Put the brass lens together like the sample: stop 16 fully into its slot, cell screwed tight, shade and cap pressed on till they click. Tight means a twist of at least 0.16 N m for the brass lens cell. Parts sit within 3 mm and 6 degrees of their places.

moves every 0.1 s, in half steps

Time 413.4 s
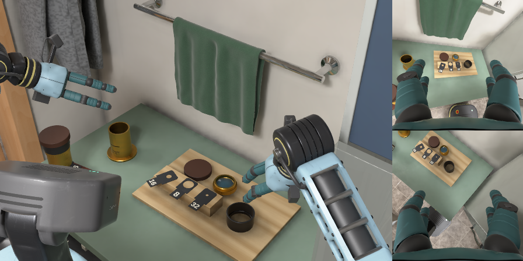C537 R538662419501588548600500498112t519434631i519566631m481566631r481434631e560654331 L443651482573557536561469427112t519566631i519434631m481434631r481566631e373685440

R499498496 L499498496
B500504497
B501514488
B503527476
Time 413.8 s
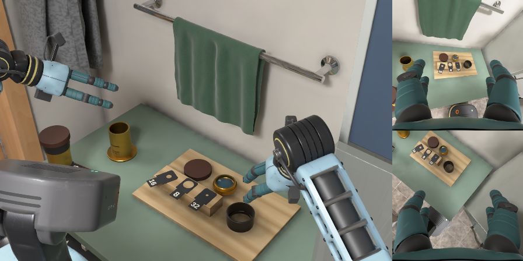C537 R539662419502587549600500495112t519434631i519566631m481566631r481434631e559654332 L445650484574558535559469425112t519566631i519434631m481434631r481566631e372685442

R495500505 B504539466
B505548459
B506552456
B506552456
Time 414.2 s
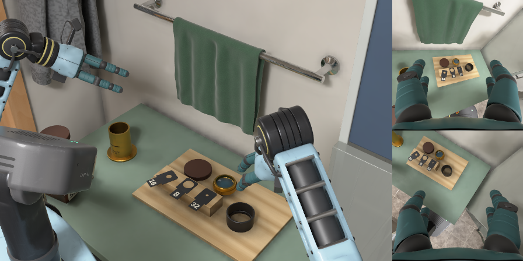C537 R535662426508588547599499484112t519434631i519566631m481566631r481434631e547654335 L450651502578558526550469419112t519566631i519434631m481434631r481566631e374685466

B506547459
B505539466
B503527477
B501513489
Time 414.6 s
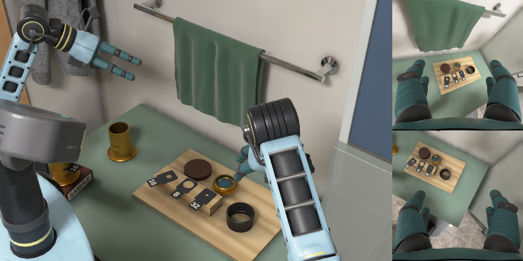C537 R535663430512588546597499475112t519434631i519566631m481566631r481434631e537654338 L457651513580558519543468415112t519566631i519434631m481434631r481566631e378685486

hold
hold
hold
hold
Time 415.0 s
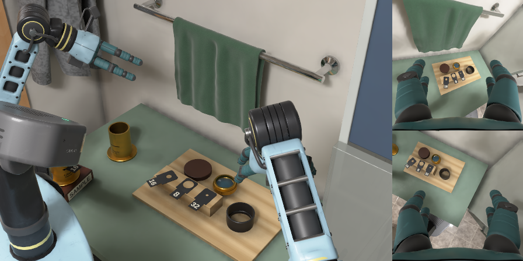C537 R535662428512588547597500475112t519434631i519566631m481566631r481434631e536654338 L457650511580558519542469415112t519566631i519434631m481434631r481566631e378685487

hold
hold
hold
hold
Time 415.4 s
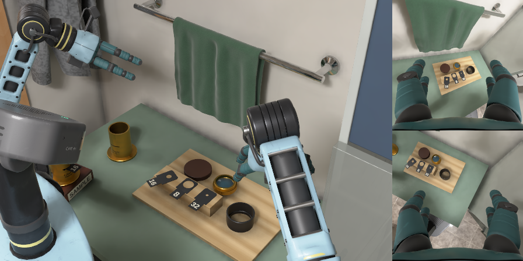C537 R535662429512588547597500475112t519434631i519566631m481566631r481434631e536654339 L457651512580558519543469415112t519566631i519434631m481434631r481566631e378685487

hold
hold
hold
R498496496 L498496496
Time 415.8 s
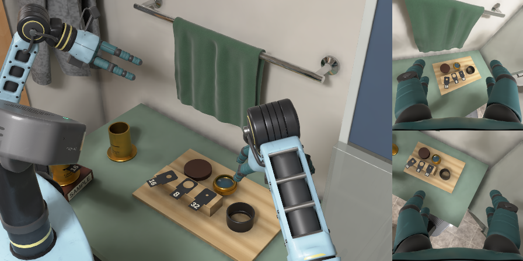C537 R535662429512588547597500475112t519434631i519566631m481566631r481434631e536654339 L457651512580558519543469415112t519566631i519434631m481434631r481566631e378685487

R498486496e500488500 L500486496e500488500
R500470496e500472500 L500470496e500472500
R498454496e499456503 L498452496e501454502
R498440496e498446505 L498438496e502442505
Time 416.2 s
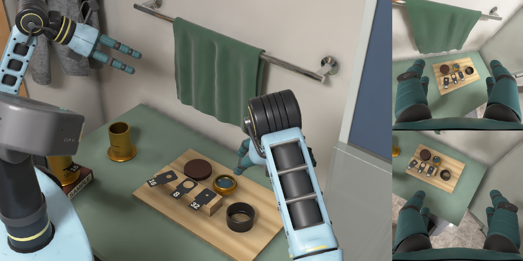C537 R535657429512588547597500475112t519434631i519566631m481566631r481434631e536650339 L457645512580558519543469415112t519566631i519434631m481434631r481566631e378681487

R498440496e498446505 L498438496e502442504
R498442496e499446503 L498442496e501444502
R498448496e500448500 L498448496e499450498
R498446496e500446500 L498446496e500448500
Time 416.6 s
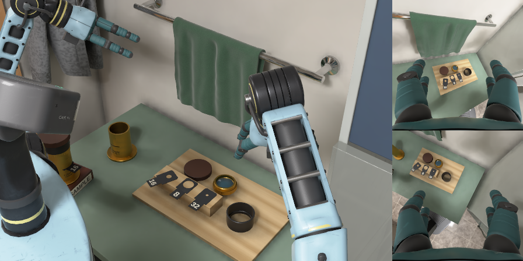C537 R535647429512588547597500475112t519434631i519566631m481566631r481434631e536640339 L457635512580558519543469415112t519566631i519434631m481434631r481566631e379671488

R500446496e501448502 L500446496e500446500
R501446497e501448502 L500446496e500446500
R499454498e502450499 L500452496e498452496
R499468498e501462497 L498466496e498466495
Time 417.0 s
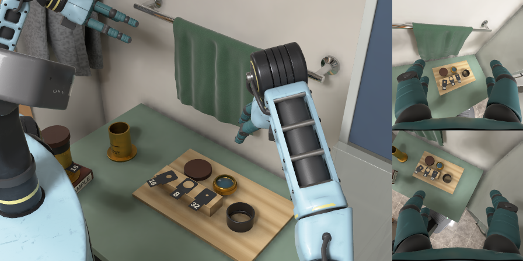C537 R535638429512588547597500475112t519434631i519566631m481566631r481434631e536631339 L457627512580558519543469415112t519566631i519434631m481434631r481566631e379662487

R498484496
hold
L499498498
hold
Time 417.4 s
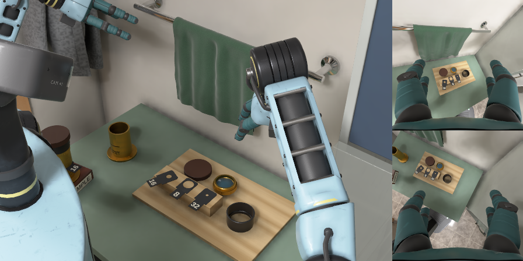C537 R535637429512588547597500475112t519434631i519566631m481566631r481434631e536629338 L457626512580558519543469415112t519566631i519434631m481434631r481566631e378660487

hold
hold
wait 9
L494510507487488500500t500489500i500511500m500511500r500489500
L490526522473476499500t500488500i500512500m500512500r500488500
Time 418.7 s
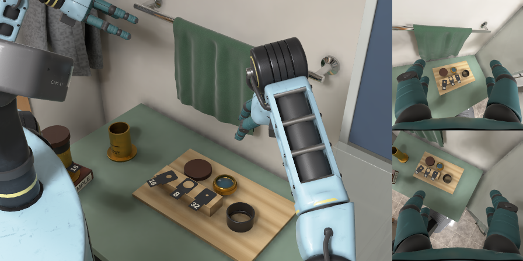C537 R535637429512588547597500475112t519434631i519566631m481566631r481434631e536629339 L457626513579558519544467416111t519563631i519436631m481436631r481564631e378660487

L483546541453458499500t500489500i500511500m500511500r500489500
L478562552440444499500t500490500i500511500m500511500r500489500
L474572554432432496500t500495501i500507501m500507501r500493501
L473578552432428496500t500482500i500528500m500528500r500472500
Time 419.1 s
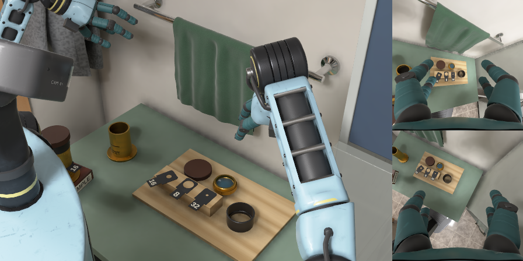C537 R535637429512588547597500475112t519434631i519566631m481566631r481434631e536629339 L454636521574564522564444448083t519549632i519450632m481450632r481550632e377663485

L474582549434424495500t500498500i500503500m500503500r500497500
L474584549436422494500t500483498i500525497m500525497r500475497
L476584548439420493500t500506499i500491498m500491498r500509498
L478586548441420492500i500490499m500490499r500510499e485512482
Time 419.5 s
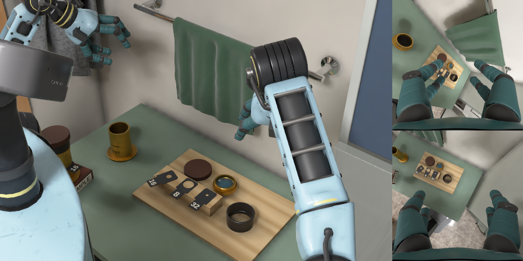C537 R535637429512588547597500475112t519434631i519566631m481566631r481434631e536629338 L449651531565572526573432506053t519537631i519468632m481468632r481532632e375667481

L479588545443418491500
L481588544447416489500
L481590540448414488500
L482592537452412487500
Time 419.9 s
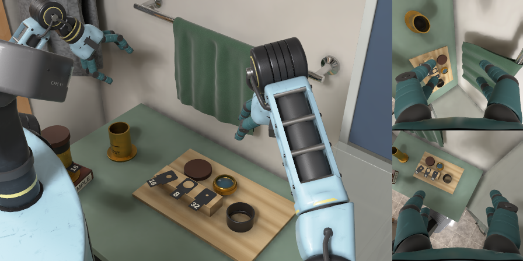C537 R535637429512588547597500475112t519434631i519566631m481566631r481434631e536629339 L446667539555578530552440561077t519547631i519453631m481453631r481547631e373670478

L483594534456412485500
L486594531458410486500
L487594528460410485500
L487596526463408482500
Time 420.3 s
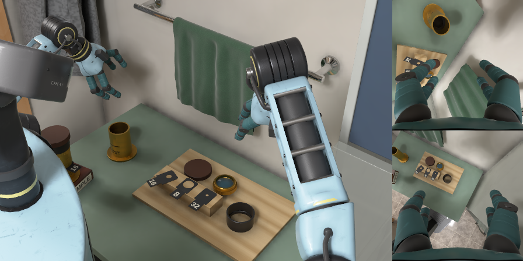C537 R535637429512588547597500475112t519434631i519566631m481566631r481434631e536629339 L443684546543583535505459591077t519547631i519453631m481453631r481547631e373673476

L490598522467408480500
L491598519471406480500
L493600514473406479500
L494598511477406478500
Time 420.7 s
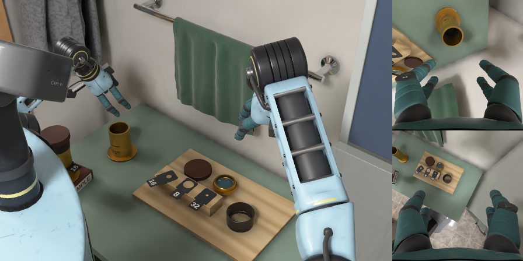C537 R535637429513588547597500475112t519434631i519566631m481566631r481434631e536629339 L441702550532586540450480584077t519547631i519453631m481453631r481547631e375678474

L496594506479412479500
L497586503484420479500
L498568501488434483500
L499552498493450485500
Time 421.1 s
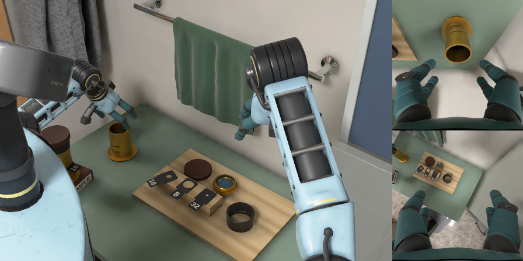C537 R535637429513588547597500475112t519434631i519566631m481566631r481434631e536629339 L440718552522588543414496551077t519547631i519453631m481453631r481547631e379685471

L501528497497470493500
hold
hold
hold
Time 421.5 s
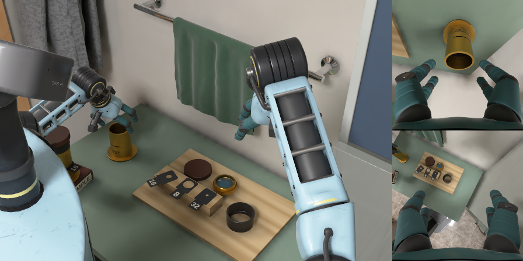C537 R535637429512588547597500475112t519434631i519566631m481566631r481434631e536629339 L441722552519588544408500539077t519547631i519453631m481453631r481547631e381687470

hold
hold
L498496496
L498496495
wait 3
L497516499
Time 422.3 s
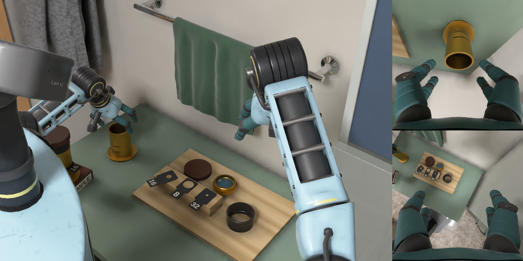C537 R535637429512588547597500475112t519434631i519566631m481566631r481434631e536629339 L440721552519588544408500539077t519547631i519453631m481453631r481547631e381687470

L496536502e500502496
L495552502e501504493
L497552499t500496498i500505497m500505497r500495497
L498542496t500495496
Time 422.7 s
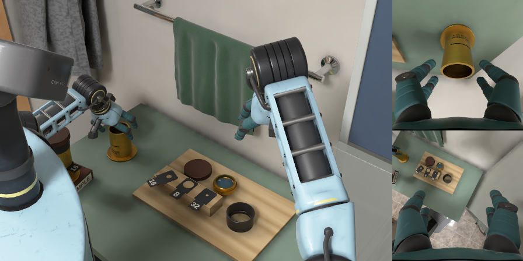C537 R535637429512588547597500475112t519434631i519566631m481566631r481434631e536628338 L440729552519588544408500539076t519546631i519454631m481454631r481546631e381688469

L500526496t500494492i500506493m500506493r500494493
L499512498t500495491i500505491m500505491r500495491
Lt500495491i500505491m500505491r500495491
Lt500494493i500505492m500505492r500495492
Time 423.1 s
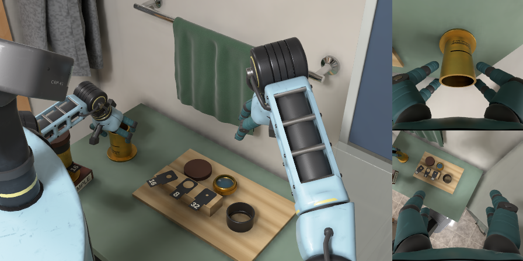C537 R535637429512588547597500475112t519434631i519566631m481566631r481434631e536628338 L440733552519588544408500539060t519538621i519462622m481462622r481538622e382689468

L498498496500498500500t500493494i500506494m500506494r500494494
Lt500492494i500507494m500499500r500501500
Lt500494495i500507494
Lt500499499i500506495
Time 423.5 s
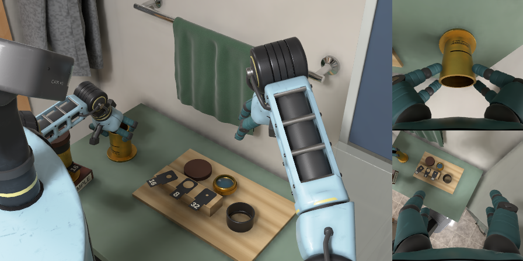C537 R535637429512588547597500475112t519434631i519566631m481566631r481434631e536628338 L440733552518588544408500539043t519529613i519469615m481462619r481538619e382689468

L499498498500498500500t500502501i500504496
L502498499500492500500t500498499i500502500m500505499r500495499
L502498499502484499500t500494497i500506499m500511498r500488498
L501498497502476499500t500491496i500510497m500517496r500483496
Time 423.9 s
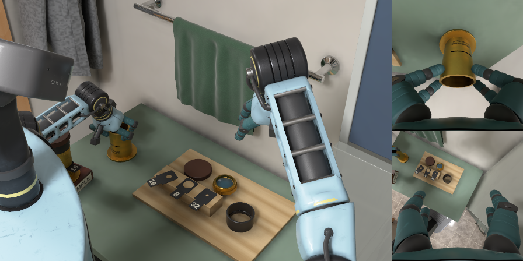C537 R535637429512588547597500475112t519434631i519566631m481566631r481434631e536628339 L440733552516588545406500535038t519528612i519473612m481463619r481537620e382689468

L501498497500470500500i500511496m500517496r500483496
L500498496500466500500e514502511
L501498497500464500500i500511496e507492519
L501498497502468499500e499482522
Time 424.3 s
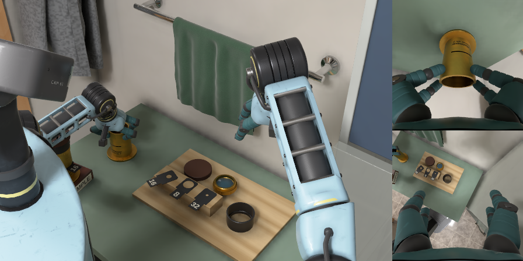C537 R535637429512588547597500475112t519434631i519566631m481566631r481434631e536629339 L440733552508588547401500516037t519527612i519474612m481464620r481536620e384690469

L501498497502474499500r500484495e498478525
L501498497500484500500
L501498497500492500500
hold
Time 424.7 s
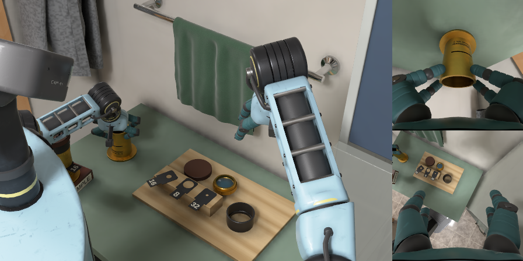C537 R535637429512588547597500475112t519434631i519566631m481566631r481434631e536628339 L440733552502588548400500504037t519527612i519474612m481464620r481536620e384687472

L499498498
hold
Lt500496499i500508497m500512497r500487497
Lt500499500i500503499m500504499r500496499
Lt500501501i500499501m500499502r500501502
Lt500504503i500495504m500497506r500503506
Lt500507506i500492507m500495511r500505511
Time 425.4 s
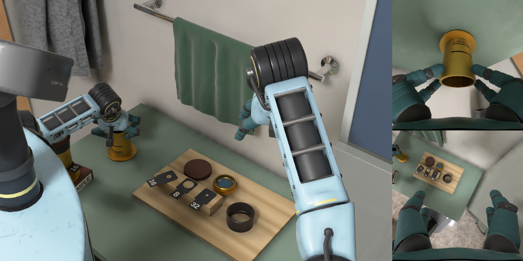C537 R535637429512588547597500475112t519434631i519566631m481566631r481434631e536628339 L440733552502588548400500504042t519529614i519471615m481462623r481539623e384687472

L499498498t500511511i500487511m500494511r500506511
Lt500510509i500490508m500498503r500502503
Lt500505504i500495504m500502494r500497494
Lt500504505i500495507m500500499r500500499
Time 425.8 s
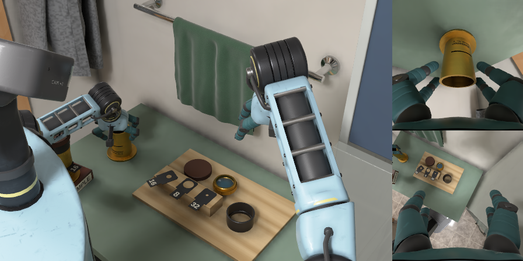C537 R535637429512588547597500475112t519434631i519566631m481566631r481434631e536628339 L440733552502588548400500504063t519540623i519460623m481459627r481541627e384687472

L498492496t500504508i500495508m500497503r500502503
L499486498t500504507r500503504
L499472498
L499460498i500500501
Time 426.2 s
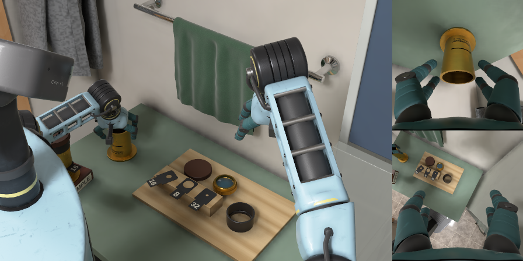C537 R535637429512588547597500475112t519434631i519566631m481566631r481434631e536629338 L440730552502588548400500504073t519544631i519455631m481456631r481544631e384687473

L498448496
L500444496t500497496i500504494m500504494r500496494
L510450482495508504500t500487485i500516482m500514483r500485482
L521462468489518509500t500485482m500515482r500485482
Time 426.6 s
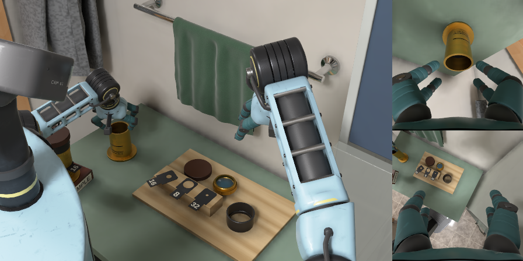C537 R535637429512588547597500475112t519434631i519566631m481566631r481434631e536629338 L441721551502588547400499506054t519535622i519465622m481464623r481535622e383685474

L540476442482534517500t500488485i500512485m500512485r500488485
L554488420477546522500t500496494i500502496m500504495r500498496
L564498405473554523500t500498499i500504498m500503499r500496498
L567508401471558522500t500498497i500502497m500502497r500498497
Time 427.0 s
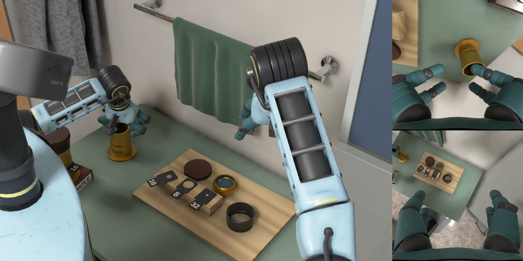C537 R535637429512588547597500475112t519434631i519566631m481566631r481434631e536628338 L450720537501594535406489533038t519527613i519473613m481472614r481527613e385682478

L567514401469558519500t500498497i500502497r500498497
L565522402469558514500t500499498
L567528406470560512500t500498499i500502499m500502499r500498499
L567536410469560510500t500500501i500500499m500500499r500500499
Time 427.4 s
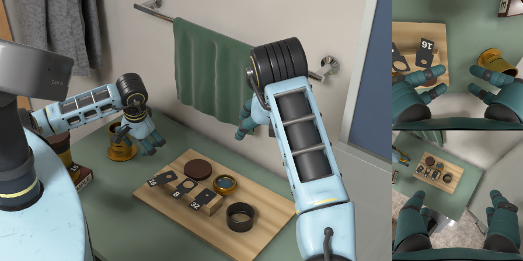C537 R535637429513588547597499475112t519434631i519566631m481566631r481434631e536628339 L462724521501598518425489565034t519525610i519475610m481474610r481525610e390680482

L559544418471558509500t500501500
L548550427474552505500t500501500r500501500
L530550446478542501500
L517544466484532499500
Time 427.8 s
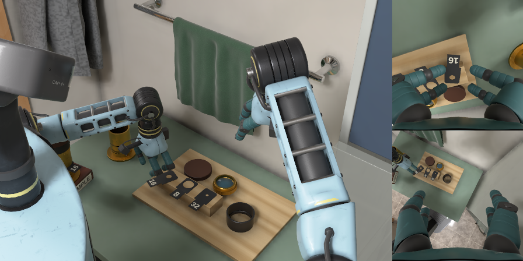C537 R535637429512588547597500475112t519434631i519566631m481566631r481434631e536628339 L469732509500600503448497585035t519526610i519474610m481474610r481525610e396682483

L507530481488520499500
L502514490
hold
hold
hold
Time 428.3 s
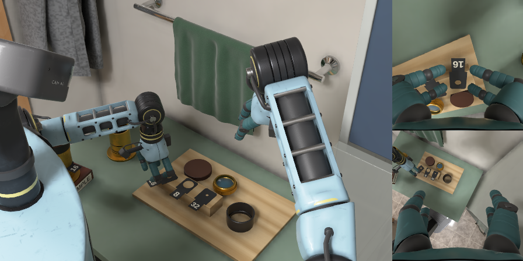C537 R535637429512588547597500475112t519434631i519566631m481566631r481434631e536628339 L470735508500600500453501589035t519526610i519475610m481474610r481526610e397683483

L499512498503498501500
L498526501
L497534499
L499532498
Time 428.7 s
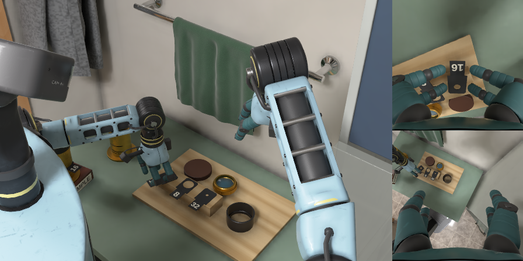C537 R535637429512588547597500475112t519434631i519566631m481566631r481434631e536628339 L470740508500600500453499588035t519526610i519475610m481474610r481526610e398684482

L498526496
L499520498
L499512498
hold
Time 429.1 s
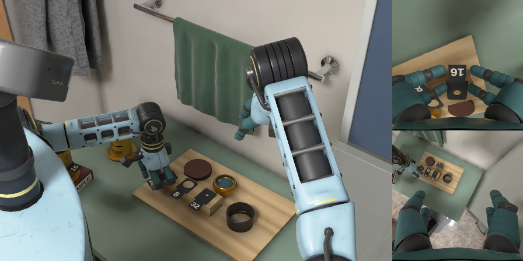C537 R535637429512588547597500475112t519434631i519566631m481566631r481434631e536628339 L470743508500600501453499588035t519526610i519475610m481474610r481525609e398685481

hold
hold
Lt500496499i500504499m500504499r500495500
hold
Lt500496499i500504499m500504499r500495500
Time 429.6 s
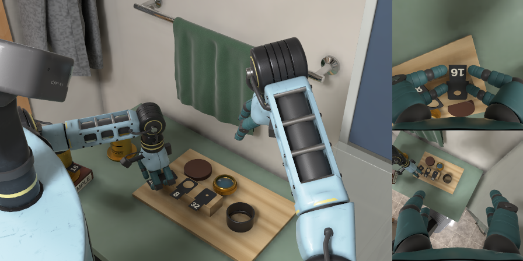C537 R535637429512588547597500475112t519434631i519566631m481566631r481434631e536628339 L470743508500600501453499588029t519522609i519477609m481476609r481522609e398685481

Lt500495500i500505500m500505500r500495501
Lt500495500i500505500m500501499r500501500
Lt500495500i500505500r500501500
Lt500495500i500505500m500500499
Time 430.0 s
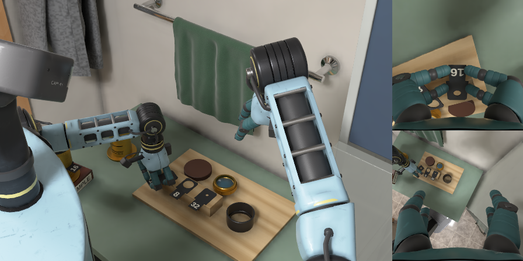C537 R535637429512588547597500475112t519434631i519566631m481566631r481434631e536628339 L470743508500600501453499588018t519517609i519483609m481477609r481522608e398685481

Lt500495500i500505500
Lt500499500i500501500
Lt500498498i500504497m500504498r500497499
Lt500496497i500507495m500507497r500494498
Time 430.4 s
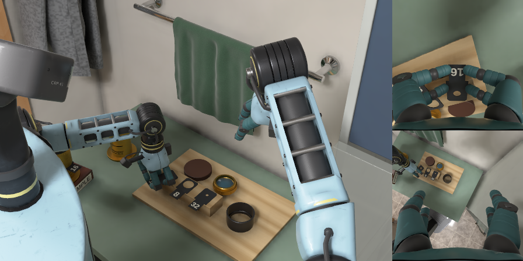C537 R535637429512588547597500475112t519434631i519566631m481566631r481434631e536628339 L470743508500600501453499588016t519516609i519483610m481477609r481521608e398685481

Lt500495495i500509493m500509495r500492496
L499496498t500495496m500509496
L499490498
L499478498i500509494m500508496
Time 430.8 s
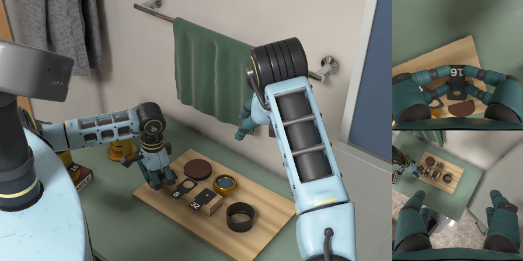C537 R535637429512588547597500475112t519434631i519566631m481566631r481434631e536628339 L470743508500600501453499588016t519516609i519483609m481478609r481521608e398685481

L499466498t500496498i500507496m500505498r500495498
L498466496
L498476496
hold
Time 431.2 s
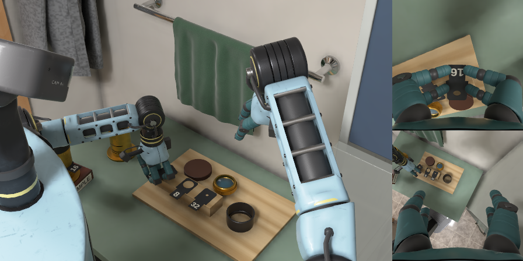C537 R535637429512588547597500475112t519434631i519566631m481566631r481434631e536628339 L470738508500600501453499588016t519516609i519483609m481478609r481521608e397683482

hold
hold
L491482504503492497500
L479468512506480495500
L449468528511466491500
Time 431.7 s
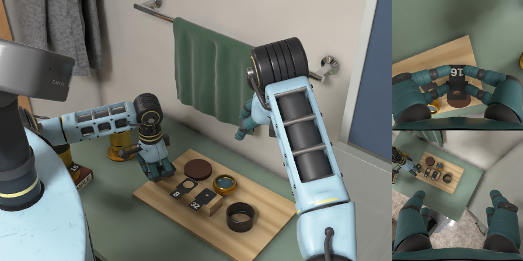C537 R535637429512588547597500475112t519434631i519566631m481566631r481434631e536628339 L469735509501600502449499586016t519516609i519483609m481478609r481521608e395682483

L422480542515458489500e431486479
L402496551514452492500t500495497i500508495m500506497r500493497
L397508554508450494500i500509494m500507496r500493496
L395520550502448499500m500508496r500492496
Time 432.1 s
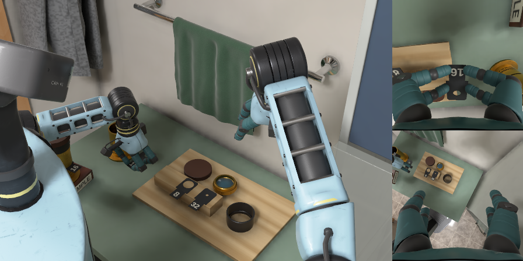C537 R535637429512588547597500475112t519434631i519566631m481566631r481434631e536629339 L454734518506599510428497569016t519516609i519483609m481478609r481521609e383680478

L396526547493448503500
L401530543485450505500
L412530538483456506500
L433530531485464505500
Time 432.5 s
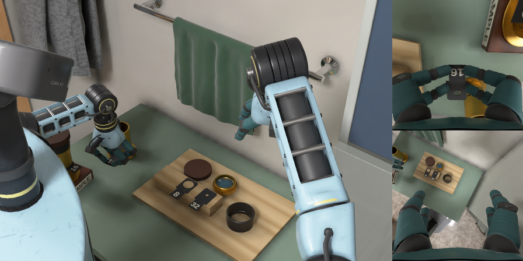C537 R535637429512588547597500475112t519434631i519566631m481566631r481434631e536629339 L437739526502600504411500545016t519516609i519483609m481478609r481521609e378681474

L455526523488474503500
L475518513493484503500
hold
Lt500496498i500507496m500505498r500495498
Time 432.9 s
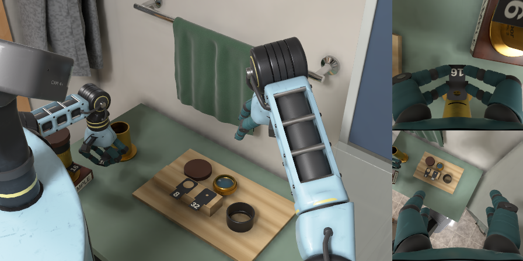C537 R535637429512588547597500475112t519434631i519566631m481566631r481434631e536629338 L431743530500600498406501533016t519516609i519483609m481478609r481521609e379682474

hold
Lr500495497
L499498498502500499500
L502498504
L502498508504502500500
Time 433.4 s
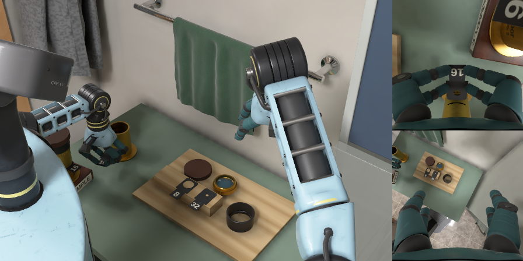C537 R535637429512588547597500475112t519434631i519566631m481566631r481434631e536629339 L431743530500600499406501533016t519516609i519483609m481478609r481521609e379682474

L503498512
L503498512
L505498511
L504498509
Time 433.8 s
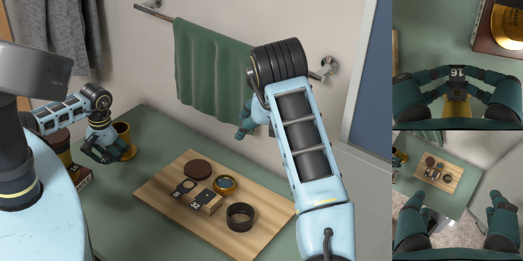C537 R535637429512588547597500475112t519434631i519566631m481566631r481434631e536629339 L432743532500600500406500534016t519516609i519483609m481478609r481521609e381681476

L502498505
hold
hold
hold
L503498507
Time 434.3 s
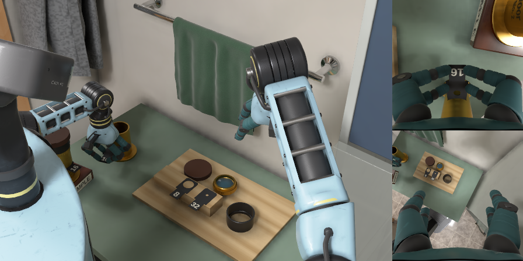C537 R535637429512588547597500475112t519434631i519566631m481566631r481434631e536629339 L433743533500600500406500534016t519516609i519483609m481478609r481521609e381681476

L506498517
L509498524
L510496526
L509496524
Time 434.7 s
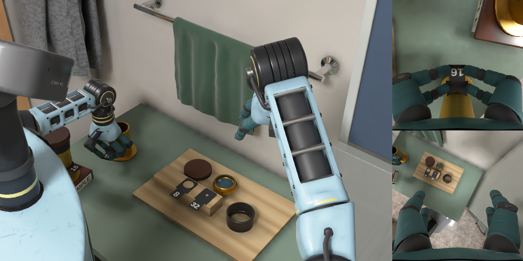C537 R535637429512588547597500475112t519434631i519566631m481566631r481434631e536629339 L434743537500600500406500534016t519516609i519483609m481478609r481521609e384680479

L508496523t500497498i500505497m500504498
L505498515t500499499i500502499m500501499r500499499
Lt500501500i500499500m500499500r500501500
Lt500504500i500496500m500497500r500503500
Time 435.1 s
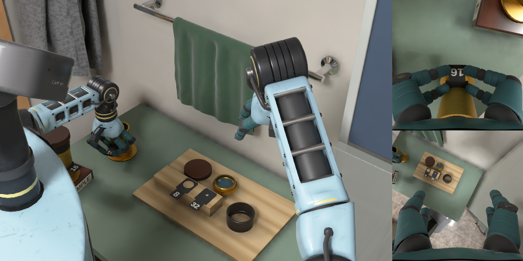C537 R535637429512588547597500475112t519434631i519566631m481566631r481434631e536629338 L435743541500600500406500534017t519516609i519483609m481478609r481521609e387680481

Lt500506500i500494500m500496501r500504501
Lt500507500i500494500
Lm500499500r500501500
Lm500501500
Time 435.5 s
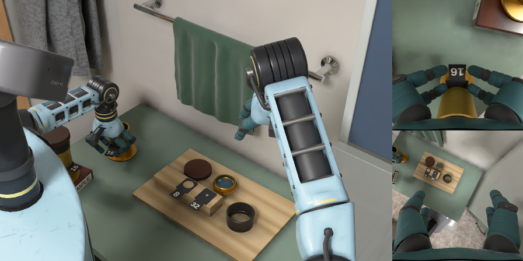C537 R535637429512588547597500475112t519434631i519566631m481566631r481434631e536629338 L435743541500600500406500534030t519523609i519477609m481475610r481525609e387680481

L498498495
L493496481i500499500
L489496466
L489504466
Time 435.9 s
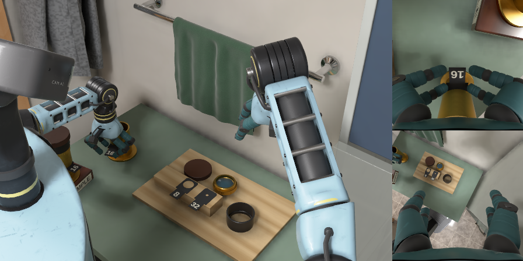C537 R535637429512588547597500475112t519434631i519566631m481566631r481434631e536629338 L435742539500600501406500534032t519524609i519476609m481476610r481524609e385680480

L492512477
L500512500
L507508519
L510500526
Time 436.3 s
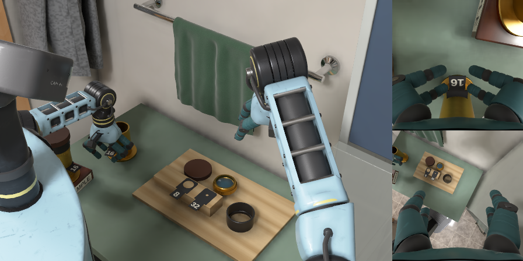C537 R535637429512588547597500475112t519434631i519566631m481566631r481434631e536629339 L434745537500600500406500534032t519524609i519476609m481476610r481524609e385681479

L508498523
L503496512500500500500
hold
hold
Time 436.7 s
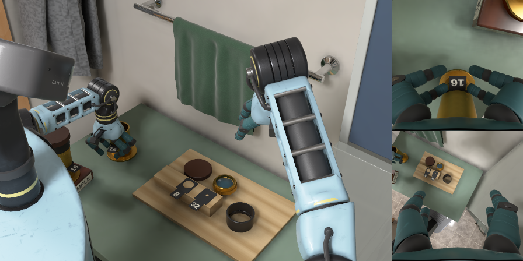C537 R535637429512588547597500475112t519434631i519566631m481566631r481434631e536629338 L435744541500600500406500534032t519524609i519476609m481476610r481524609e387680481

L499498498
hold
Lt500501501r500500501
Lt500505507i500495507m500495506r500505507
Lt500517517i500482517m500482517r500518517
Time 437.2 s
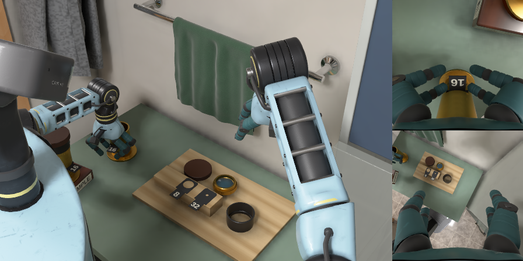C537 R535637429512588547597500475112t519434631i519566631m481566631r481434631e536629339 L435744541500600500406500534038t519528614i519473613m481473613r481527613e388680481

Lt500530520i500468521m500468521r500532521
Lt500533514i500468515m500468515r500532515
Lt500522506i500474506m500474506r500526506
Lt500512501i500486501
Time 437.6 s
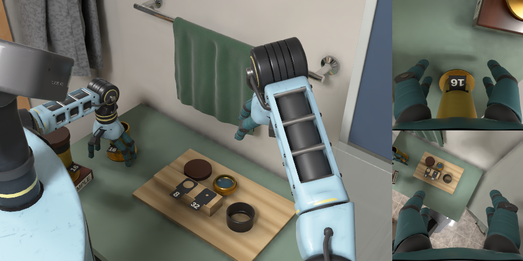C537 R535637429512588547597500475112t519434631i519566631m481566631r481434631e536629339 L435745541500600500406500534109t519563632i519438631m481438631r481562631e388680481

hold
Lt500502499
L500494496t500495499i500506500m500506500r500493500
L502478490505502498500t500488499i500512500m500512500r500487500
L505456482512506497500t500488500i500512500m500512500r500488500
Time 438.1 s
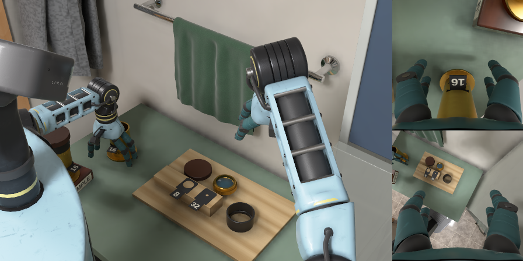C537 R535637429512588547597500475112t519434631i519566631m481566631r481434631e536629338 L436744541500600501406500534104t519560631i519440631m481440631r481560631e387680481

L520434471524508495500t500488500i500511500m500511500r500489500
L540420462532510492500t500493500i500511500m500511500r500490500
L563424456537512490500t500495500i500504500m500504500r500495500e474508472
L579434453538512487500t500496500i500504500m500504500r500496500
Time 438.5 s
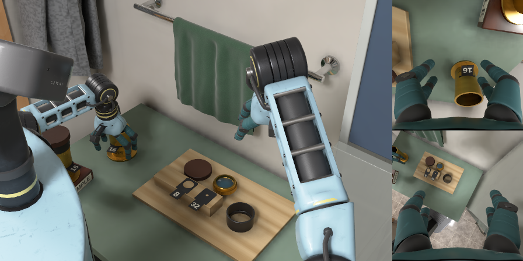C537 R535637429512588547597500475112t519434631i519566631m481566631r481434631e536629338 L441732535505598517408498539080t519548631i519452631m481452631r481548631e380679477

L595448452536512483500t500498500i500501500m500501500
L604458453533514481500t500495500i500508500m500508500r500492500
L613468453526516479500t500498500i500502500m500502500r500498500
L615476454519516480500t500493500i500509500m500509500r500491500
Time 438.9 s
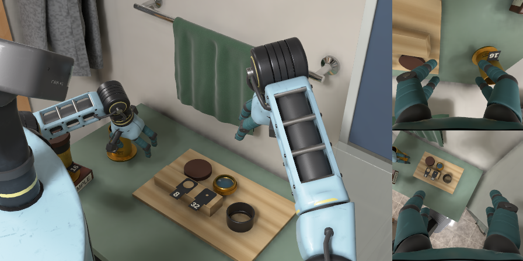C537 R535637429512588546597500475112t519434631i519566631m481566631r481434631e536628339 L459724528516592536411498546072t519544631i519456631m481456631r481543631e381682475

L619482457509516485500t500501500i500499500m500499500r500502500
L621488458499516489500
L622496459489516496500
L623502461481516502500
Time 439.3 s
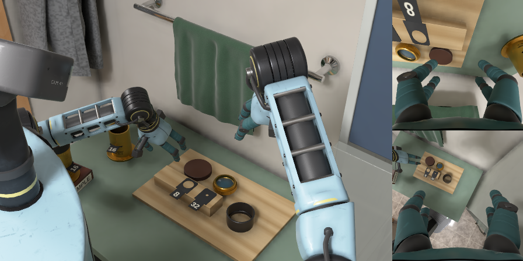C537 R535637429513588547597499475112t519434631i519566631m481566631r481434631e536628339 L480722520525590536416502554072t519544631i519456632m481456631r481544631e393685480

L621506462474516510500
L620510465471514518500
L614516465469514523500
L608522468470514527500e656476505
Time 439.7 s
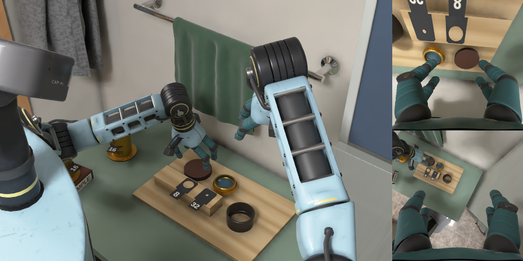C537 R535637429513588547597499475112t519434631i519566631m481566631r481434631e536628339 L500725514518597519420504560073t519545631i519455631m481455631r481545631e418687482

L597532471472514526500e646464497
L583538475476512524500
L560540481482508519500
L535538486489506514500
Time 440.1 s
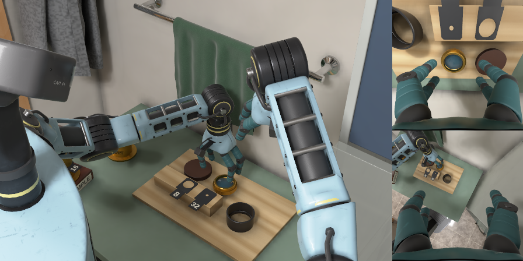C537 R535637429513588547597499475112t519434631i519566631m481566631r481434631e536628339 L515731509503600502424501565073t519545631i519455631m481455631r481545631e441681480

L516526493
hold
L499502498
hold
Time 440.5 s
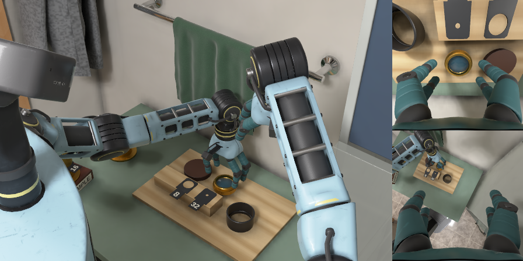C537 R535637429512588547597500475112t519434631i519566631m481566631r481434631e536628339 L517735509500600500425500566073t519545631i519455631m481455631r481545631e446679478

hold
hold
hold
L497516499
L497532499
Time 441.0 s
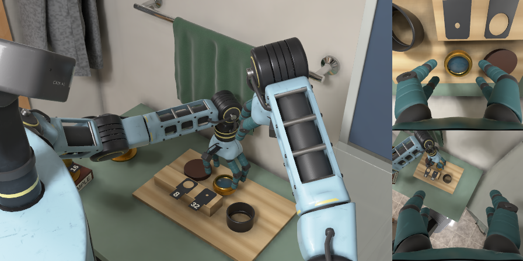C537 R535637429512588547597500475112t519434631i519566631m481566631r481434631e536628339 L517736509500600500425500566073t519545631i519455631m481455631r481545631e446679478

L497546499
L499546498t500495500i500504500m500504500r500496500
L499536498500500500500
L499522498t500495500r500496500
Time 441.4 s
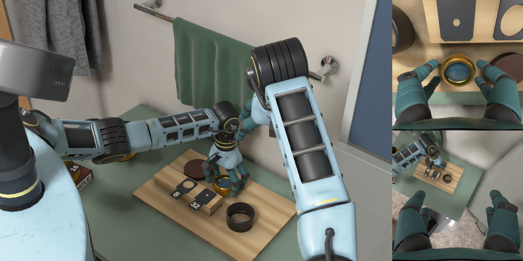C537 R535637429512588547597500475112t519434631i519566631m481566631r481434631e536628339 L517744509500600500425500566066t519541631i519458631m481458631r481542631e448680477

L499510498t500495500i500504500m500504500r500495500
Lt500495500i500504500m500504500
Lt500495500i500504500m500504500r500495500
L497498497t500499500i500504500m500505500r500495500
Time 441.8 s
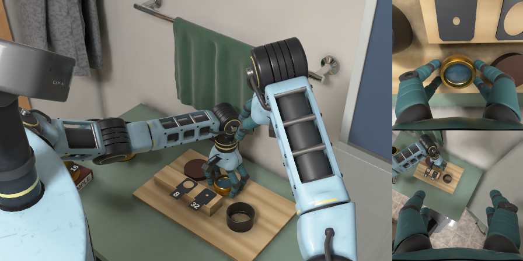C537 R535637429512588547597500475112t519434631i519566631m481566631r481434631e536628339 L517745509500600500425500566058t519536631i519462632m481462631r481538631e448680476

Lt500501500i500505500m500505500r500495500
L498498496500498500500t500501500i500505500m500505500r500495500
Li500505500m500500499r500499500
Lt500493499i500510498m500510498r500490498
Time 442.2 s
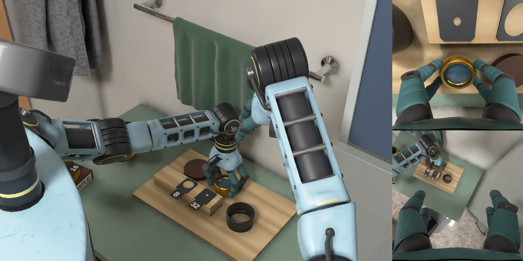C537 R535637429512588547597500475112t519434631i519566631m481566631r481434631e536628339 L517745509500600500424500565055t519537631i519465632m481465631r481535631e448680476

L497490497t500480496i500528492m500529492r500471492
L497480497t500469490i500544481m500544482r500455481
L497466499t500468489i500547478m500546479r500452478
L499460498
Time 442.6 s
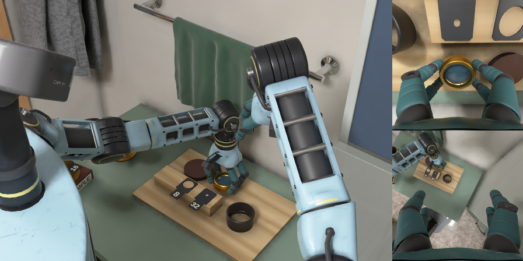C537 R535637429512588547597500475112t519434631i519566631m481566631r481434631e536628339 L517742509500600500424500565049t520532630i519467631m481468631r481532631e447680477

L499466498t499471490m500546478r500454478
hold
hold
hold
hold
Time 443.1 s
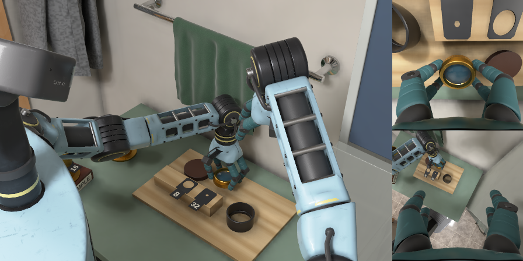C537 R535637429512588547597500475112t519434631i519566631m481566631r481434631e536628339 L517739509500600500424500565049t520532630i519467631m481468631r481532631e447679478

L489476501504492494500
L478454506509482487500
L456438518516472477500
L434438528522466470500
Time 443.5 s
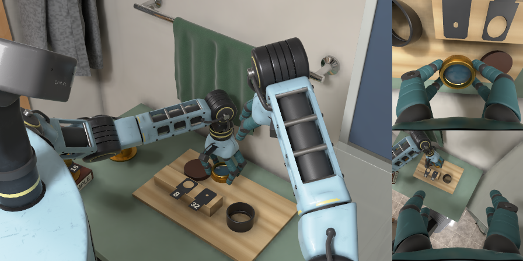C537 R535637429512588547597500475112t519434631i519566631m481566631r481434631e536628338 L515733511506600505419502558049t520532630i519467631m481468631r481532631e439682481

L415444539526462466500e368528519
L405450543528460465500
L395456550527458468500
L389462555523456469500
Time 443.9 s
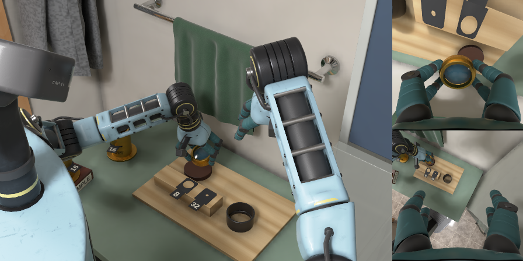C537 R535637429512588547597500475112t519434631i519566631m481566631r481434631e536629339 L500724519524594524409513539049t520532630i519467631m481468631r481532631e414686484

L384466560520454476500
L382468560511452482500
L382472563498452492500
L380478564487452501500
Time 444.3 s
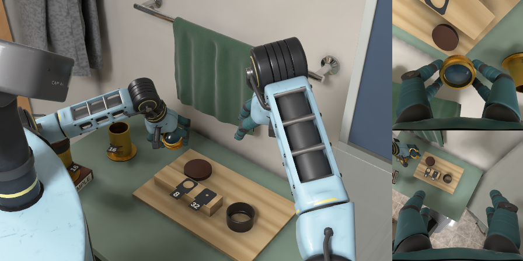C537 R535637429512588547597500475112t519434631i519566631m481566631r481434631e536629339 L480719530527589538404523514049t520532630i519467631m481468631r481532631e394682482

L381482566477452508500
L384486564468452512500
L390490563460454514500
L395492559458456513500
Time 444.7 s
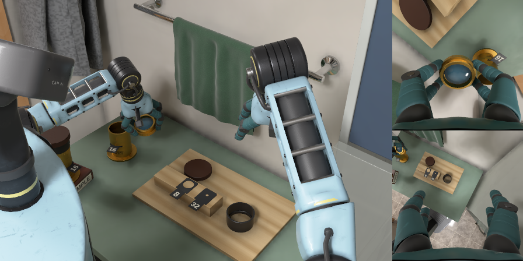C537 R535637429512588547597500475112t519434631i519566631m481566631r481434631e536629338 L459717542512595528403517483049t520532630i519467631m481468631r481532631e391679484

L403496553459460512500
L412502547463462510500
L427510538471468509500
L444514528478476506500
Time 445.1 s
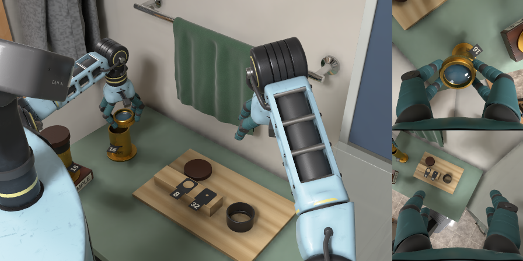C537 R535637429513588547597500475112t519434631i519566631m481566631r481434631e536629338 L444718551502600507409505459049t520532630i519467631m481468631r481532631e395674489

L467512515488486503500
hold
hold
hold
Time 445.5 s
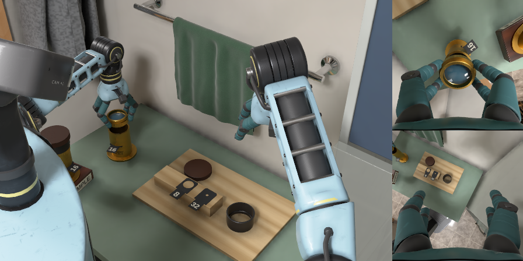C537 R535637429512588547597500475112t519434631i519566631m481566631r481434631e536629338 L440720554500600501412501453049t520532630i519467631m481468631r481532631e396672490

L499506494
L499518494503500501500
L499522494
L498520496t499471491i501546478m501546478r501454478
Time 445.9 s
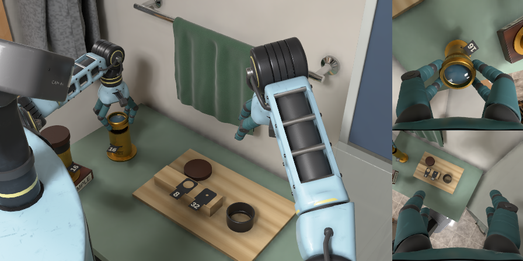C537 R535637429512588547597500475112t519434631i519566631m481566631r481434631e536629338 L440722553500600502412501453049t520532630i519467631m481468631r481532631e396673489

L498516496i501546478m501546478r501454478
L498516496i501547478m501546478r501454478
L500514496i501547478m501546478r501454478
L498512496i501546478m501546478r501454478
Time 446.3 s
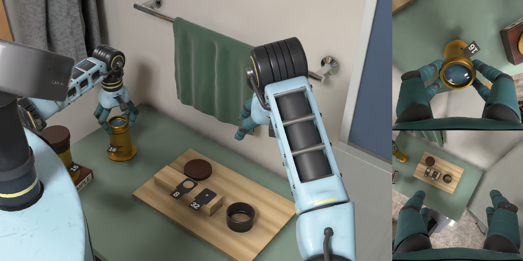C537 R535637429512588547597500475112t519434631i519566631m481566631r481434631e536629338 L440726553500600503412501453049t520532630i519467631m481468631r481532631e396674489

Li501546478m501546478r501454478
Li501546478m501546478r501454478
Li502546478m502546478r502454478
Li502546478m502546477r502454478
Li502546478m502546477r502454478
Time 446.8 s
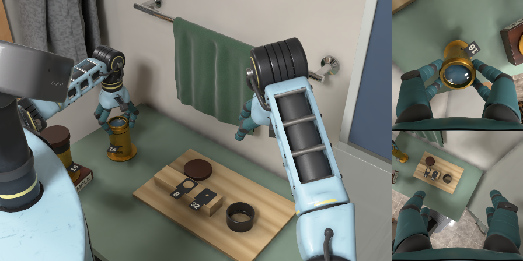C537 R535637429512588547597500475112t519434631i519566631m481566631r481434631e536629339 L440726553500600503412501453049t520532630i519467631m481468631r481532631e397674489

L498508496i502546478m502546477r502454478
Li502546478m502546478r502454478
L498510496500506500500i502546478m502546478r502454478
L498510496498544501500i502546478m502546478r502454478
L498510496499586503500i502546478m502546478r502454478e497492503
L498510496499618503500i502546479m502546478r502454478e494488505
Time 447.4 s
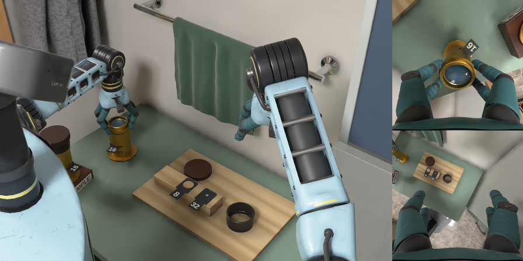C537 R535637429512588547597500475112t519434631i519566631m481566631r481434631e536629339 L440726553500600502404501473049t520532630i519467631m481468631r481532631e396673489

L498510496500628504500i502546479m502546478r502454478e491486504
L498510496500632504500i502546479m502546478r502454478e492484506
L498510496500632504500i502546479m502546478r502454478
L498510496500632504500i502546479m502546478r502454478
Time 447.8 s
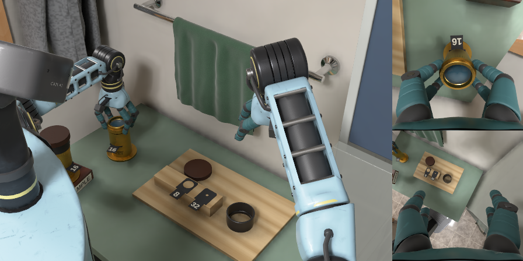C537 R535637429512588547597500475112t519434631i519566631m481566631r481434631e536629339 L440726553500600502413499548049t520532630i519467631m481468631r481532631e395670490

L498510496500632504500i502545479m502545478r502454478
L498508496500634504500i502545479m502545478r502454478
L498508496500634504500i502545479m502545478r502454478
L497508497502632504500i502545479m502545478r502454478e494490501
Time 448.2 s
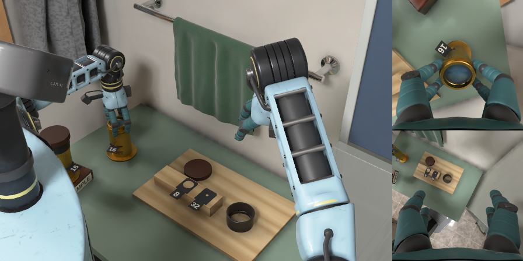C537 R535637429512588547597500475112t519434631i519566631m481566631r481434631e536629339 L440726553501600501474499596049t520533630i519468631m481468630r481532631e393666492

L497508497502632504500i502545479m502545478r502454478
L498508496502632504500i502545479m502545478r502454478
L498508496503632505500i502545479m502545478r502454478
L498508496503632503500i502545479m502545478r502454478
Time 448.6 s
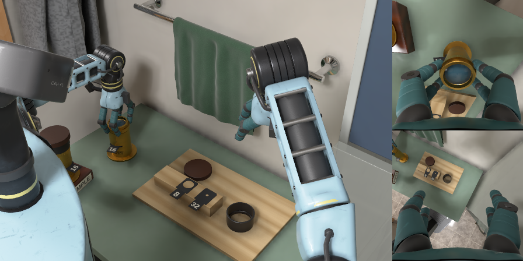C537 R535637429512588547597500475112t519434631i519566631m481566631r481434631e536629339 L440726553500600501550499587049t520533630i519468631m481468630r481532631e393664493

L497508499503634503500i502545479m502545478r502454478
L499508498502634504500i502545479m502545478r502454478
L499508498502632504500i502545479m502545478r502454478e501498502
L499508498501632502500i503545479m502545478r502454478
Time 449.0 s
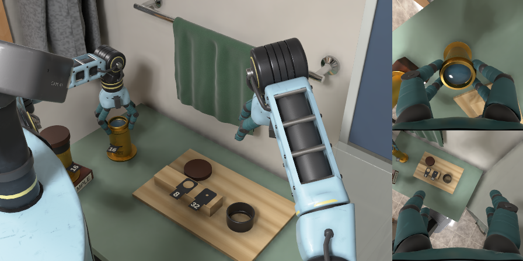C537 R535637429512588547597500475112t519434631i519566631m481566631r481434631e536629339 L440726553499600502597500525049t520533630i519467631m481468630r481532631e392661493

L499508498501632502500i503545479m503545478r503454478
L499508498501632502500t498471491i503545479m503545478r503454478
L499508498502632504500i503545479m503545478r503454478
L499508498502634504500i503545479m503545478r503454478
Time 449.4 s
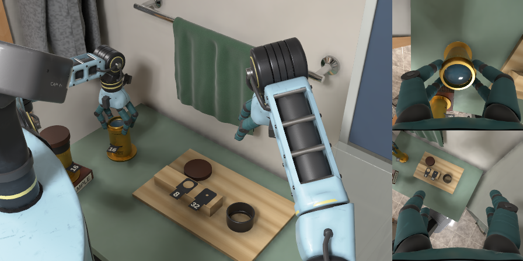C537 R535637429512588547597500475112t519434631i519566631m481566631r481434631e536629339 L440726553500600502586501449049t519533630i519467631m481468630r481532631e392660494

L499508498502634504500i503545479m503545478r503454478
L499508498501632502500i503545479m503545478r503454478e503504501
L499508498501632502500i503545479m503545478r503454478
L498508496502632504500i503545479m503545478r503454478
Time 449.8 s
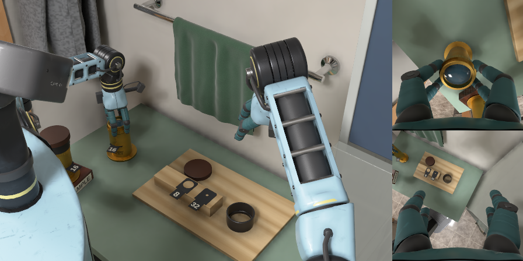C537 R535637429512588547597500475112t519434631i519566631m481566631r481434631e536629339 L440726553500600502523502403049t519533630i519467631m481468630r481532631e392659494

L498508496502626504500i503545479m503545478r503454478
L498508496502588504500i503545479m503545478r503454478
L498508496501546502500i503545479m503545478r503454478
Li503545479m503545478r503454478
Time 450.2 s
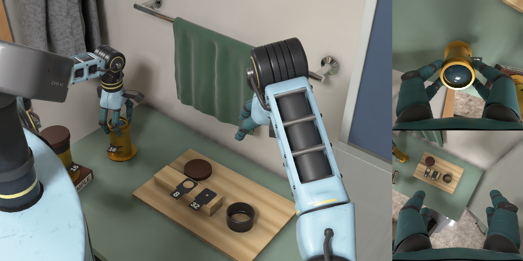C537 R535637429512588547597500475112t519434631i519566631m481566631r481434631e536629339 L440726553500600502466502406049t519533630i519467631m481468630r481532631e392658494

Li503545479m503545478r503454478
Li503545479m503545478r503454478
Lt499478494i502536486m502536486r502464486
L498502496t500492499i501513498m501513498r501487498
L500498496t500501500i500499500m500499500r500501500
L499496498t500503500i500497500m500497500r500503500
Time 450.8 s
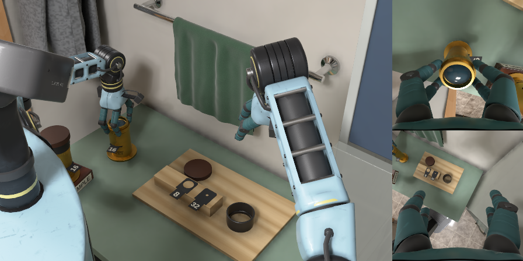C537 R535637429512588547597500475112t519434631i519566631m481566631r481434631e536629339 L440726553499600502465501406052t519533630i519465631m481466631r481533631e392657494

L499496498502490499500t500505500i500496500m500496500r500505500
L498496496501452497500t499506501i500495500m500494500r500507500
L500498496501410497500t499506501r500506500
L498498496501382497500t499503501m500497500r500503500
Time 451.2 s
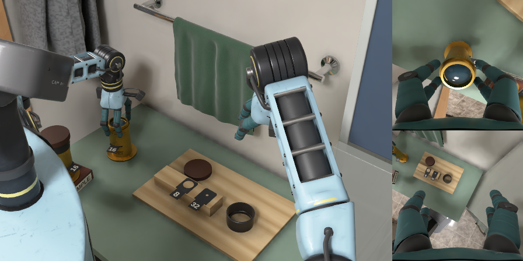C537 R535637429512588547597500475112t519434631i519566631m481566631r481434631e536629338 L440726553500600502488502401063t519540631i519461631m481461631r481540631e391657494

L498498496501370497500t500500501i500499500e504514498
L498498496501368497500t500499500
L498498496501368497500
L498498496501368497500
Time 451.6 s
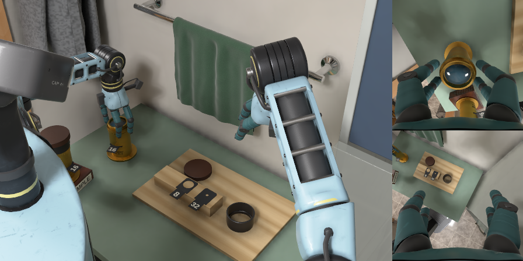C537 R535637429512588547597500475112t519434631i519566631m481566631r481434631e536629338 L440726553500600502562502422064t518540631i519460631m481460631r481541631e391658494

L498498496501368497500
L498498496501368497500e505514498
L498498496501368497500
L498498496501366497500
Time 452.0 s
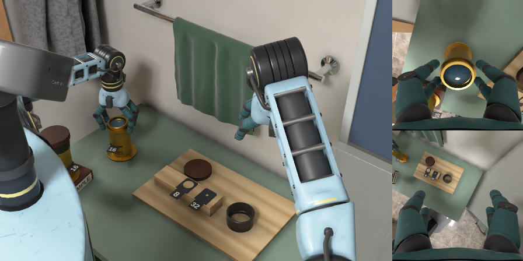C537 R535637429512588547597500475112t519434631i519566631m481566631r481434631e536628338 L440726554500600502599501490064t518540631i519460631m481460631r481541631e392660494

L499498494501366497500
L498498496501368497500
L498498496501368497500e505518496
L498498496501368497500
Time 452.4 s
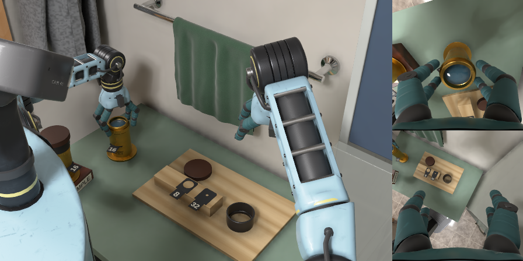C537 R535637429512588547597500475112t519434631i519566631m481566631r481434631e536629338 L440726554500600502576499565064t518540631i519460631m481460631r481541631e392661493

L500498496501366497500
L498498496501368497500
L498498496501368497500
L498498496501368497500e508520494
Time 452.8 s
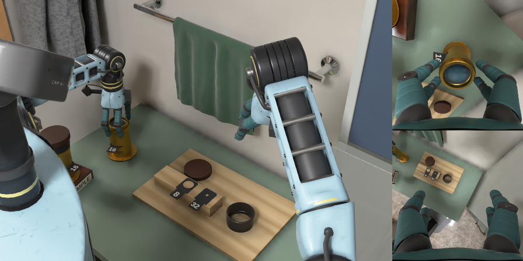C537 R535637429512588547597500475112t519434631i519566631m481566631r481434631e536629338 L440726554500600502506498600064t518540631i519460631m481460631r481541631e392664492

L498498496501368497500
L498498496501368497500
L498498496501374497500t500495500i500505500m500505500r500495500
L500498496499410498500
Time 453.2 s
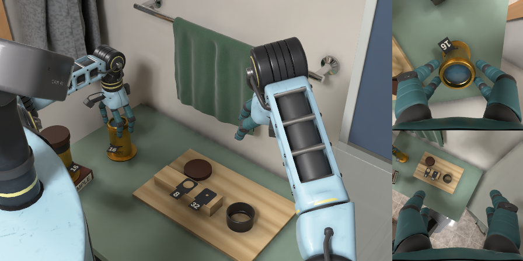C537 R535637429512588547597500475112t519434631i519566631m481566631r481434631e536628338 L440726553500600502433498574062t518539631i519461631m481460631r481540631e393667491

L498498496t500495500i500505500m500505500r500495500
L498498496499486498500t500495500i500505500m500505500r500495500
L498498496502496499500t500499500i500500501m500505500r500495500
Lt500495499i500508499m500508499r500492499
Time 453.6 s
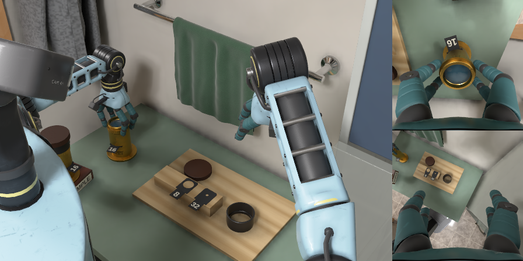C537 R535637429512588547597500475112t519434631i519566631m481566631r481434631e536628338 L440726553500600502419499559055t518535631i519464631m481465631r481535631e393667491

L498500496t500482496i500528493m500527494r500473494
L498506496500500500500t500471491i500544483m500543484r500457484
L498514496500508500500t500468489i500548478m500547479r500453479
L498514496498544501500e509508500
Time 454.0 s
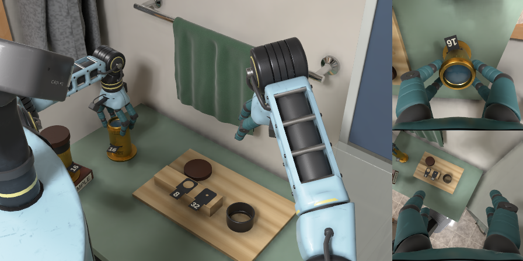C537 R535637429512588547597500475112t519434631i519566631m481566631r481434631e536628338 L440726553500600503420498559049t519532630i519467631m481467631r481533631e393667491

R499500498 L498514496499588503500
L498514496500620504500
L498514496500632504500
L498512496500634504500
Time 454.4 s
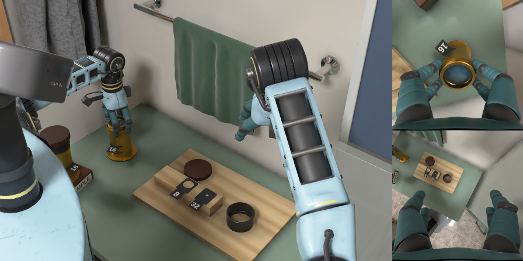C537 R535637429512588547597500475112t519434631i519566631m481566631r481434631e536629339 L440726553500600503467498595049t520532630i519467631m481468630r481533631e393666492

L497512497500634504500
L497512497500636504500e499494503
L497512497500636504500e501496502
L497512499502636504500e501496502
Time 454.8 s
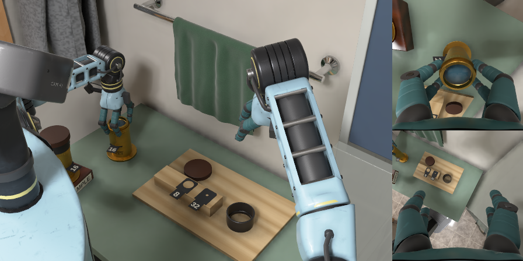C537 R535637429512588547597500475112t519434631i519566631m481566631r481434631e536629339 L440726553500600502546498589049t520532630i519467631m481468630r481533631e393663493

L499512498502634504500e501496502
L499512498502634504500
L497512499502636504500
L497512499502636504500
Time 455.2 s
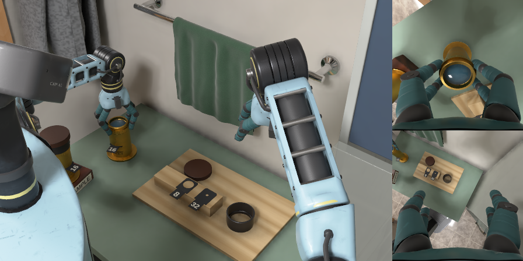C537 R535637429512588547597500475112t519434631i519566631m481566631r481434631e536629339 L440726553500600502596499529049t520532630i519467631m481468630r481532631e392662493

L497512499502636504500
L499512498502634504500
L499512498502634504500
L499512498502636504500
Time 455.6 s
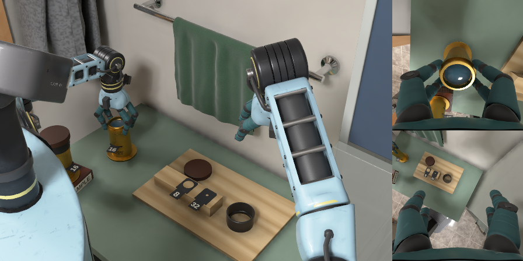C537 R535637429512588547597500475112t519434631i519566631m481566631r481434631e536629339 L440726553500600502587501451049t520532630i519467631m481468630r481532631e392659494

L499512498500636504500
L499512498500636504500e501504497
L499512498502634504500e503506501
L499512498502636504500
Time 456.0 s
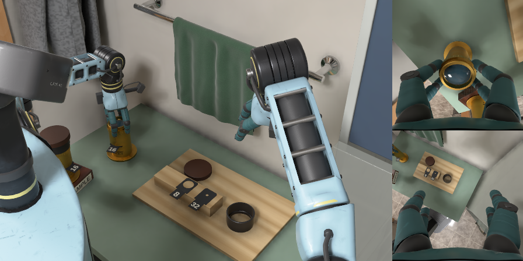C537 R535637429512588547597500475112t519434631i519566631m481566631r481434631e536629339 L440726553500600502524501403049t520532630i519467631m481468630r481532631e392659494

L499510498502628504500
L499510498501590502500t498470490i501547479m501545479r501455479
L499510498503548501500i501547479m501545479r501455479
Li501546478m501545479r501455479
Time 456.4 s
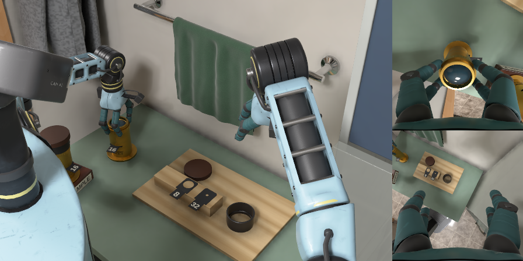C537 R535637429512588547597500475112t519434631i519566631m481566631r481434631e536629339 L440726553500600502466501406049t520532630i519467631m481468630r481532631e392658494

Li501547478m501545479r501455479
Li502547478m502545479r502455479
Lt499477494i501537487m501536487r501464487
L499502498t499492499i501513498m500513498r500487498
L499496498502500499500t500501500i500499500m500499500r500501500
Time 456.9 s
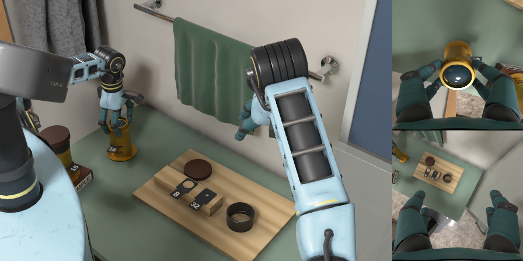C537 R535637429512588547597500475112t519434631i519566631m481566631r481434631e536629339 L440726553500600502465502407051t520532630i519465631m481467631r481533631e392657494

L499496498502498499500t500503500i500497500m500497500r500503500
L499496498502490499500t500505500i500496500m500496500r500505500
L500496496502452499500t499506501i500495500m500494500r500506500
L500496496501412497500t499506501r500506500
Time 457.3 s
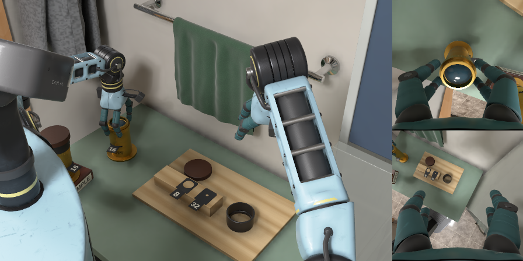C537 R535637429512588547597500475112t519434631i519566631m481566631r481434631e536629338 L440726553500600502480502402062t520539630i519461631m481462631r481538631e391657494

L498496496501382497500t499503501i500498500m500497500r500504500
L498498496501370497500r500501500
L498498496501368497500e503514497
L498498496501368497500
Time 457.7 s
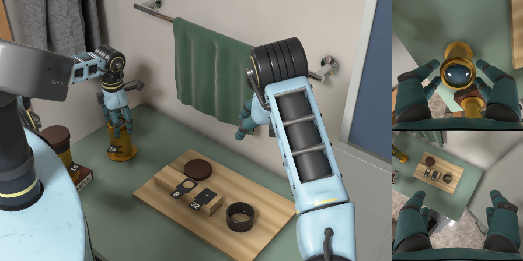C537 R535637429512588547597500475112t519434631i519566631m481566631r481434631e536629338 L440726553500600502554502416065t519541631i519460631m481460631r481541631e391657494

L498498496500368496500
L498498496501366497500
L498498496501366497500
L498498496501368497500
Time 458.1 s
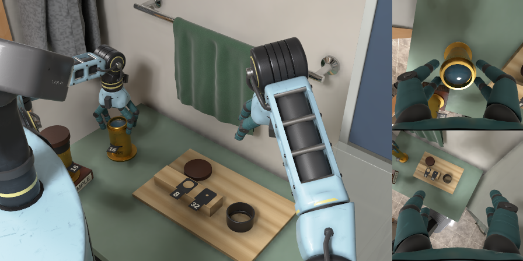C537 R535637429512588547597500475112t519434631i519566631m481566631r481434631e536629338 L440726553500600502598501480065t519541631i519460631m481460631r481541631e392659494

L498498496501368497500e502516495
L498498496501368497500
L498500496501368497500
L498498496501368497500
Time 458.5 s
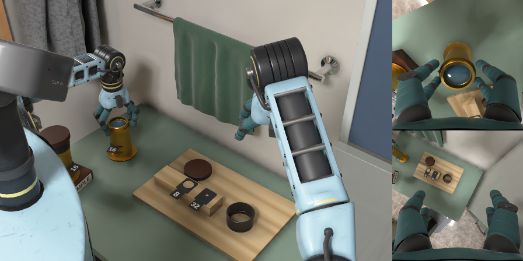C537 R535637429512588547597500475112t519434631i519566631m481566631r481434631e536629338 L440726554500600502583499556065t519541631i519460631m481460631r481541631e392661493

L498498496501368497500
L500498496501366497500
L500498496501366497500e506518495
L498498496501368497500
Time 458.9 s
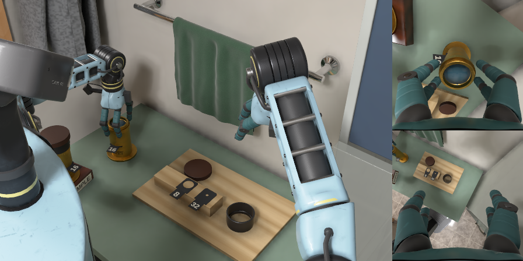C537 R535637429512588547597500475112t519434631i519566631m481566631r481434631e536629338 L440726554500600502516498599065t519541631i519460631m481460631r481541631e392662493

L498498495500368496500
L498500495500368496500
L498498496501368497500e508522494
L498496496501374497500t500495500i500505500m500505500r500494500
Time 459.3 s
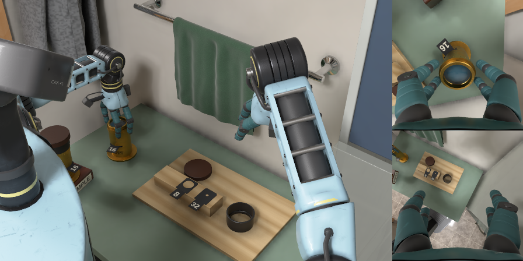C537 R535637429512588547597500475112t519434631i519566631m481566631r481434631e536629338 L440726553500600502441498580064t519540631i519460631m481460631r481540631e392665492

L498498496499412498500
L498498496499454498500t500495500i500505500m500505500
L498498496500484500500t500495500i500505500m500505500r500495500
Lt500495500i500505500m500505500r500495500
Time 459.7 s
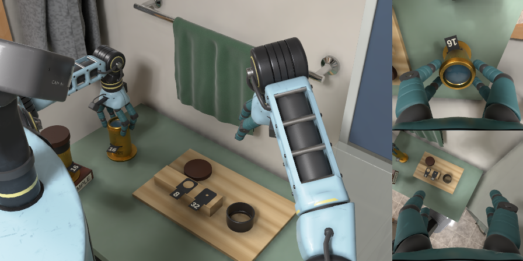C537 R535637429512588547597500475112t519434631i519566631m481566631r481434631e536629338 L440726553500600502419499559054t519535631i519464631m481464631r481535631e393667491

L498498496t500499500i500502500m500502500r500499500
L498500496t500488497i500520496m500520496r500481496
L498506496t500476493i500538488m500538488r500463488
L498512496500508500500t500467488i500548478m500548478r500452478
L498512496500544500500t499469489
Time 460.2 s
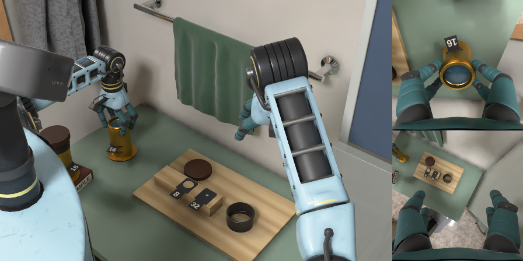C537 R535637429512588547597500475112t519434631i519566631m481566631r481434631e536629338 L440726553500600503420499560049t519532630i519466631m481467631r481533631e393667491

L498512496499588503500
L498512496500620504500
L498512496500632504500
L498512496500634504500
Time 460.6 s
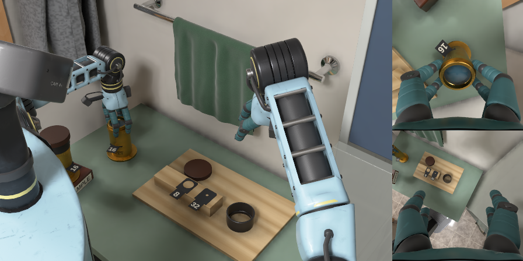C537 R535637429512588547597500475112t519434631i519566631m481566631r481434631e536629339 L440726553500600502468498595049t519532630i519467631m481467631r481533631e393664492

L498512496500634504500e501496502
L498512496500636504500e501496502
L498510496500636504500e500498500
L498510496500636504500
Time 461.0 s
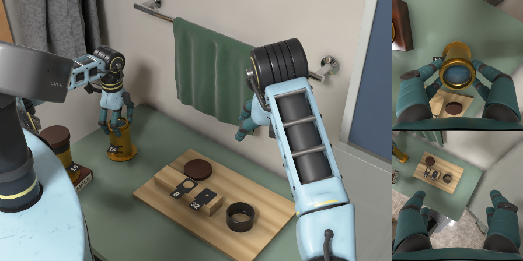C537 R535637429512588547597500475112t519434631i519566631m481566631r481434631e536629339 L440726553500600502546498589049t519532630i519467631m481467631r481533631e392663493

L498510496502634504500
L497510497502634504500
L497510497502636504500
L497510497502636504500
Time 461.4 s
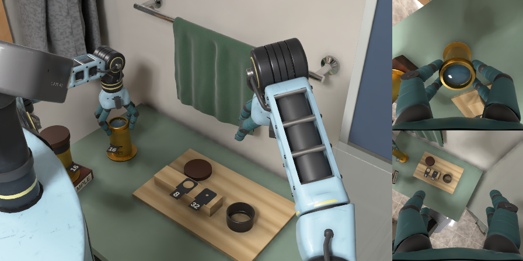C537 R535637429512588547597500475112t519434631i519566631m481566631r481434631e536629339 L440726553500600502596499528049t519532630i519467631m481467631r481533631e392660494

L498510496502636504500
L497510497502634504500
L497510497502636504500
L497510497502636504500e503504501
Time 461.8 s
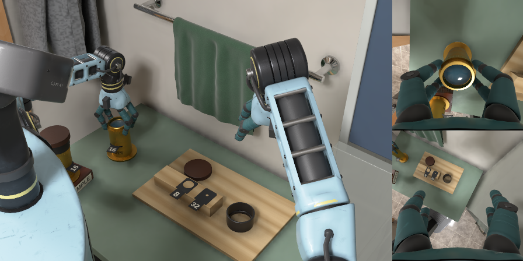C537 R535637429512588547597500475112t519434631i519566631m481566631r481434631e536629339 L440727553501600502587500450049t519532630i519467631m481467631r481532631e392658494

L497510497502636504500
L497510499502634504500
L497510499502634504500
L497510499502634504500
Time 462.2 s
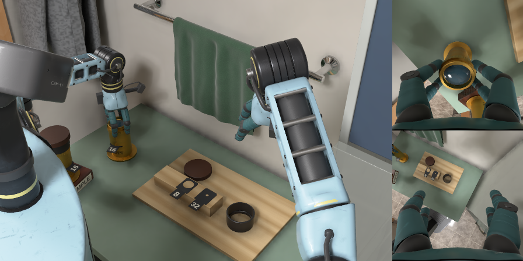C537 R535637429512588547597500475112t519434631i519566631m481566631r481434631e536629339 L440727553500600501524501403049t519532630i519467631m481467631r481532631e392658494

L497510499502628504500
L497510499503590501500
L497510499503548501500
hold
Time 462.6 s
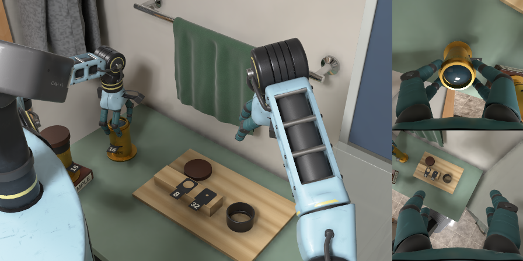C537 R535637429512588547597500475112t519434631i519566631m481566631r481434631e536629339 L440727553500600501466501406049t519532630i519467631m481467631r481532631e392657494

hold
hold
L499502498t500477494i500537487m500537487r500464487
L499496498t500492499i500513498m500513498r500487498
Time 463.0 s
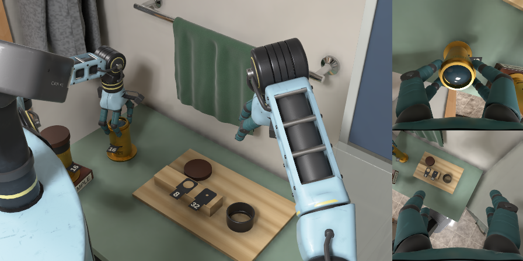C537 R535637429512588547597500475112t519434631i519566631m481566631r481434631e536629339 L440726553499600501465501406049t519532630i519466631m481466631r481532631e392657494

Lt500501500i500499500m500499500r500501500
L499496498502490499500t500503500i500497500m500497500r500503500
L499496498502452499500t500504500i500495500m500495500r500504500
L498496496503410497500t499506500i500494500m500494500r500506500
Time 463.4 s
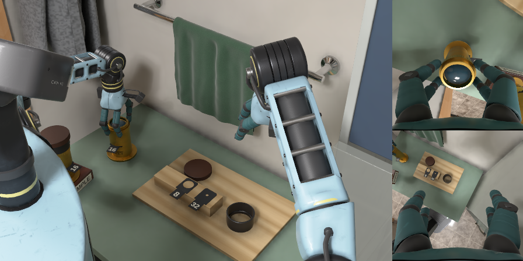C537 R535637429512588547597500475112t519434631i519566631m481566631r481434631e536629338 L440726553499600502479501402058t519536630i519462631m481462631r481536631e392657494

L498498496503382497500t499506501i500496500m500496500e499510498
L498498496501370497500t499504501i500499500m500498500r500503500
L498498496500368496500t500501500
L498498496501368497500t500499500
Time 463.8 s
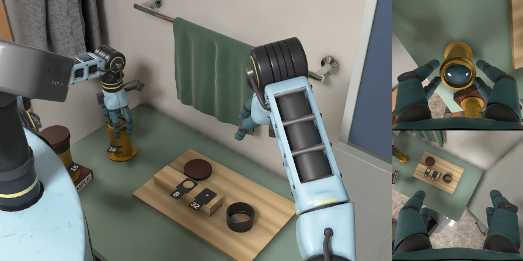C537 R535637429512588547597500475112t519434631i519566631m481566631r481434631e536629338 L440726553500600502554502416065t519541631i519460631m481460631r481540631e391658494

L498498496501368497500
L498498496501368497500
L498498496501366497500
L498498496501366497500
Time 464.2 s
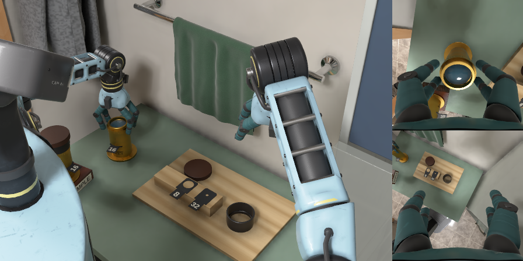C537 R535637429512588547597500475112t519434631i519566631m481566631r481434631e536629338 L440726553500600502598501480064t519540631i519460631m481460631r481540631e391658494

L498498496501368497500e502514495
L498498496501368497500
L498498496501368497500
L498498496501368497500
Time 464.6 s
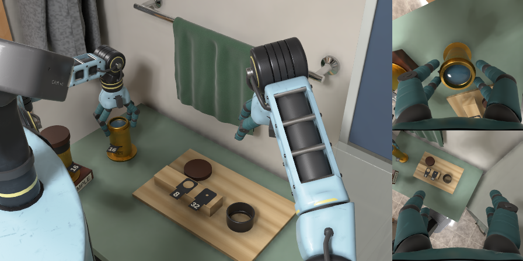C537 R535637429512588547597500475112t519434631i519566631m481566631r481434631e536629338 L440726554500600502583499556064t519540631i519460631m481460631r481540631e392660494

L498498496501368497500
L498498496501368497500e505518496
L498498496501366497500
L498498496501366497500
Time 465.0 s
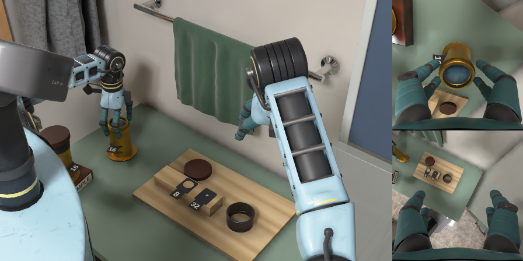C537 R535637429512588547597500475112t519434631i519566631m481566631r481434631e536629338 L440726554500600502516498599064t519540631i519460631m481460631r481540631e392662493

L498498496501368497500
L498498496500368496500
L499498494500368496500e506520495
L498498495501374497500t500495500i500505500m500505500r500495500
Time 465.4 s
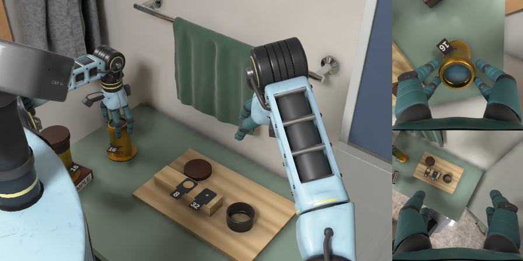C537 R535637429512588547597500475112t519434631i519566631m481566631r481434631e536629338 L440726553500600502441498580064t519540631i519460631m481460631r481540631e392664492

L498498496499412498500
L498500496500454500500t500495500i500505500m500505500r500495500
Lt500495500i500505500m500505500r500495500
L498498496500496500500t500499500i500501500m500501500r500495500
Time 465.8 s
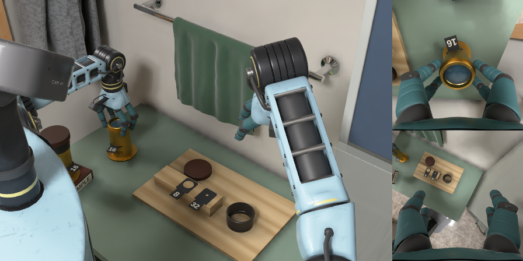C537 R535637429512588547597500475112t519434631i519566631m481566631r481434631e536629338 L440726553500600502420498560054t519535631i519464631m481464631r481535631e393666492

Li500501500m500501500r500499500
Lt500487498i500520497m500520497r500481497
L498506496t500475493i500538487m500538488r500464488
L498512496502506499500t500467488i500548477m500549478r500453478
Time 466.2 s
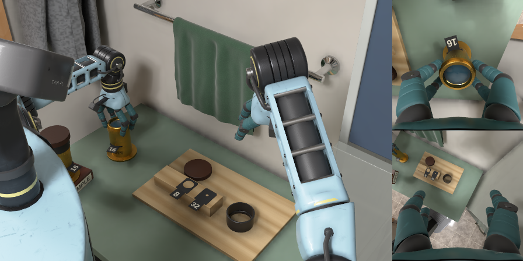C537 R535637429512588547597500475112t519434631i519566631m481566631r481434631e536629338 L440726553500600502419499559050t519533630i519467631m481466631r481532631e393666492

L498512496501542502500
L498510496501584502500t499469489i500546478
L499510498500614504500
L499510498500626504500m500546479
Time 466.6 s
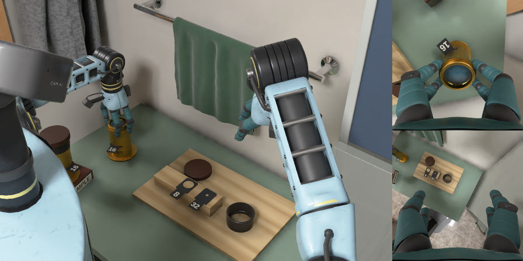C537 R535637429512588547597500475112t519434631i519566631m481566631r481434631e536629339 L440727553500600502456498590048t520532630i519467631m481467631r481532631e393664492

L498510496500628504500
L498510496500630504500e501496502
L498510496500630504500e501498502
L498510496502630504500e502498504
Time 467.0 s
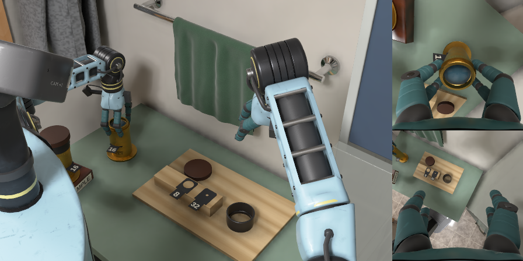C537 R535637429512588547597500475112t519434631i519566631m481566631r481434631e536629339 L440727553500600502531498595048t520532630i519467631m481467631r481532631e392662493

L498510496502630504500e498496501
L498510496502628504500
L498510496502628504500
L497510497502630504500
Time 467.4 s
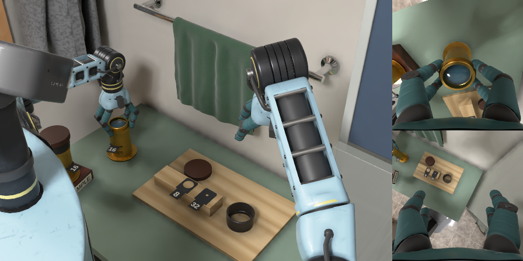C537 R535637429512588547597500475112t519434631i519566631m481566631r481434631e536629339 L440727553500600502588499547048t520532630i519467631m481467631r481532631e392661493

L497510497502630504500
L497510497502630504500
L498510496502628504500
L499508498502628504500
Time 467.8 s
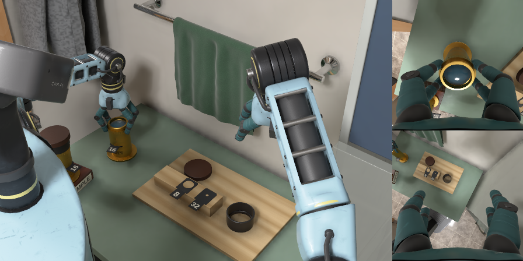C537 R535637429512588547597500475112t519434631i519566631m481566631r481434631e536629339 L440727553500600502596500472048t520532630i519467631m481467631r481532630e392659494

L497508499502630504500
L497508499502630504500
L497508499502630504500
L497508499502628504500e502504499
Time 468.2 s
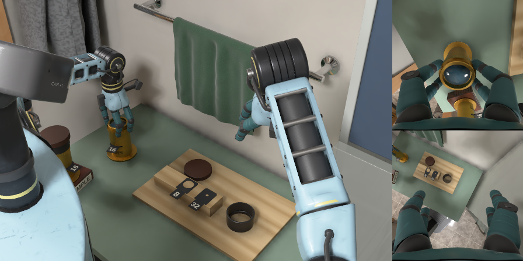C537 R535637429512588547597500475112t519434631i519566631m481566631r481434631e536629339 L440727553500600501549501413048t520532630i519467631m481467631r481532630e392658494

L497508499502628504500e502506499
L499508498502626504500
L499508498503610501500
L499508498503586501500
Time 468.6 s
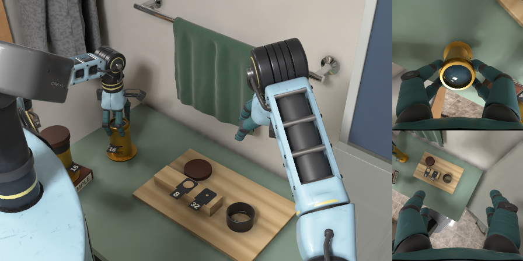C537 R535637429512588547597500475112t519434631i519566631m481566631r481434631e536629339 L440727553500600501480501402048t520532630i519467631m481467631r481532630e392658494

L497508499503552501500
hold
Lt498470490i501546478m501546478r501455478
L497508499502504499500i501546478m501546478r501455478
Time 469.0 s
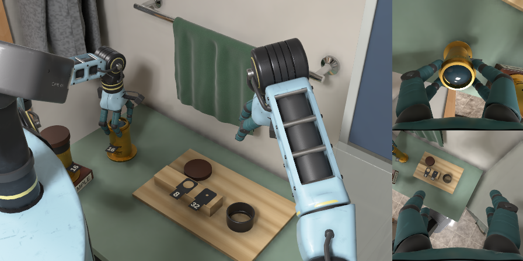C537 R535637429512588547597500475112t519434631i519566631m481566631r481434631e536629339 L440727553499600501466501406048t520532630i519467631m481467631r481532630e392657494

Li501546478m501546478r501455478
Li501546478m501546479r501455478
Li501546478m501546478r501455478
L498502501i501546478m501546478r501455478
L498496501t499477494i501537487m501537487r501464487
L498494501t500492499i500513498m500513498r500487498
Lt500501500i500499500m500499500r500501500
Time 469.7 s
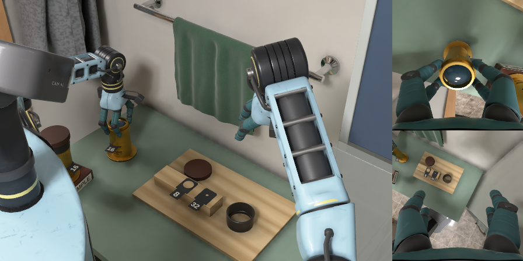C537 R535637429512588547597500475112t519434631i519566631m481566631r481434631e536629339 L440727553499600501465501406049t520532630i519467631m481466631r481532631e392657495

L499492498t500503500i500497500m500497500r500503500
L500490496502500499500t500504500i500496500m500496500r500504500
L500480496502498499500t499507500i500493500m500493500r500507500
L499472494502496499500t499508501r500507500
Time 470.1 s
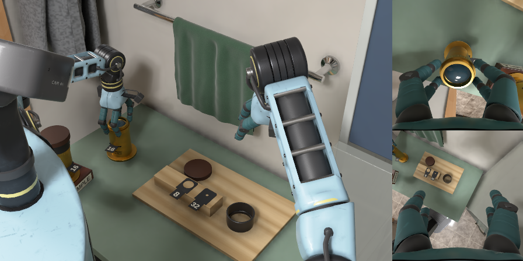C537 R535637429512588547597500475112t519434631i519566631m481566631r481434631e536629338 L440725553500600502465502406059t520537630i519462631m481461631r481537631e391656495

L508464488501482497500t499508501i500493500m500493500r500508500
L519460478499464494500m500496500
L543462458498438490500
L562466439496418486500
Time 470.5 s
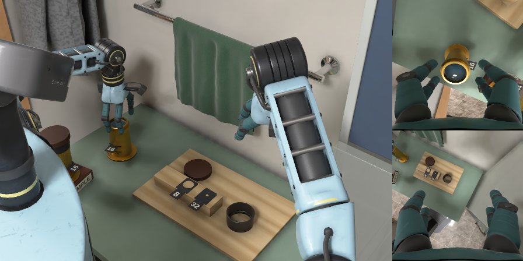C537 R535637429512588547597500475112t519434631i519566631m481566631r481434631e536629338 L443719551502600502483503401073t519545631i519456631m481456631r481544631e389650495

L578476425495406485500
L582484420493402484500
L586492419490402483500
L586496419489402481500
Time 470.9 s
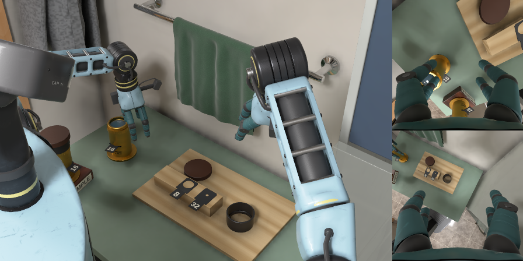C537 R535637429512588547597500475112t519434631i519566631m481566631r481434631e536629338 L458716538509600503540499408073t519545631i519455631m481455631r481545631e389648495

L586500419487402482500e514554496
L586504419485402481500
L586506419481402482500
L587506421481402482500
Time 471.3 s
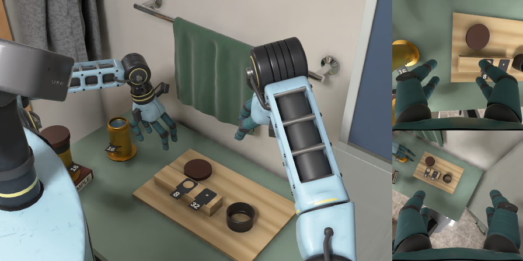C537 R535637429512588547597500475112t519434631i519566631m481566631r481434631e536628338 L473717524518598502583486447073t519545631i519455631m481455631r481545631e391657494

L587508421478402481500
L587510421476402482500
L585512421474404481500
L584514420472404482500
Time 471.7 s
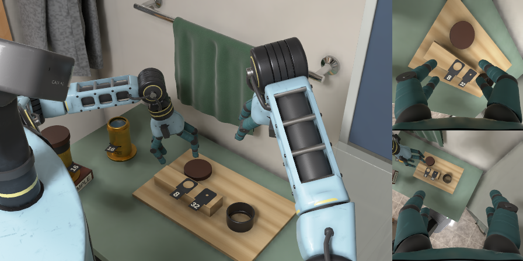C537 R535637429512588547597500475112t519434631i519566631m481566631r481434631e536628338 L488719510527596502596473505073t519545631i519455631m481455631r481545631e398669492

L585516421470406483500
L585518421468406484500e563576465
L585520421466406483500e566576457
L585524421466406483500e564574448
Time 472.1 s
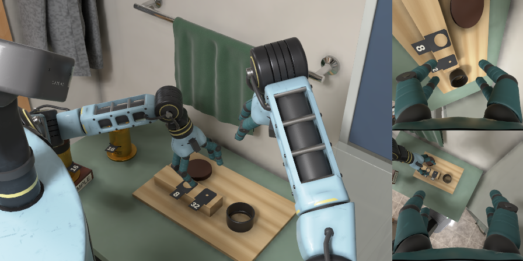C537 R535637429512588546597500475112t519434631i519566631m481566631r481434631e536629339 L503722497535594502574472560073t519545631i519455631m481455631r481545631e409682486

L585526421463408482500e564568442
L581528423463410482500e563562436
L575532428462416484500
L566536437465424485500
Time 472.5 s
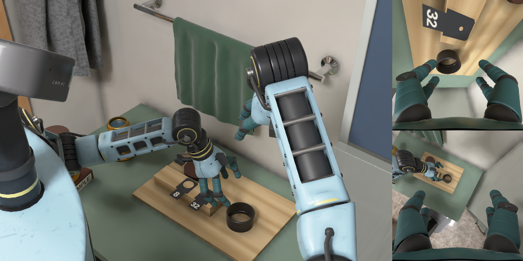C537 R535637429512588547597500475112t519434631i519566631m481566631r481434631e536628339 L518727484542591502528485595073t519545631i519455631m481455631r481545631e419693476

L547538454470438487500
L530536469478454490500
L512524483486474493500
L503512492494488496500
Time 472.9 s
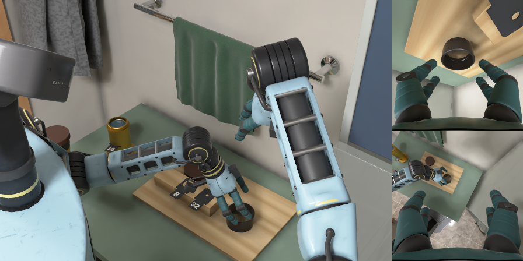C537 R535637429512588547597500475112t519434631i519566631m481566631r481434631e536628338 L525733477547588502497499600073t519545631i519455631m481455631r481545631e424698467

hold
hold
hold
L500502500
L499508503
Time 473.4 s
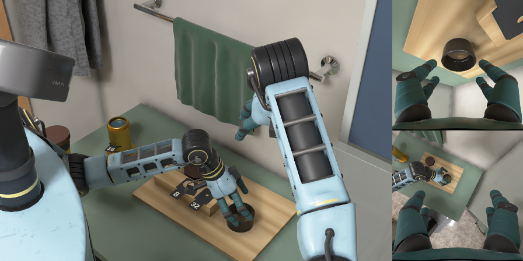C537 R535637429512588547597500475112t519434631i519566631m481566631r481434631e536628338 L525734477547588502496500600073t519545631i519455631m481455631r481545631e424699467

L499518503
L498528501
L497536499
L499542498
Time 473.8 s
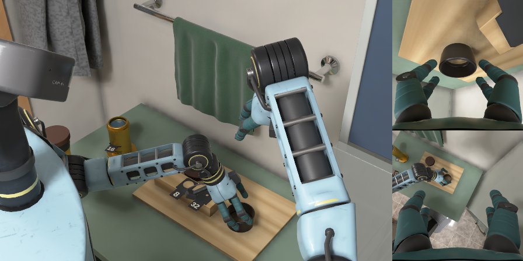C537 R535637429512588547597500475112t519434631i519566631m481566631r481434631e536628338 L525739478547588502496500600073t519545631i519455631m481455631r481545631e423699466

L497536499
L499524498t500495500i500505500m500505500r500494500
L497510499
Lt500495500m500505500r500494500
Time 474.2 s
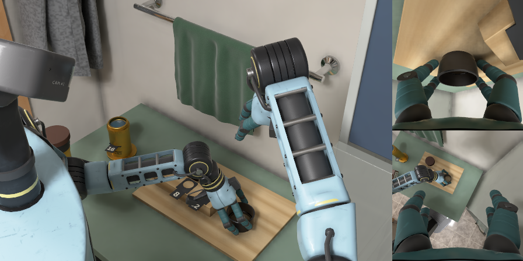C537 R535637429512588547597500475112t519434631i519566631m481566631r481434631e536628338 L525743478547588502496500600066t519541631i519459631m481459631r481541631e423700465

L497500499t500495500i500505500m500505500r500494500
L499500498500498500500t500495500i500505500m500505500r500499500
Lt500499500i500501500m500502500r500498500
Lt500488498i500520497m500520497r500479497
Lt500475494i500538489m500538489r500461489
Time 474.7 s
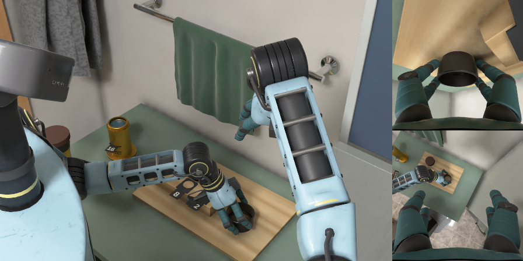C537 R535637429512588547597500475112t519434631i519566631m481566631r481434631e536628338 L525743478547588502495500600062t519539631i519461631m481461631r481539631e423700465

L499498498t500466490i500550480m500549480r500450480
L497490499i500549481r500452481
L497482497
L499468498t499469491
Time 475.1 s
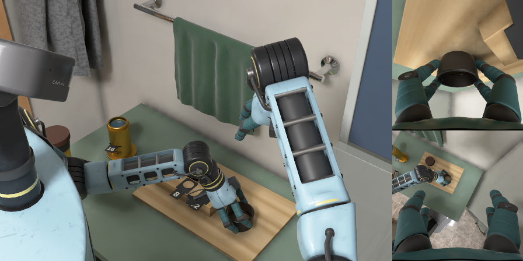C537 R535637429512588547597500475112t519434631i519566631m481566631r481434631e536628338 L525742478547588502495500600058t520536630i519462631m481463631r481537631e423700465

L499460498
L499468498
L499482498
hold
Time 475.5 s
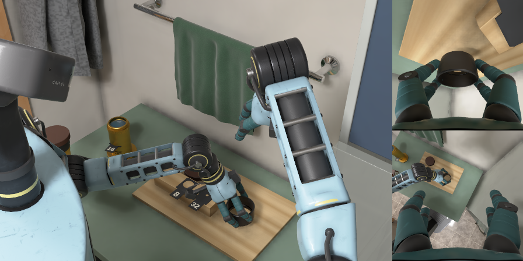C537 R535637429512588547597500475112t519434631i519566631m481566631r481434631e536628338 L525737478547588503495500600058t520536630i519462631m481463631r481537631e423699466

hold
hold
L493478503499492503500
L484456509500484504500
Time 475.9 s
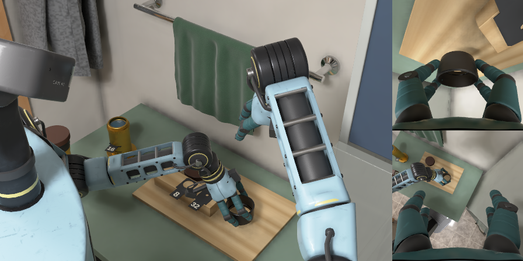C537 R535637429512588547597500475112t519434631i519566631m481566631r481434631e536628338 L524735478547588503493500600058t520536630i519462631m481463631r481537631e423699467

L462434528502474505500
L442428546505466506500e474482534
L422432564505460506500e457476542
L412440571507458506500
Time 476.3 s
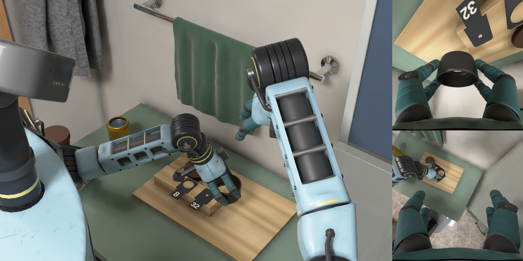C537 R535637429512588547597500475112t519434631i519566631m481566631r481434631e536629338 L514724487542590514473497596058t520536630i519462631m481463631r481537631e419696471

L406450578506456504500e440472536
L404458579506456504500e434466539
L404464579505458502500e431466532
L402468580504458500500
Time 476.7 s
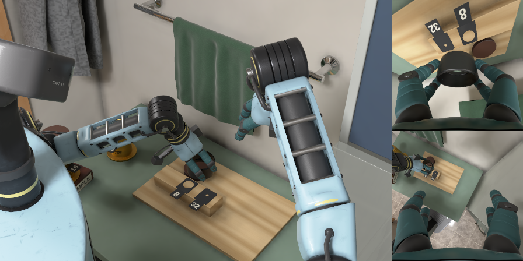C537 R535637429512588547597500475112t519434631i519566631m481566631r481434631e536629338 L498717501536589527450494586058t520536630i519462631m481463631r481537631e407691477

L402472580502460499500
L401476583502460499500
L401478583500460500500
L400480583498458501500
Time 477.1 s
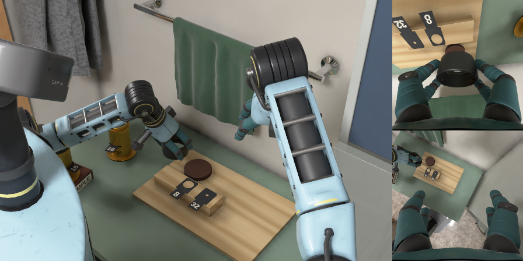C537 R535637429512588547597500475112t519434631i519566631m481566631r481434631e536629338 L482713516529589535431495572058t520536630i519462631m481463631r481537631e396688478

L400482583497458499500
L400486583497458499500
L400488583497460499500
L400490583497460499500
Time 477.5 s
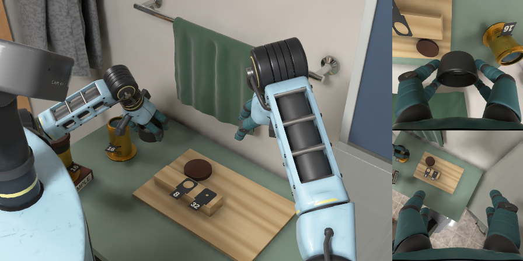C537 R535637429512588547597500475112t519434631i519566631m481566631r481434631e536629338 L465711531522590539415497553058t520536630i519462631m481463631r481537631e389686476

L399492582499458498500
L399496582499458498500
L405500576501462497500i501549480m501548480r501453480
L415504570504466498500
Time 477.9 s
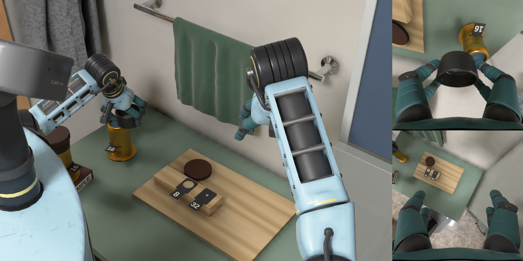C537 R535637429512588547597500475112t519434631i519566631m481566631r481434631e536629338 L448711546514590542405500532058t520536630i519462631m481463631r481537631e386686475

L433510555505472498500
L449514539506478499500i501549480m501548480r501453480
L470512520504486500500i501549480m501548480r501453480
Li501549480m501548480r501453480
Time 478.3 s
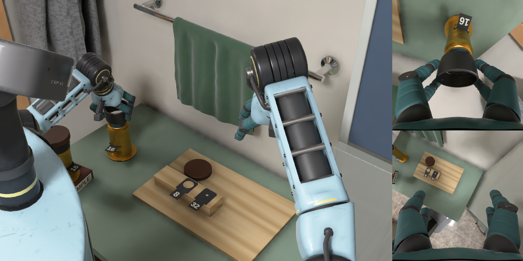C537 R535637429512588547597500475112t519434631i519566631m481566631r481434631e536629338 L440713553510589545402500521058t520536630i519462631m481463631r481537631e385686474

Li501549480m501548480r501453480
Li501549480m501548480r501453480
Li501549480m501548480r501453480
L498500496i501549480m501548480r501453480
L499510498i501549480m501548480r501453480
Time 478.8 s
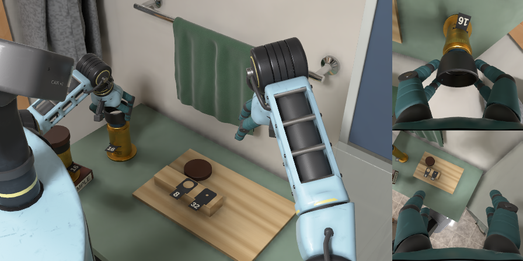C537 R535637429512588547597500475112t519434631i519566631m481566631r481434631e536629338 L440713553509588546402500520058t520536630i519462631m481463631r481537631e385686474

L499520498497500499500i502549480m502548480r502453480
L499524498i502549480m502548480r502453480
L499522498i502549480m502548480r502453480
L499518498i502549480m502548480r502453480
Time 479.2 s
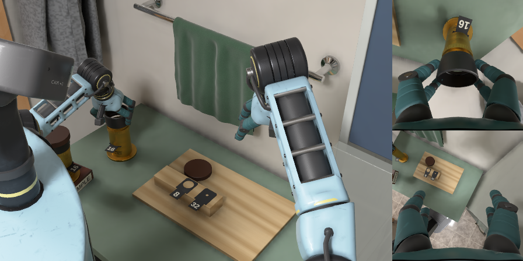C537 R535637429512588547597500475112t519434631i519566631m481566631r481434631e536629338 L440718553509589544402500520058t520536630i519462631m481463631r481537631e385687473

L501516497i502549480m502548480r502453480
L500518496i502549480m502548480r502453480
L498526496i502549480m502548480r502453480
L499526498i502549480m502548480r502453480
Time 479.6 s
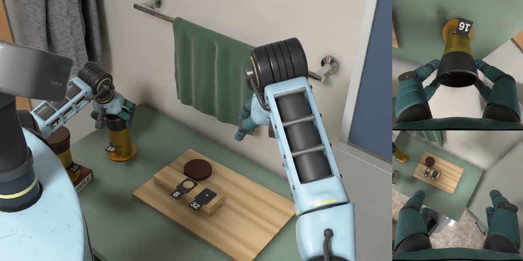C537 R535637429512588547597500475112t519434631i519566631m481566631r481434631e536628339 L440720553510589545402500520058t520536630i519462631m481463631r481536631e385688473

L499532498i502549480m502548480r502453480
L499532498
hold
L500530500
hold
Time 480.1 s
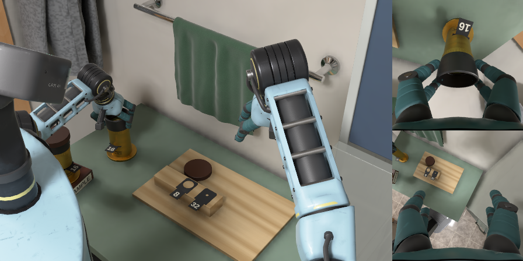C537 R535637428512587547597500475112t519434631i519566631m481566631r481434631e536629339 L440720553510588546402500520058t520537630i519462631m481463631r481537631e385688472

hold
L500514500
L500500500t499476495i500538489m500538489r500463489
L500498500t500492499i500514498m500513498r500487498
L499498498t500501500i500499500m500499500r500501500
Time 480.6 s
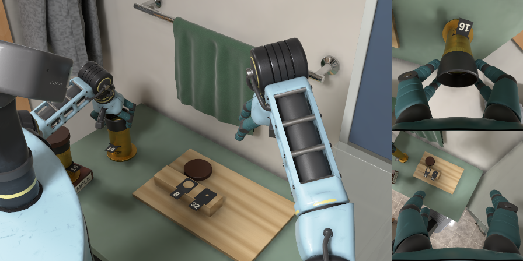C537 R535637429512588547597500475112t519434631i519566631m481566631r481434631e536629339 L440720553510589544402500520060t520538630i519461631m481463631r481538631e386688473

L499496498502498499500t500503500i500497500m500497500r500503500
L499492498t500504500i500495500m500495500r500504500
L499482498t499506500i500493500m500493500r500506500
L498470496500500500500t499507501r500506500
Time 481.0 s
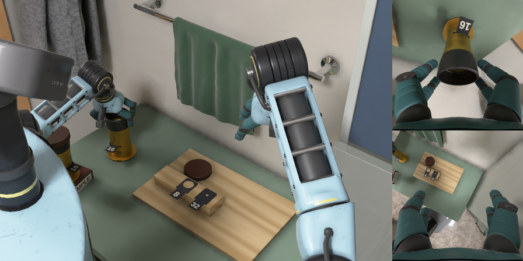C537 R535637429512588547597500475112t519434631i519566631m481566631r481434631e536629338 L440718553509589545402501519072t519544630i519455631m481457631r481543631e385688473

L504456494497504503500t499509501i500492500m500491500r500509500
L514444492496510506500t499506501i500495500
L539436480493520510500
L569436468493528510500m500498500e515454552
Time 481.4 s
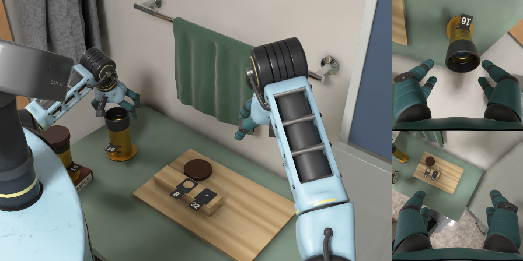C537 R535637429513588547597499475112t519434631i519566631m481566631r481434631e536629338 L444709551509590542404497527084t518551631i519450631m481450631r481550631e386684477

L596452456495532509500e519446555
L609474450496534506500e527456549
L614498446497534503500
L614516446496534502500
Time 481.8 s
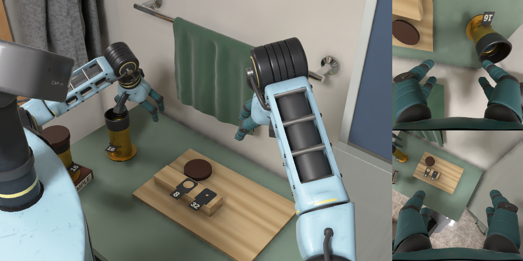C537 R535637429513588547597499475112t519434631i519566631m481566631r481434631e536629338 L463705543513592538411494545085t518551631i519450631m481449631r481551631e391677485

L614530446495536502500
L611540449491536504500
L608552453486536508500
L604562454482534513500
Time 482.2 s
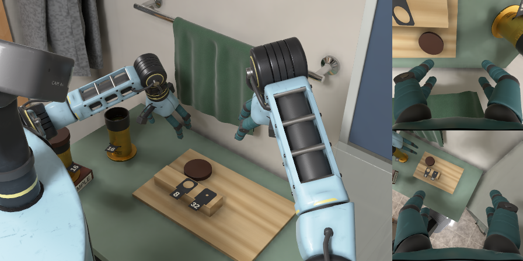C537 R535637429513588547597499475112t519434631i519566631m481566631r481434631e536629339 L482713535515594529422493563085t518551631i519450631m481449631r481551631e403678488

L597572458475534518500
L588578462472534521500
L569580468470532520500
L551576477472528520500
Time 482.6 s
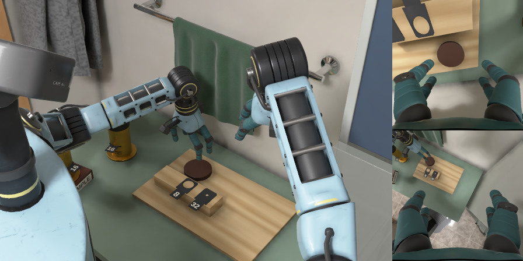C537 R535637429513588547597499475112t519434631i519566631m481566631r481434631e536629339 L496727528506599511437496577085t518551631i519450631m481449631r481551631e422680487

L528566485476522515500
L516554491483516510500
L506534493491510504500
hold
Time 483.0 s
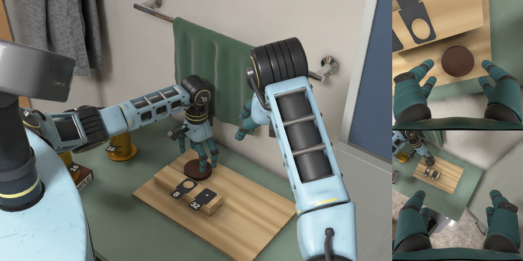C537 R535637429513588547597499475112t519434631i519566631m481566631r481434631e536629339 L499736527500600500444500583085t518551631i519450631m481449631r481551631e433679486

hold
hold
hold
L499516498
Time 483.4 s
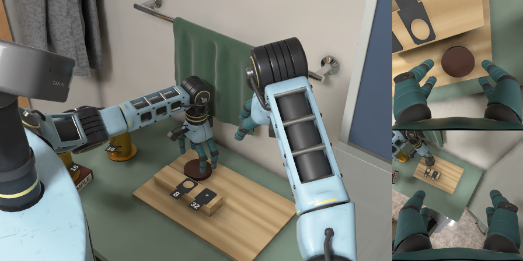C537 R535637429512588547597500475112t519434631i519566631m481566631r481434631e536629338 L499736527501600500445500583085t518551631i519450631m481449631r481551631e433679485

L497532499
L497546497
L498546496t500495500i500506500m500506500r500494500
L498536496
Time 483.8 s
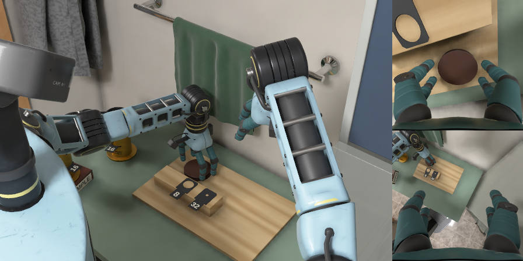C537 R535637429512588547597500475112t519434631i519566631m481566631r481434631e536629339 L498744527500600500445500583080t518548631i519452631m481452631r481548631e435680484

L499522498t500495500i500506500m500506500r500494500
L499510498t500495500i500506500m500506500r500494500
Lt500495500i500506500m500506500r500494500
Lt500495500i500506500m500506500r500494500
Lt500494500i500510500m500510500r500490500
L498498496500498500500t500481498i500530496m500529496r500471496
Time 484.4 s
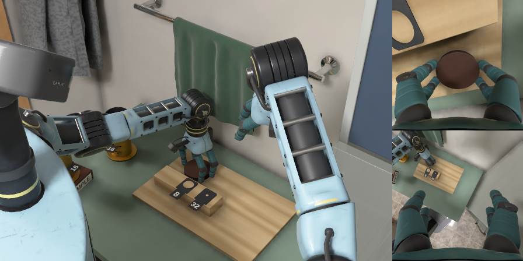C537 R535637429512588547597500475112t519434631i519566631m481566631r481434631e536629339 L498746527501600500445500583069t518543631i519458631m481457631r481542631e435680483

Lt500469493i500547486m500546486r500454486
Lt500465492i500551482m500550482r500449482
Lt500467492m500550482
L498490496
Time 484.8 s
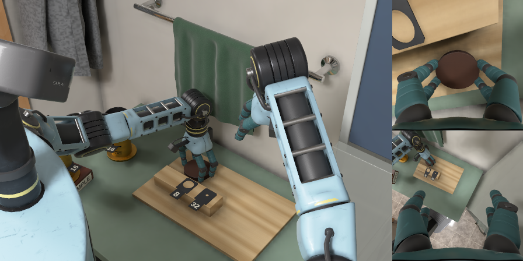C537 R535637429512588547597500475112t519434631i519566631m481566631r481434631e536629339 L498746527501600500444500583065t520540630i519459631m481459631r481540631e435680483

L498482496r500451482
L499468498
L499460498
L499466498
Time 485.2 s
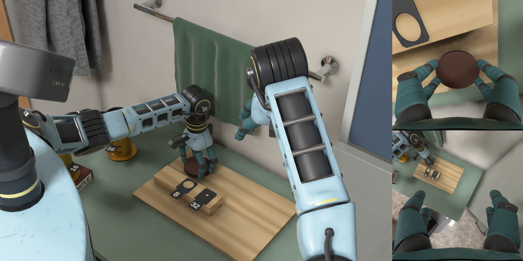C537 R535637429512588547597500475112t519434631i519566631m481566631r481434631e536629339 L499742527501600500444500583065t520540630i519459631m481459631r481540631e434680484

hold
hold
hold
hold
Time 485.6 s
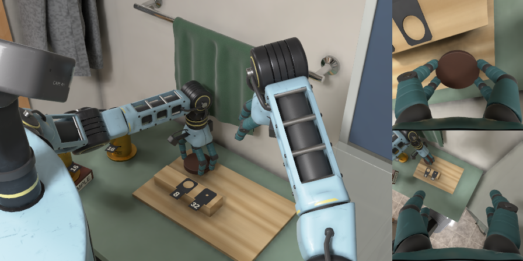C537 R535637429512588547597500475112t519434631i519566631m481566631r481434631e536629339 L499740527500600500444500583065t520540630i519459631m481459631r481540631e434679485

L495476498504496498500e493504499
L488450499510492493500
L468418508518486485500
L447402518526484479500
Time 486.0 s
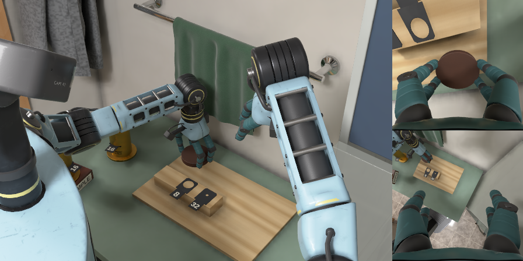C537 R535637429512588547597500475112t519434631i519566631m481566631r481434631e536629339 L496731528506600507439498579065t520540630i519459631m481459631r481540631e428680486

L422398527529482478500
L408408534528482480500
L397420539522480486500e387472508
L390432544515480493500
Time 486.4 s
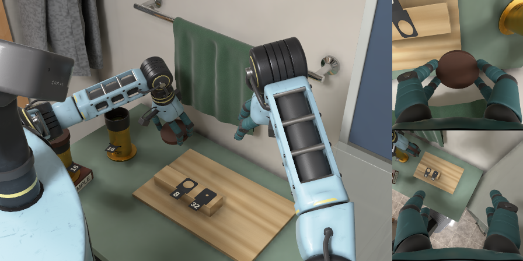C537 R535637429512588547597500475112t519434631i519566631m481566631r481434631e536629339 L480715535516596524430493571065t520540630i519459631m481459631r481540631e406677489

L387442547503480501500
L382452550493480508500i501550482m501550482r501451482
L378462551481480511500i501550482m501550482r501451482
L377470554472480515500i501550482m501550482r501451482
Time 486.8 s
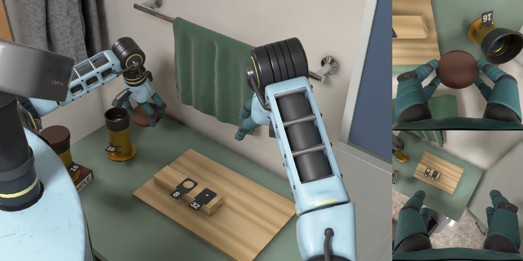C537 R535637429512588547597500475112t519434631i519566631m481566631r481434631e536629338 L460708544510597521422494563065t520540630i519459631m481460631r481540631e394671490

L383480552466482513500t498468493i501550482m501550482r501451482
L394490547468482512500i501550482m501550482r501451482
L415502535475486507500i502550482m502550482r502451482
L438512524483488506500i502550482m502550482r502451482
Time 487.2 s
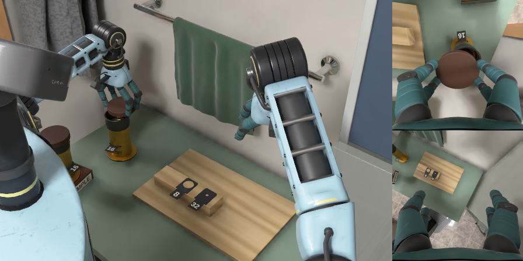C537 R535637429512588547597500475112t519434631i519566631m481566631r481434631e536629338 L443707552503600503417500556065t519540630i519459631m481459631r481540631e393665492

L465512510i502550482m502550482r502451482
L483506501i502550482m502550482r502451482
Li502550482m502550482r502451482
Li502550482m502550482r502451482
Li502550482m502550482r502451482
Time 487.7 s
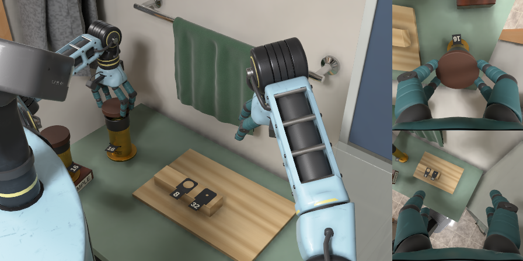C537 R535637429512588547597500475112t519434631i519566631m481566631r481434631e536629338 L440708554501600501416501554065t519540630i519459631m481459631r481540631e393664493

L499500498i502550482m502550482r502451482
L497510499i502550482m502550482r502451482
L497522497i502550482m502550482r502451482e507516497
L497526497i502550482m502550482r502451482
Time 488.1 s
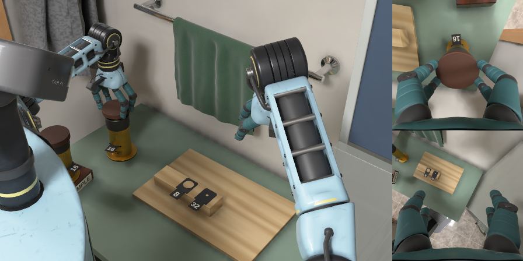C537 R535637429512588547597500475112t519434631i519566631m481566631r481434631e536629338 L440711554501600501416501554065t519540630i519459631m481459631r481540631e393665492

L497522497i502550481m502550482r502451482
L498518496i502550481m502550482r502451482
L498516496i502550482m502550482r502451482
L498518496i502550482m502550482r502451482
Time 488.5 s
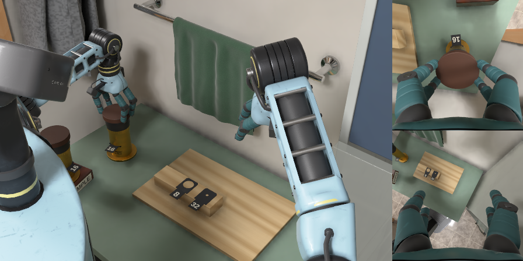C537 R535637429512588547597500475112t519434631i519566631m481566631r481434631e536629338 L440714554501600501416501554065t519540630i519459631m481459631r481540631e394667492

L498518496i502550482m502550482r502451482
L498516496i502550482m502550482r502451482
L498522496i502550482m502550482r502451482
Li502550481m502550482r502451482
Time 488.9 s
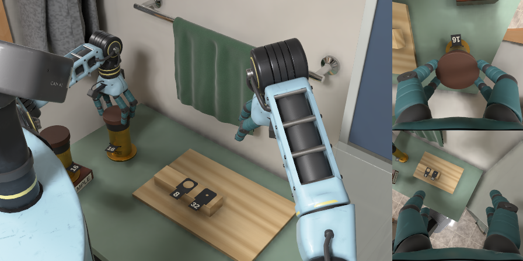C537 R535637429512588547597500475112t519434631i519566631m481566631r481434631e536628338 L440715554502600502416500554065t519540630i519459631m481459631r481540631e394667492

hold
hold
L497508499
L497500499t500475496i500539490m500539490r500461490
L497498499t500491500i500514499m500514499r500486499
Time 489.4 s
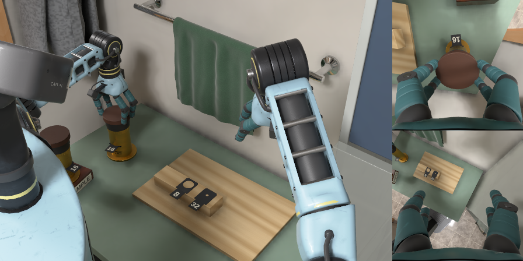C537 R535637429512588547597500475112t519434631i519566631m481566631r481434631e536629339 L440715554501600501416501554065t519541630i519459631m481459631r481540631e394667492

L497496497t500501500i500499500m500499500r500501500
L497494497499498498500t499503500i500497500m500497500r500503500
L498492496t499505500i500496500m500496500r500505500
L498482496500498500500t499507500i500494500m500494500r500508500
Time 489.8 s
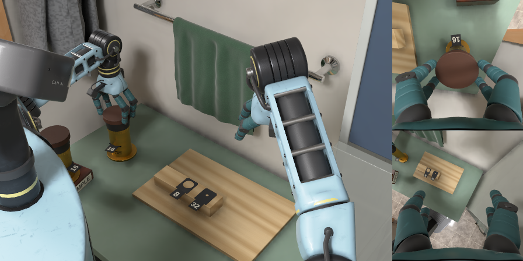C537 R535637429512588547597500475112t519434631i519566631m481566631r481434631e536629338 L440715554502600500416501553073t519544630i519455631m481455631r481543631e394667492

L498470496t500506500i500494500m500494500
L498460492508500498500t500512500i500488500m500488500r500513500
L499452487516500497500
L495442474526500495500i500493500e453512475
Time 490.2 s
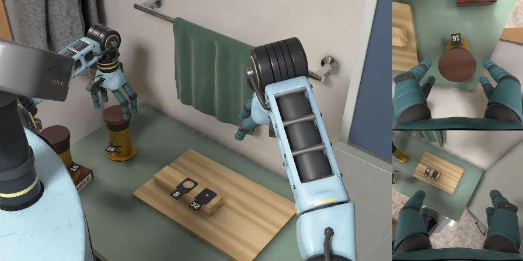C537 R535637429512588547597500475112t519434631i519566631m481566631r481434631e536629338 L440709553502600505415500553095t519556631i519445631m481445631r481555631e391665491

L492430459535500495500e449532462
L489428441541500492500
L484432432543500493500
L482444427540500495500
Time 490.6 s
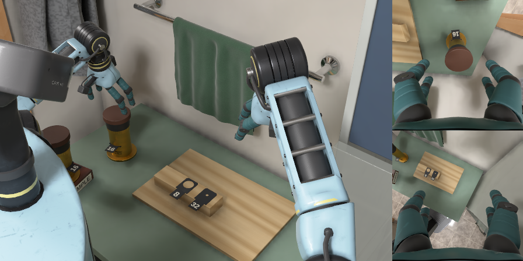C537 R535637429512588547597500475112t519434631i519566631m481566631r481434631e536629338 L439697546507596527415491552100t519558631i519442631m481442631r481558631e382673483

L483456429535500495500e451528441
L487468438529500496500e457516449
L489478452521500497500
L495488469513500499500
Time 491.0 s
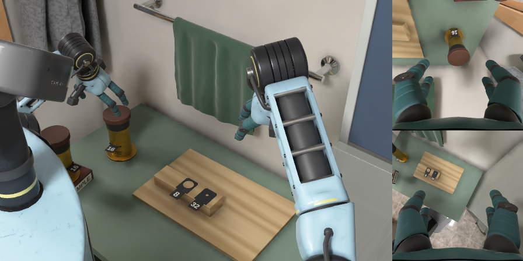C537 R535637429512588547597500475112t519434631i519566631m481566631r481434631e536629339 L436691536510588546415484550100t519558631i519442631m481442631r481558631e374678473

hold
hold
hold
hold
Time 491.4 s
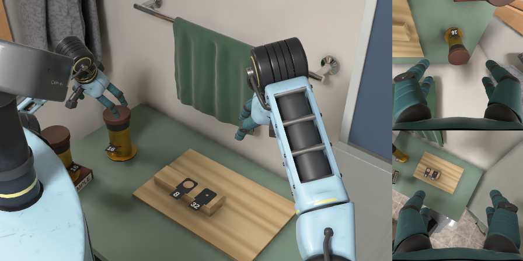C537 R535637429512588547597500475112t519434631i519566631m481566631r481434631e536629339 L436690534510587548415483549100t519558631i519442631m481442631r481558631e373679472

hold
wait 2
L498500496
hold
hold
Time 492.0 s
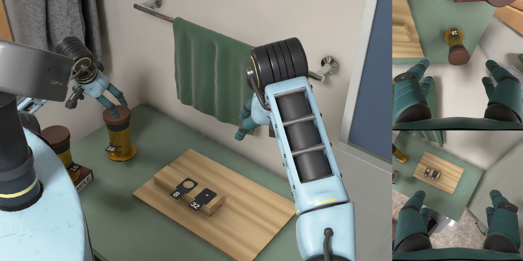C537 R535637429512588547597500475112t519434631i519566631m481566631r481434631e536629338 L436690534510588547415483550100t519558631i519442631m481442631r481558631e373679472

hold
hold
hold
hold
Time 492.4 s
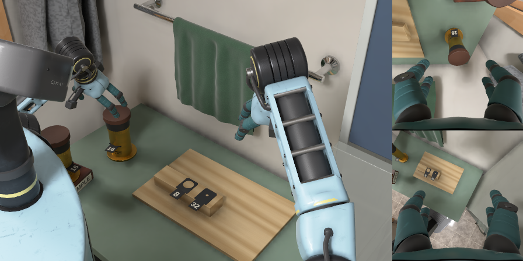C537 R535637429512588547597500475112t519434631i519566631m481566631r481434631e536629338 L436690534510588547415483550100t519558631i519442631m481442631r481558631e373679472

hold
hold
hold
hold
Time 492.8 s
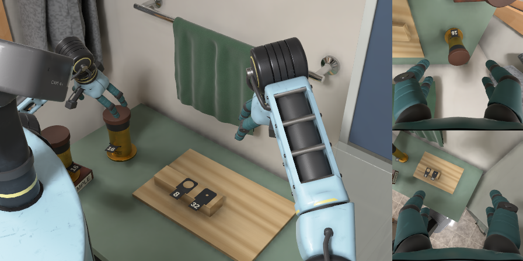C537 R535637429512588547597500475112t519434631i519566631m481566631r481434631e536629338 L436690534510588547415483550100t519558631i519442631m481442631r481558631e373679472

done
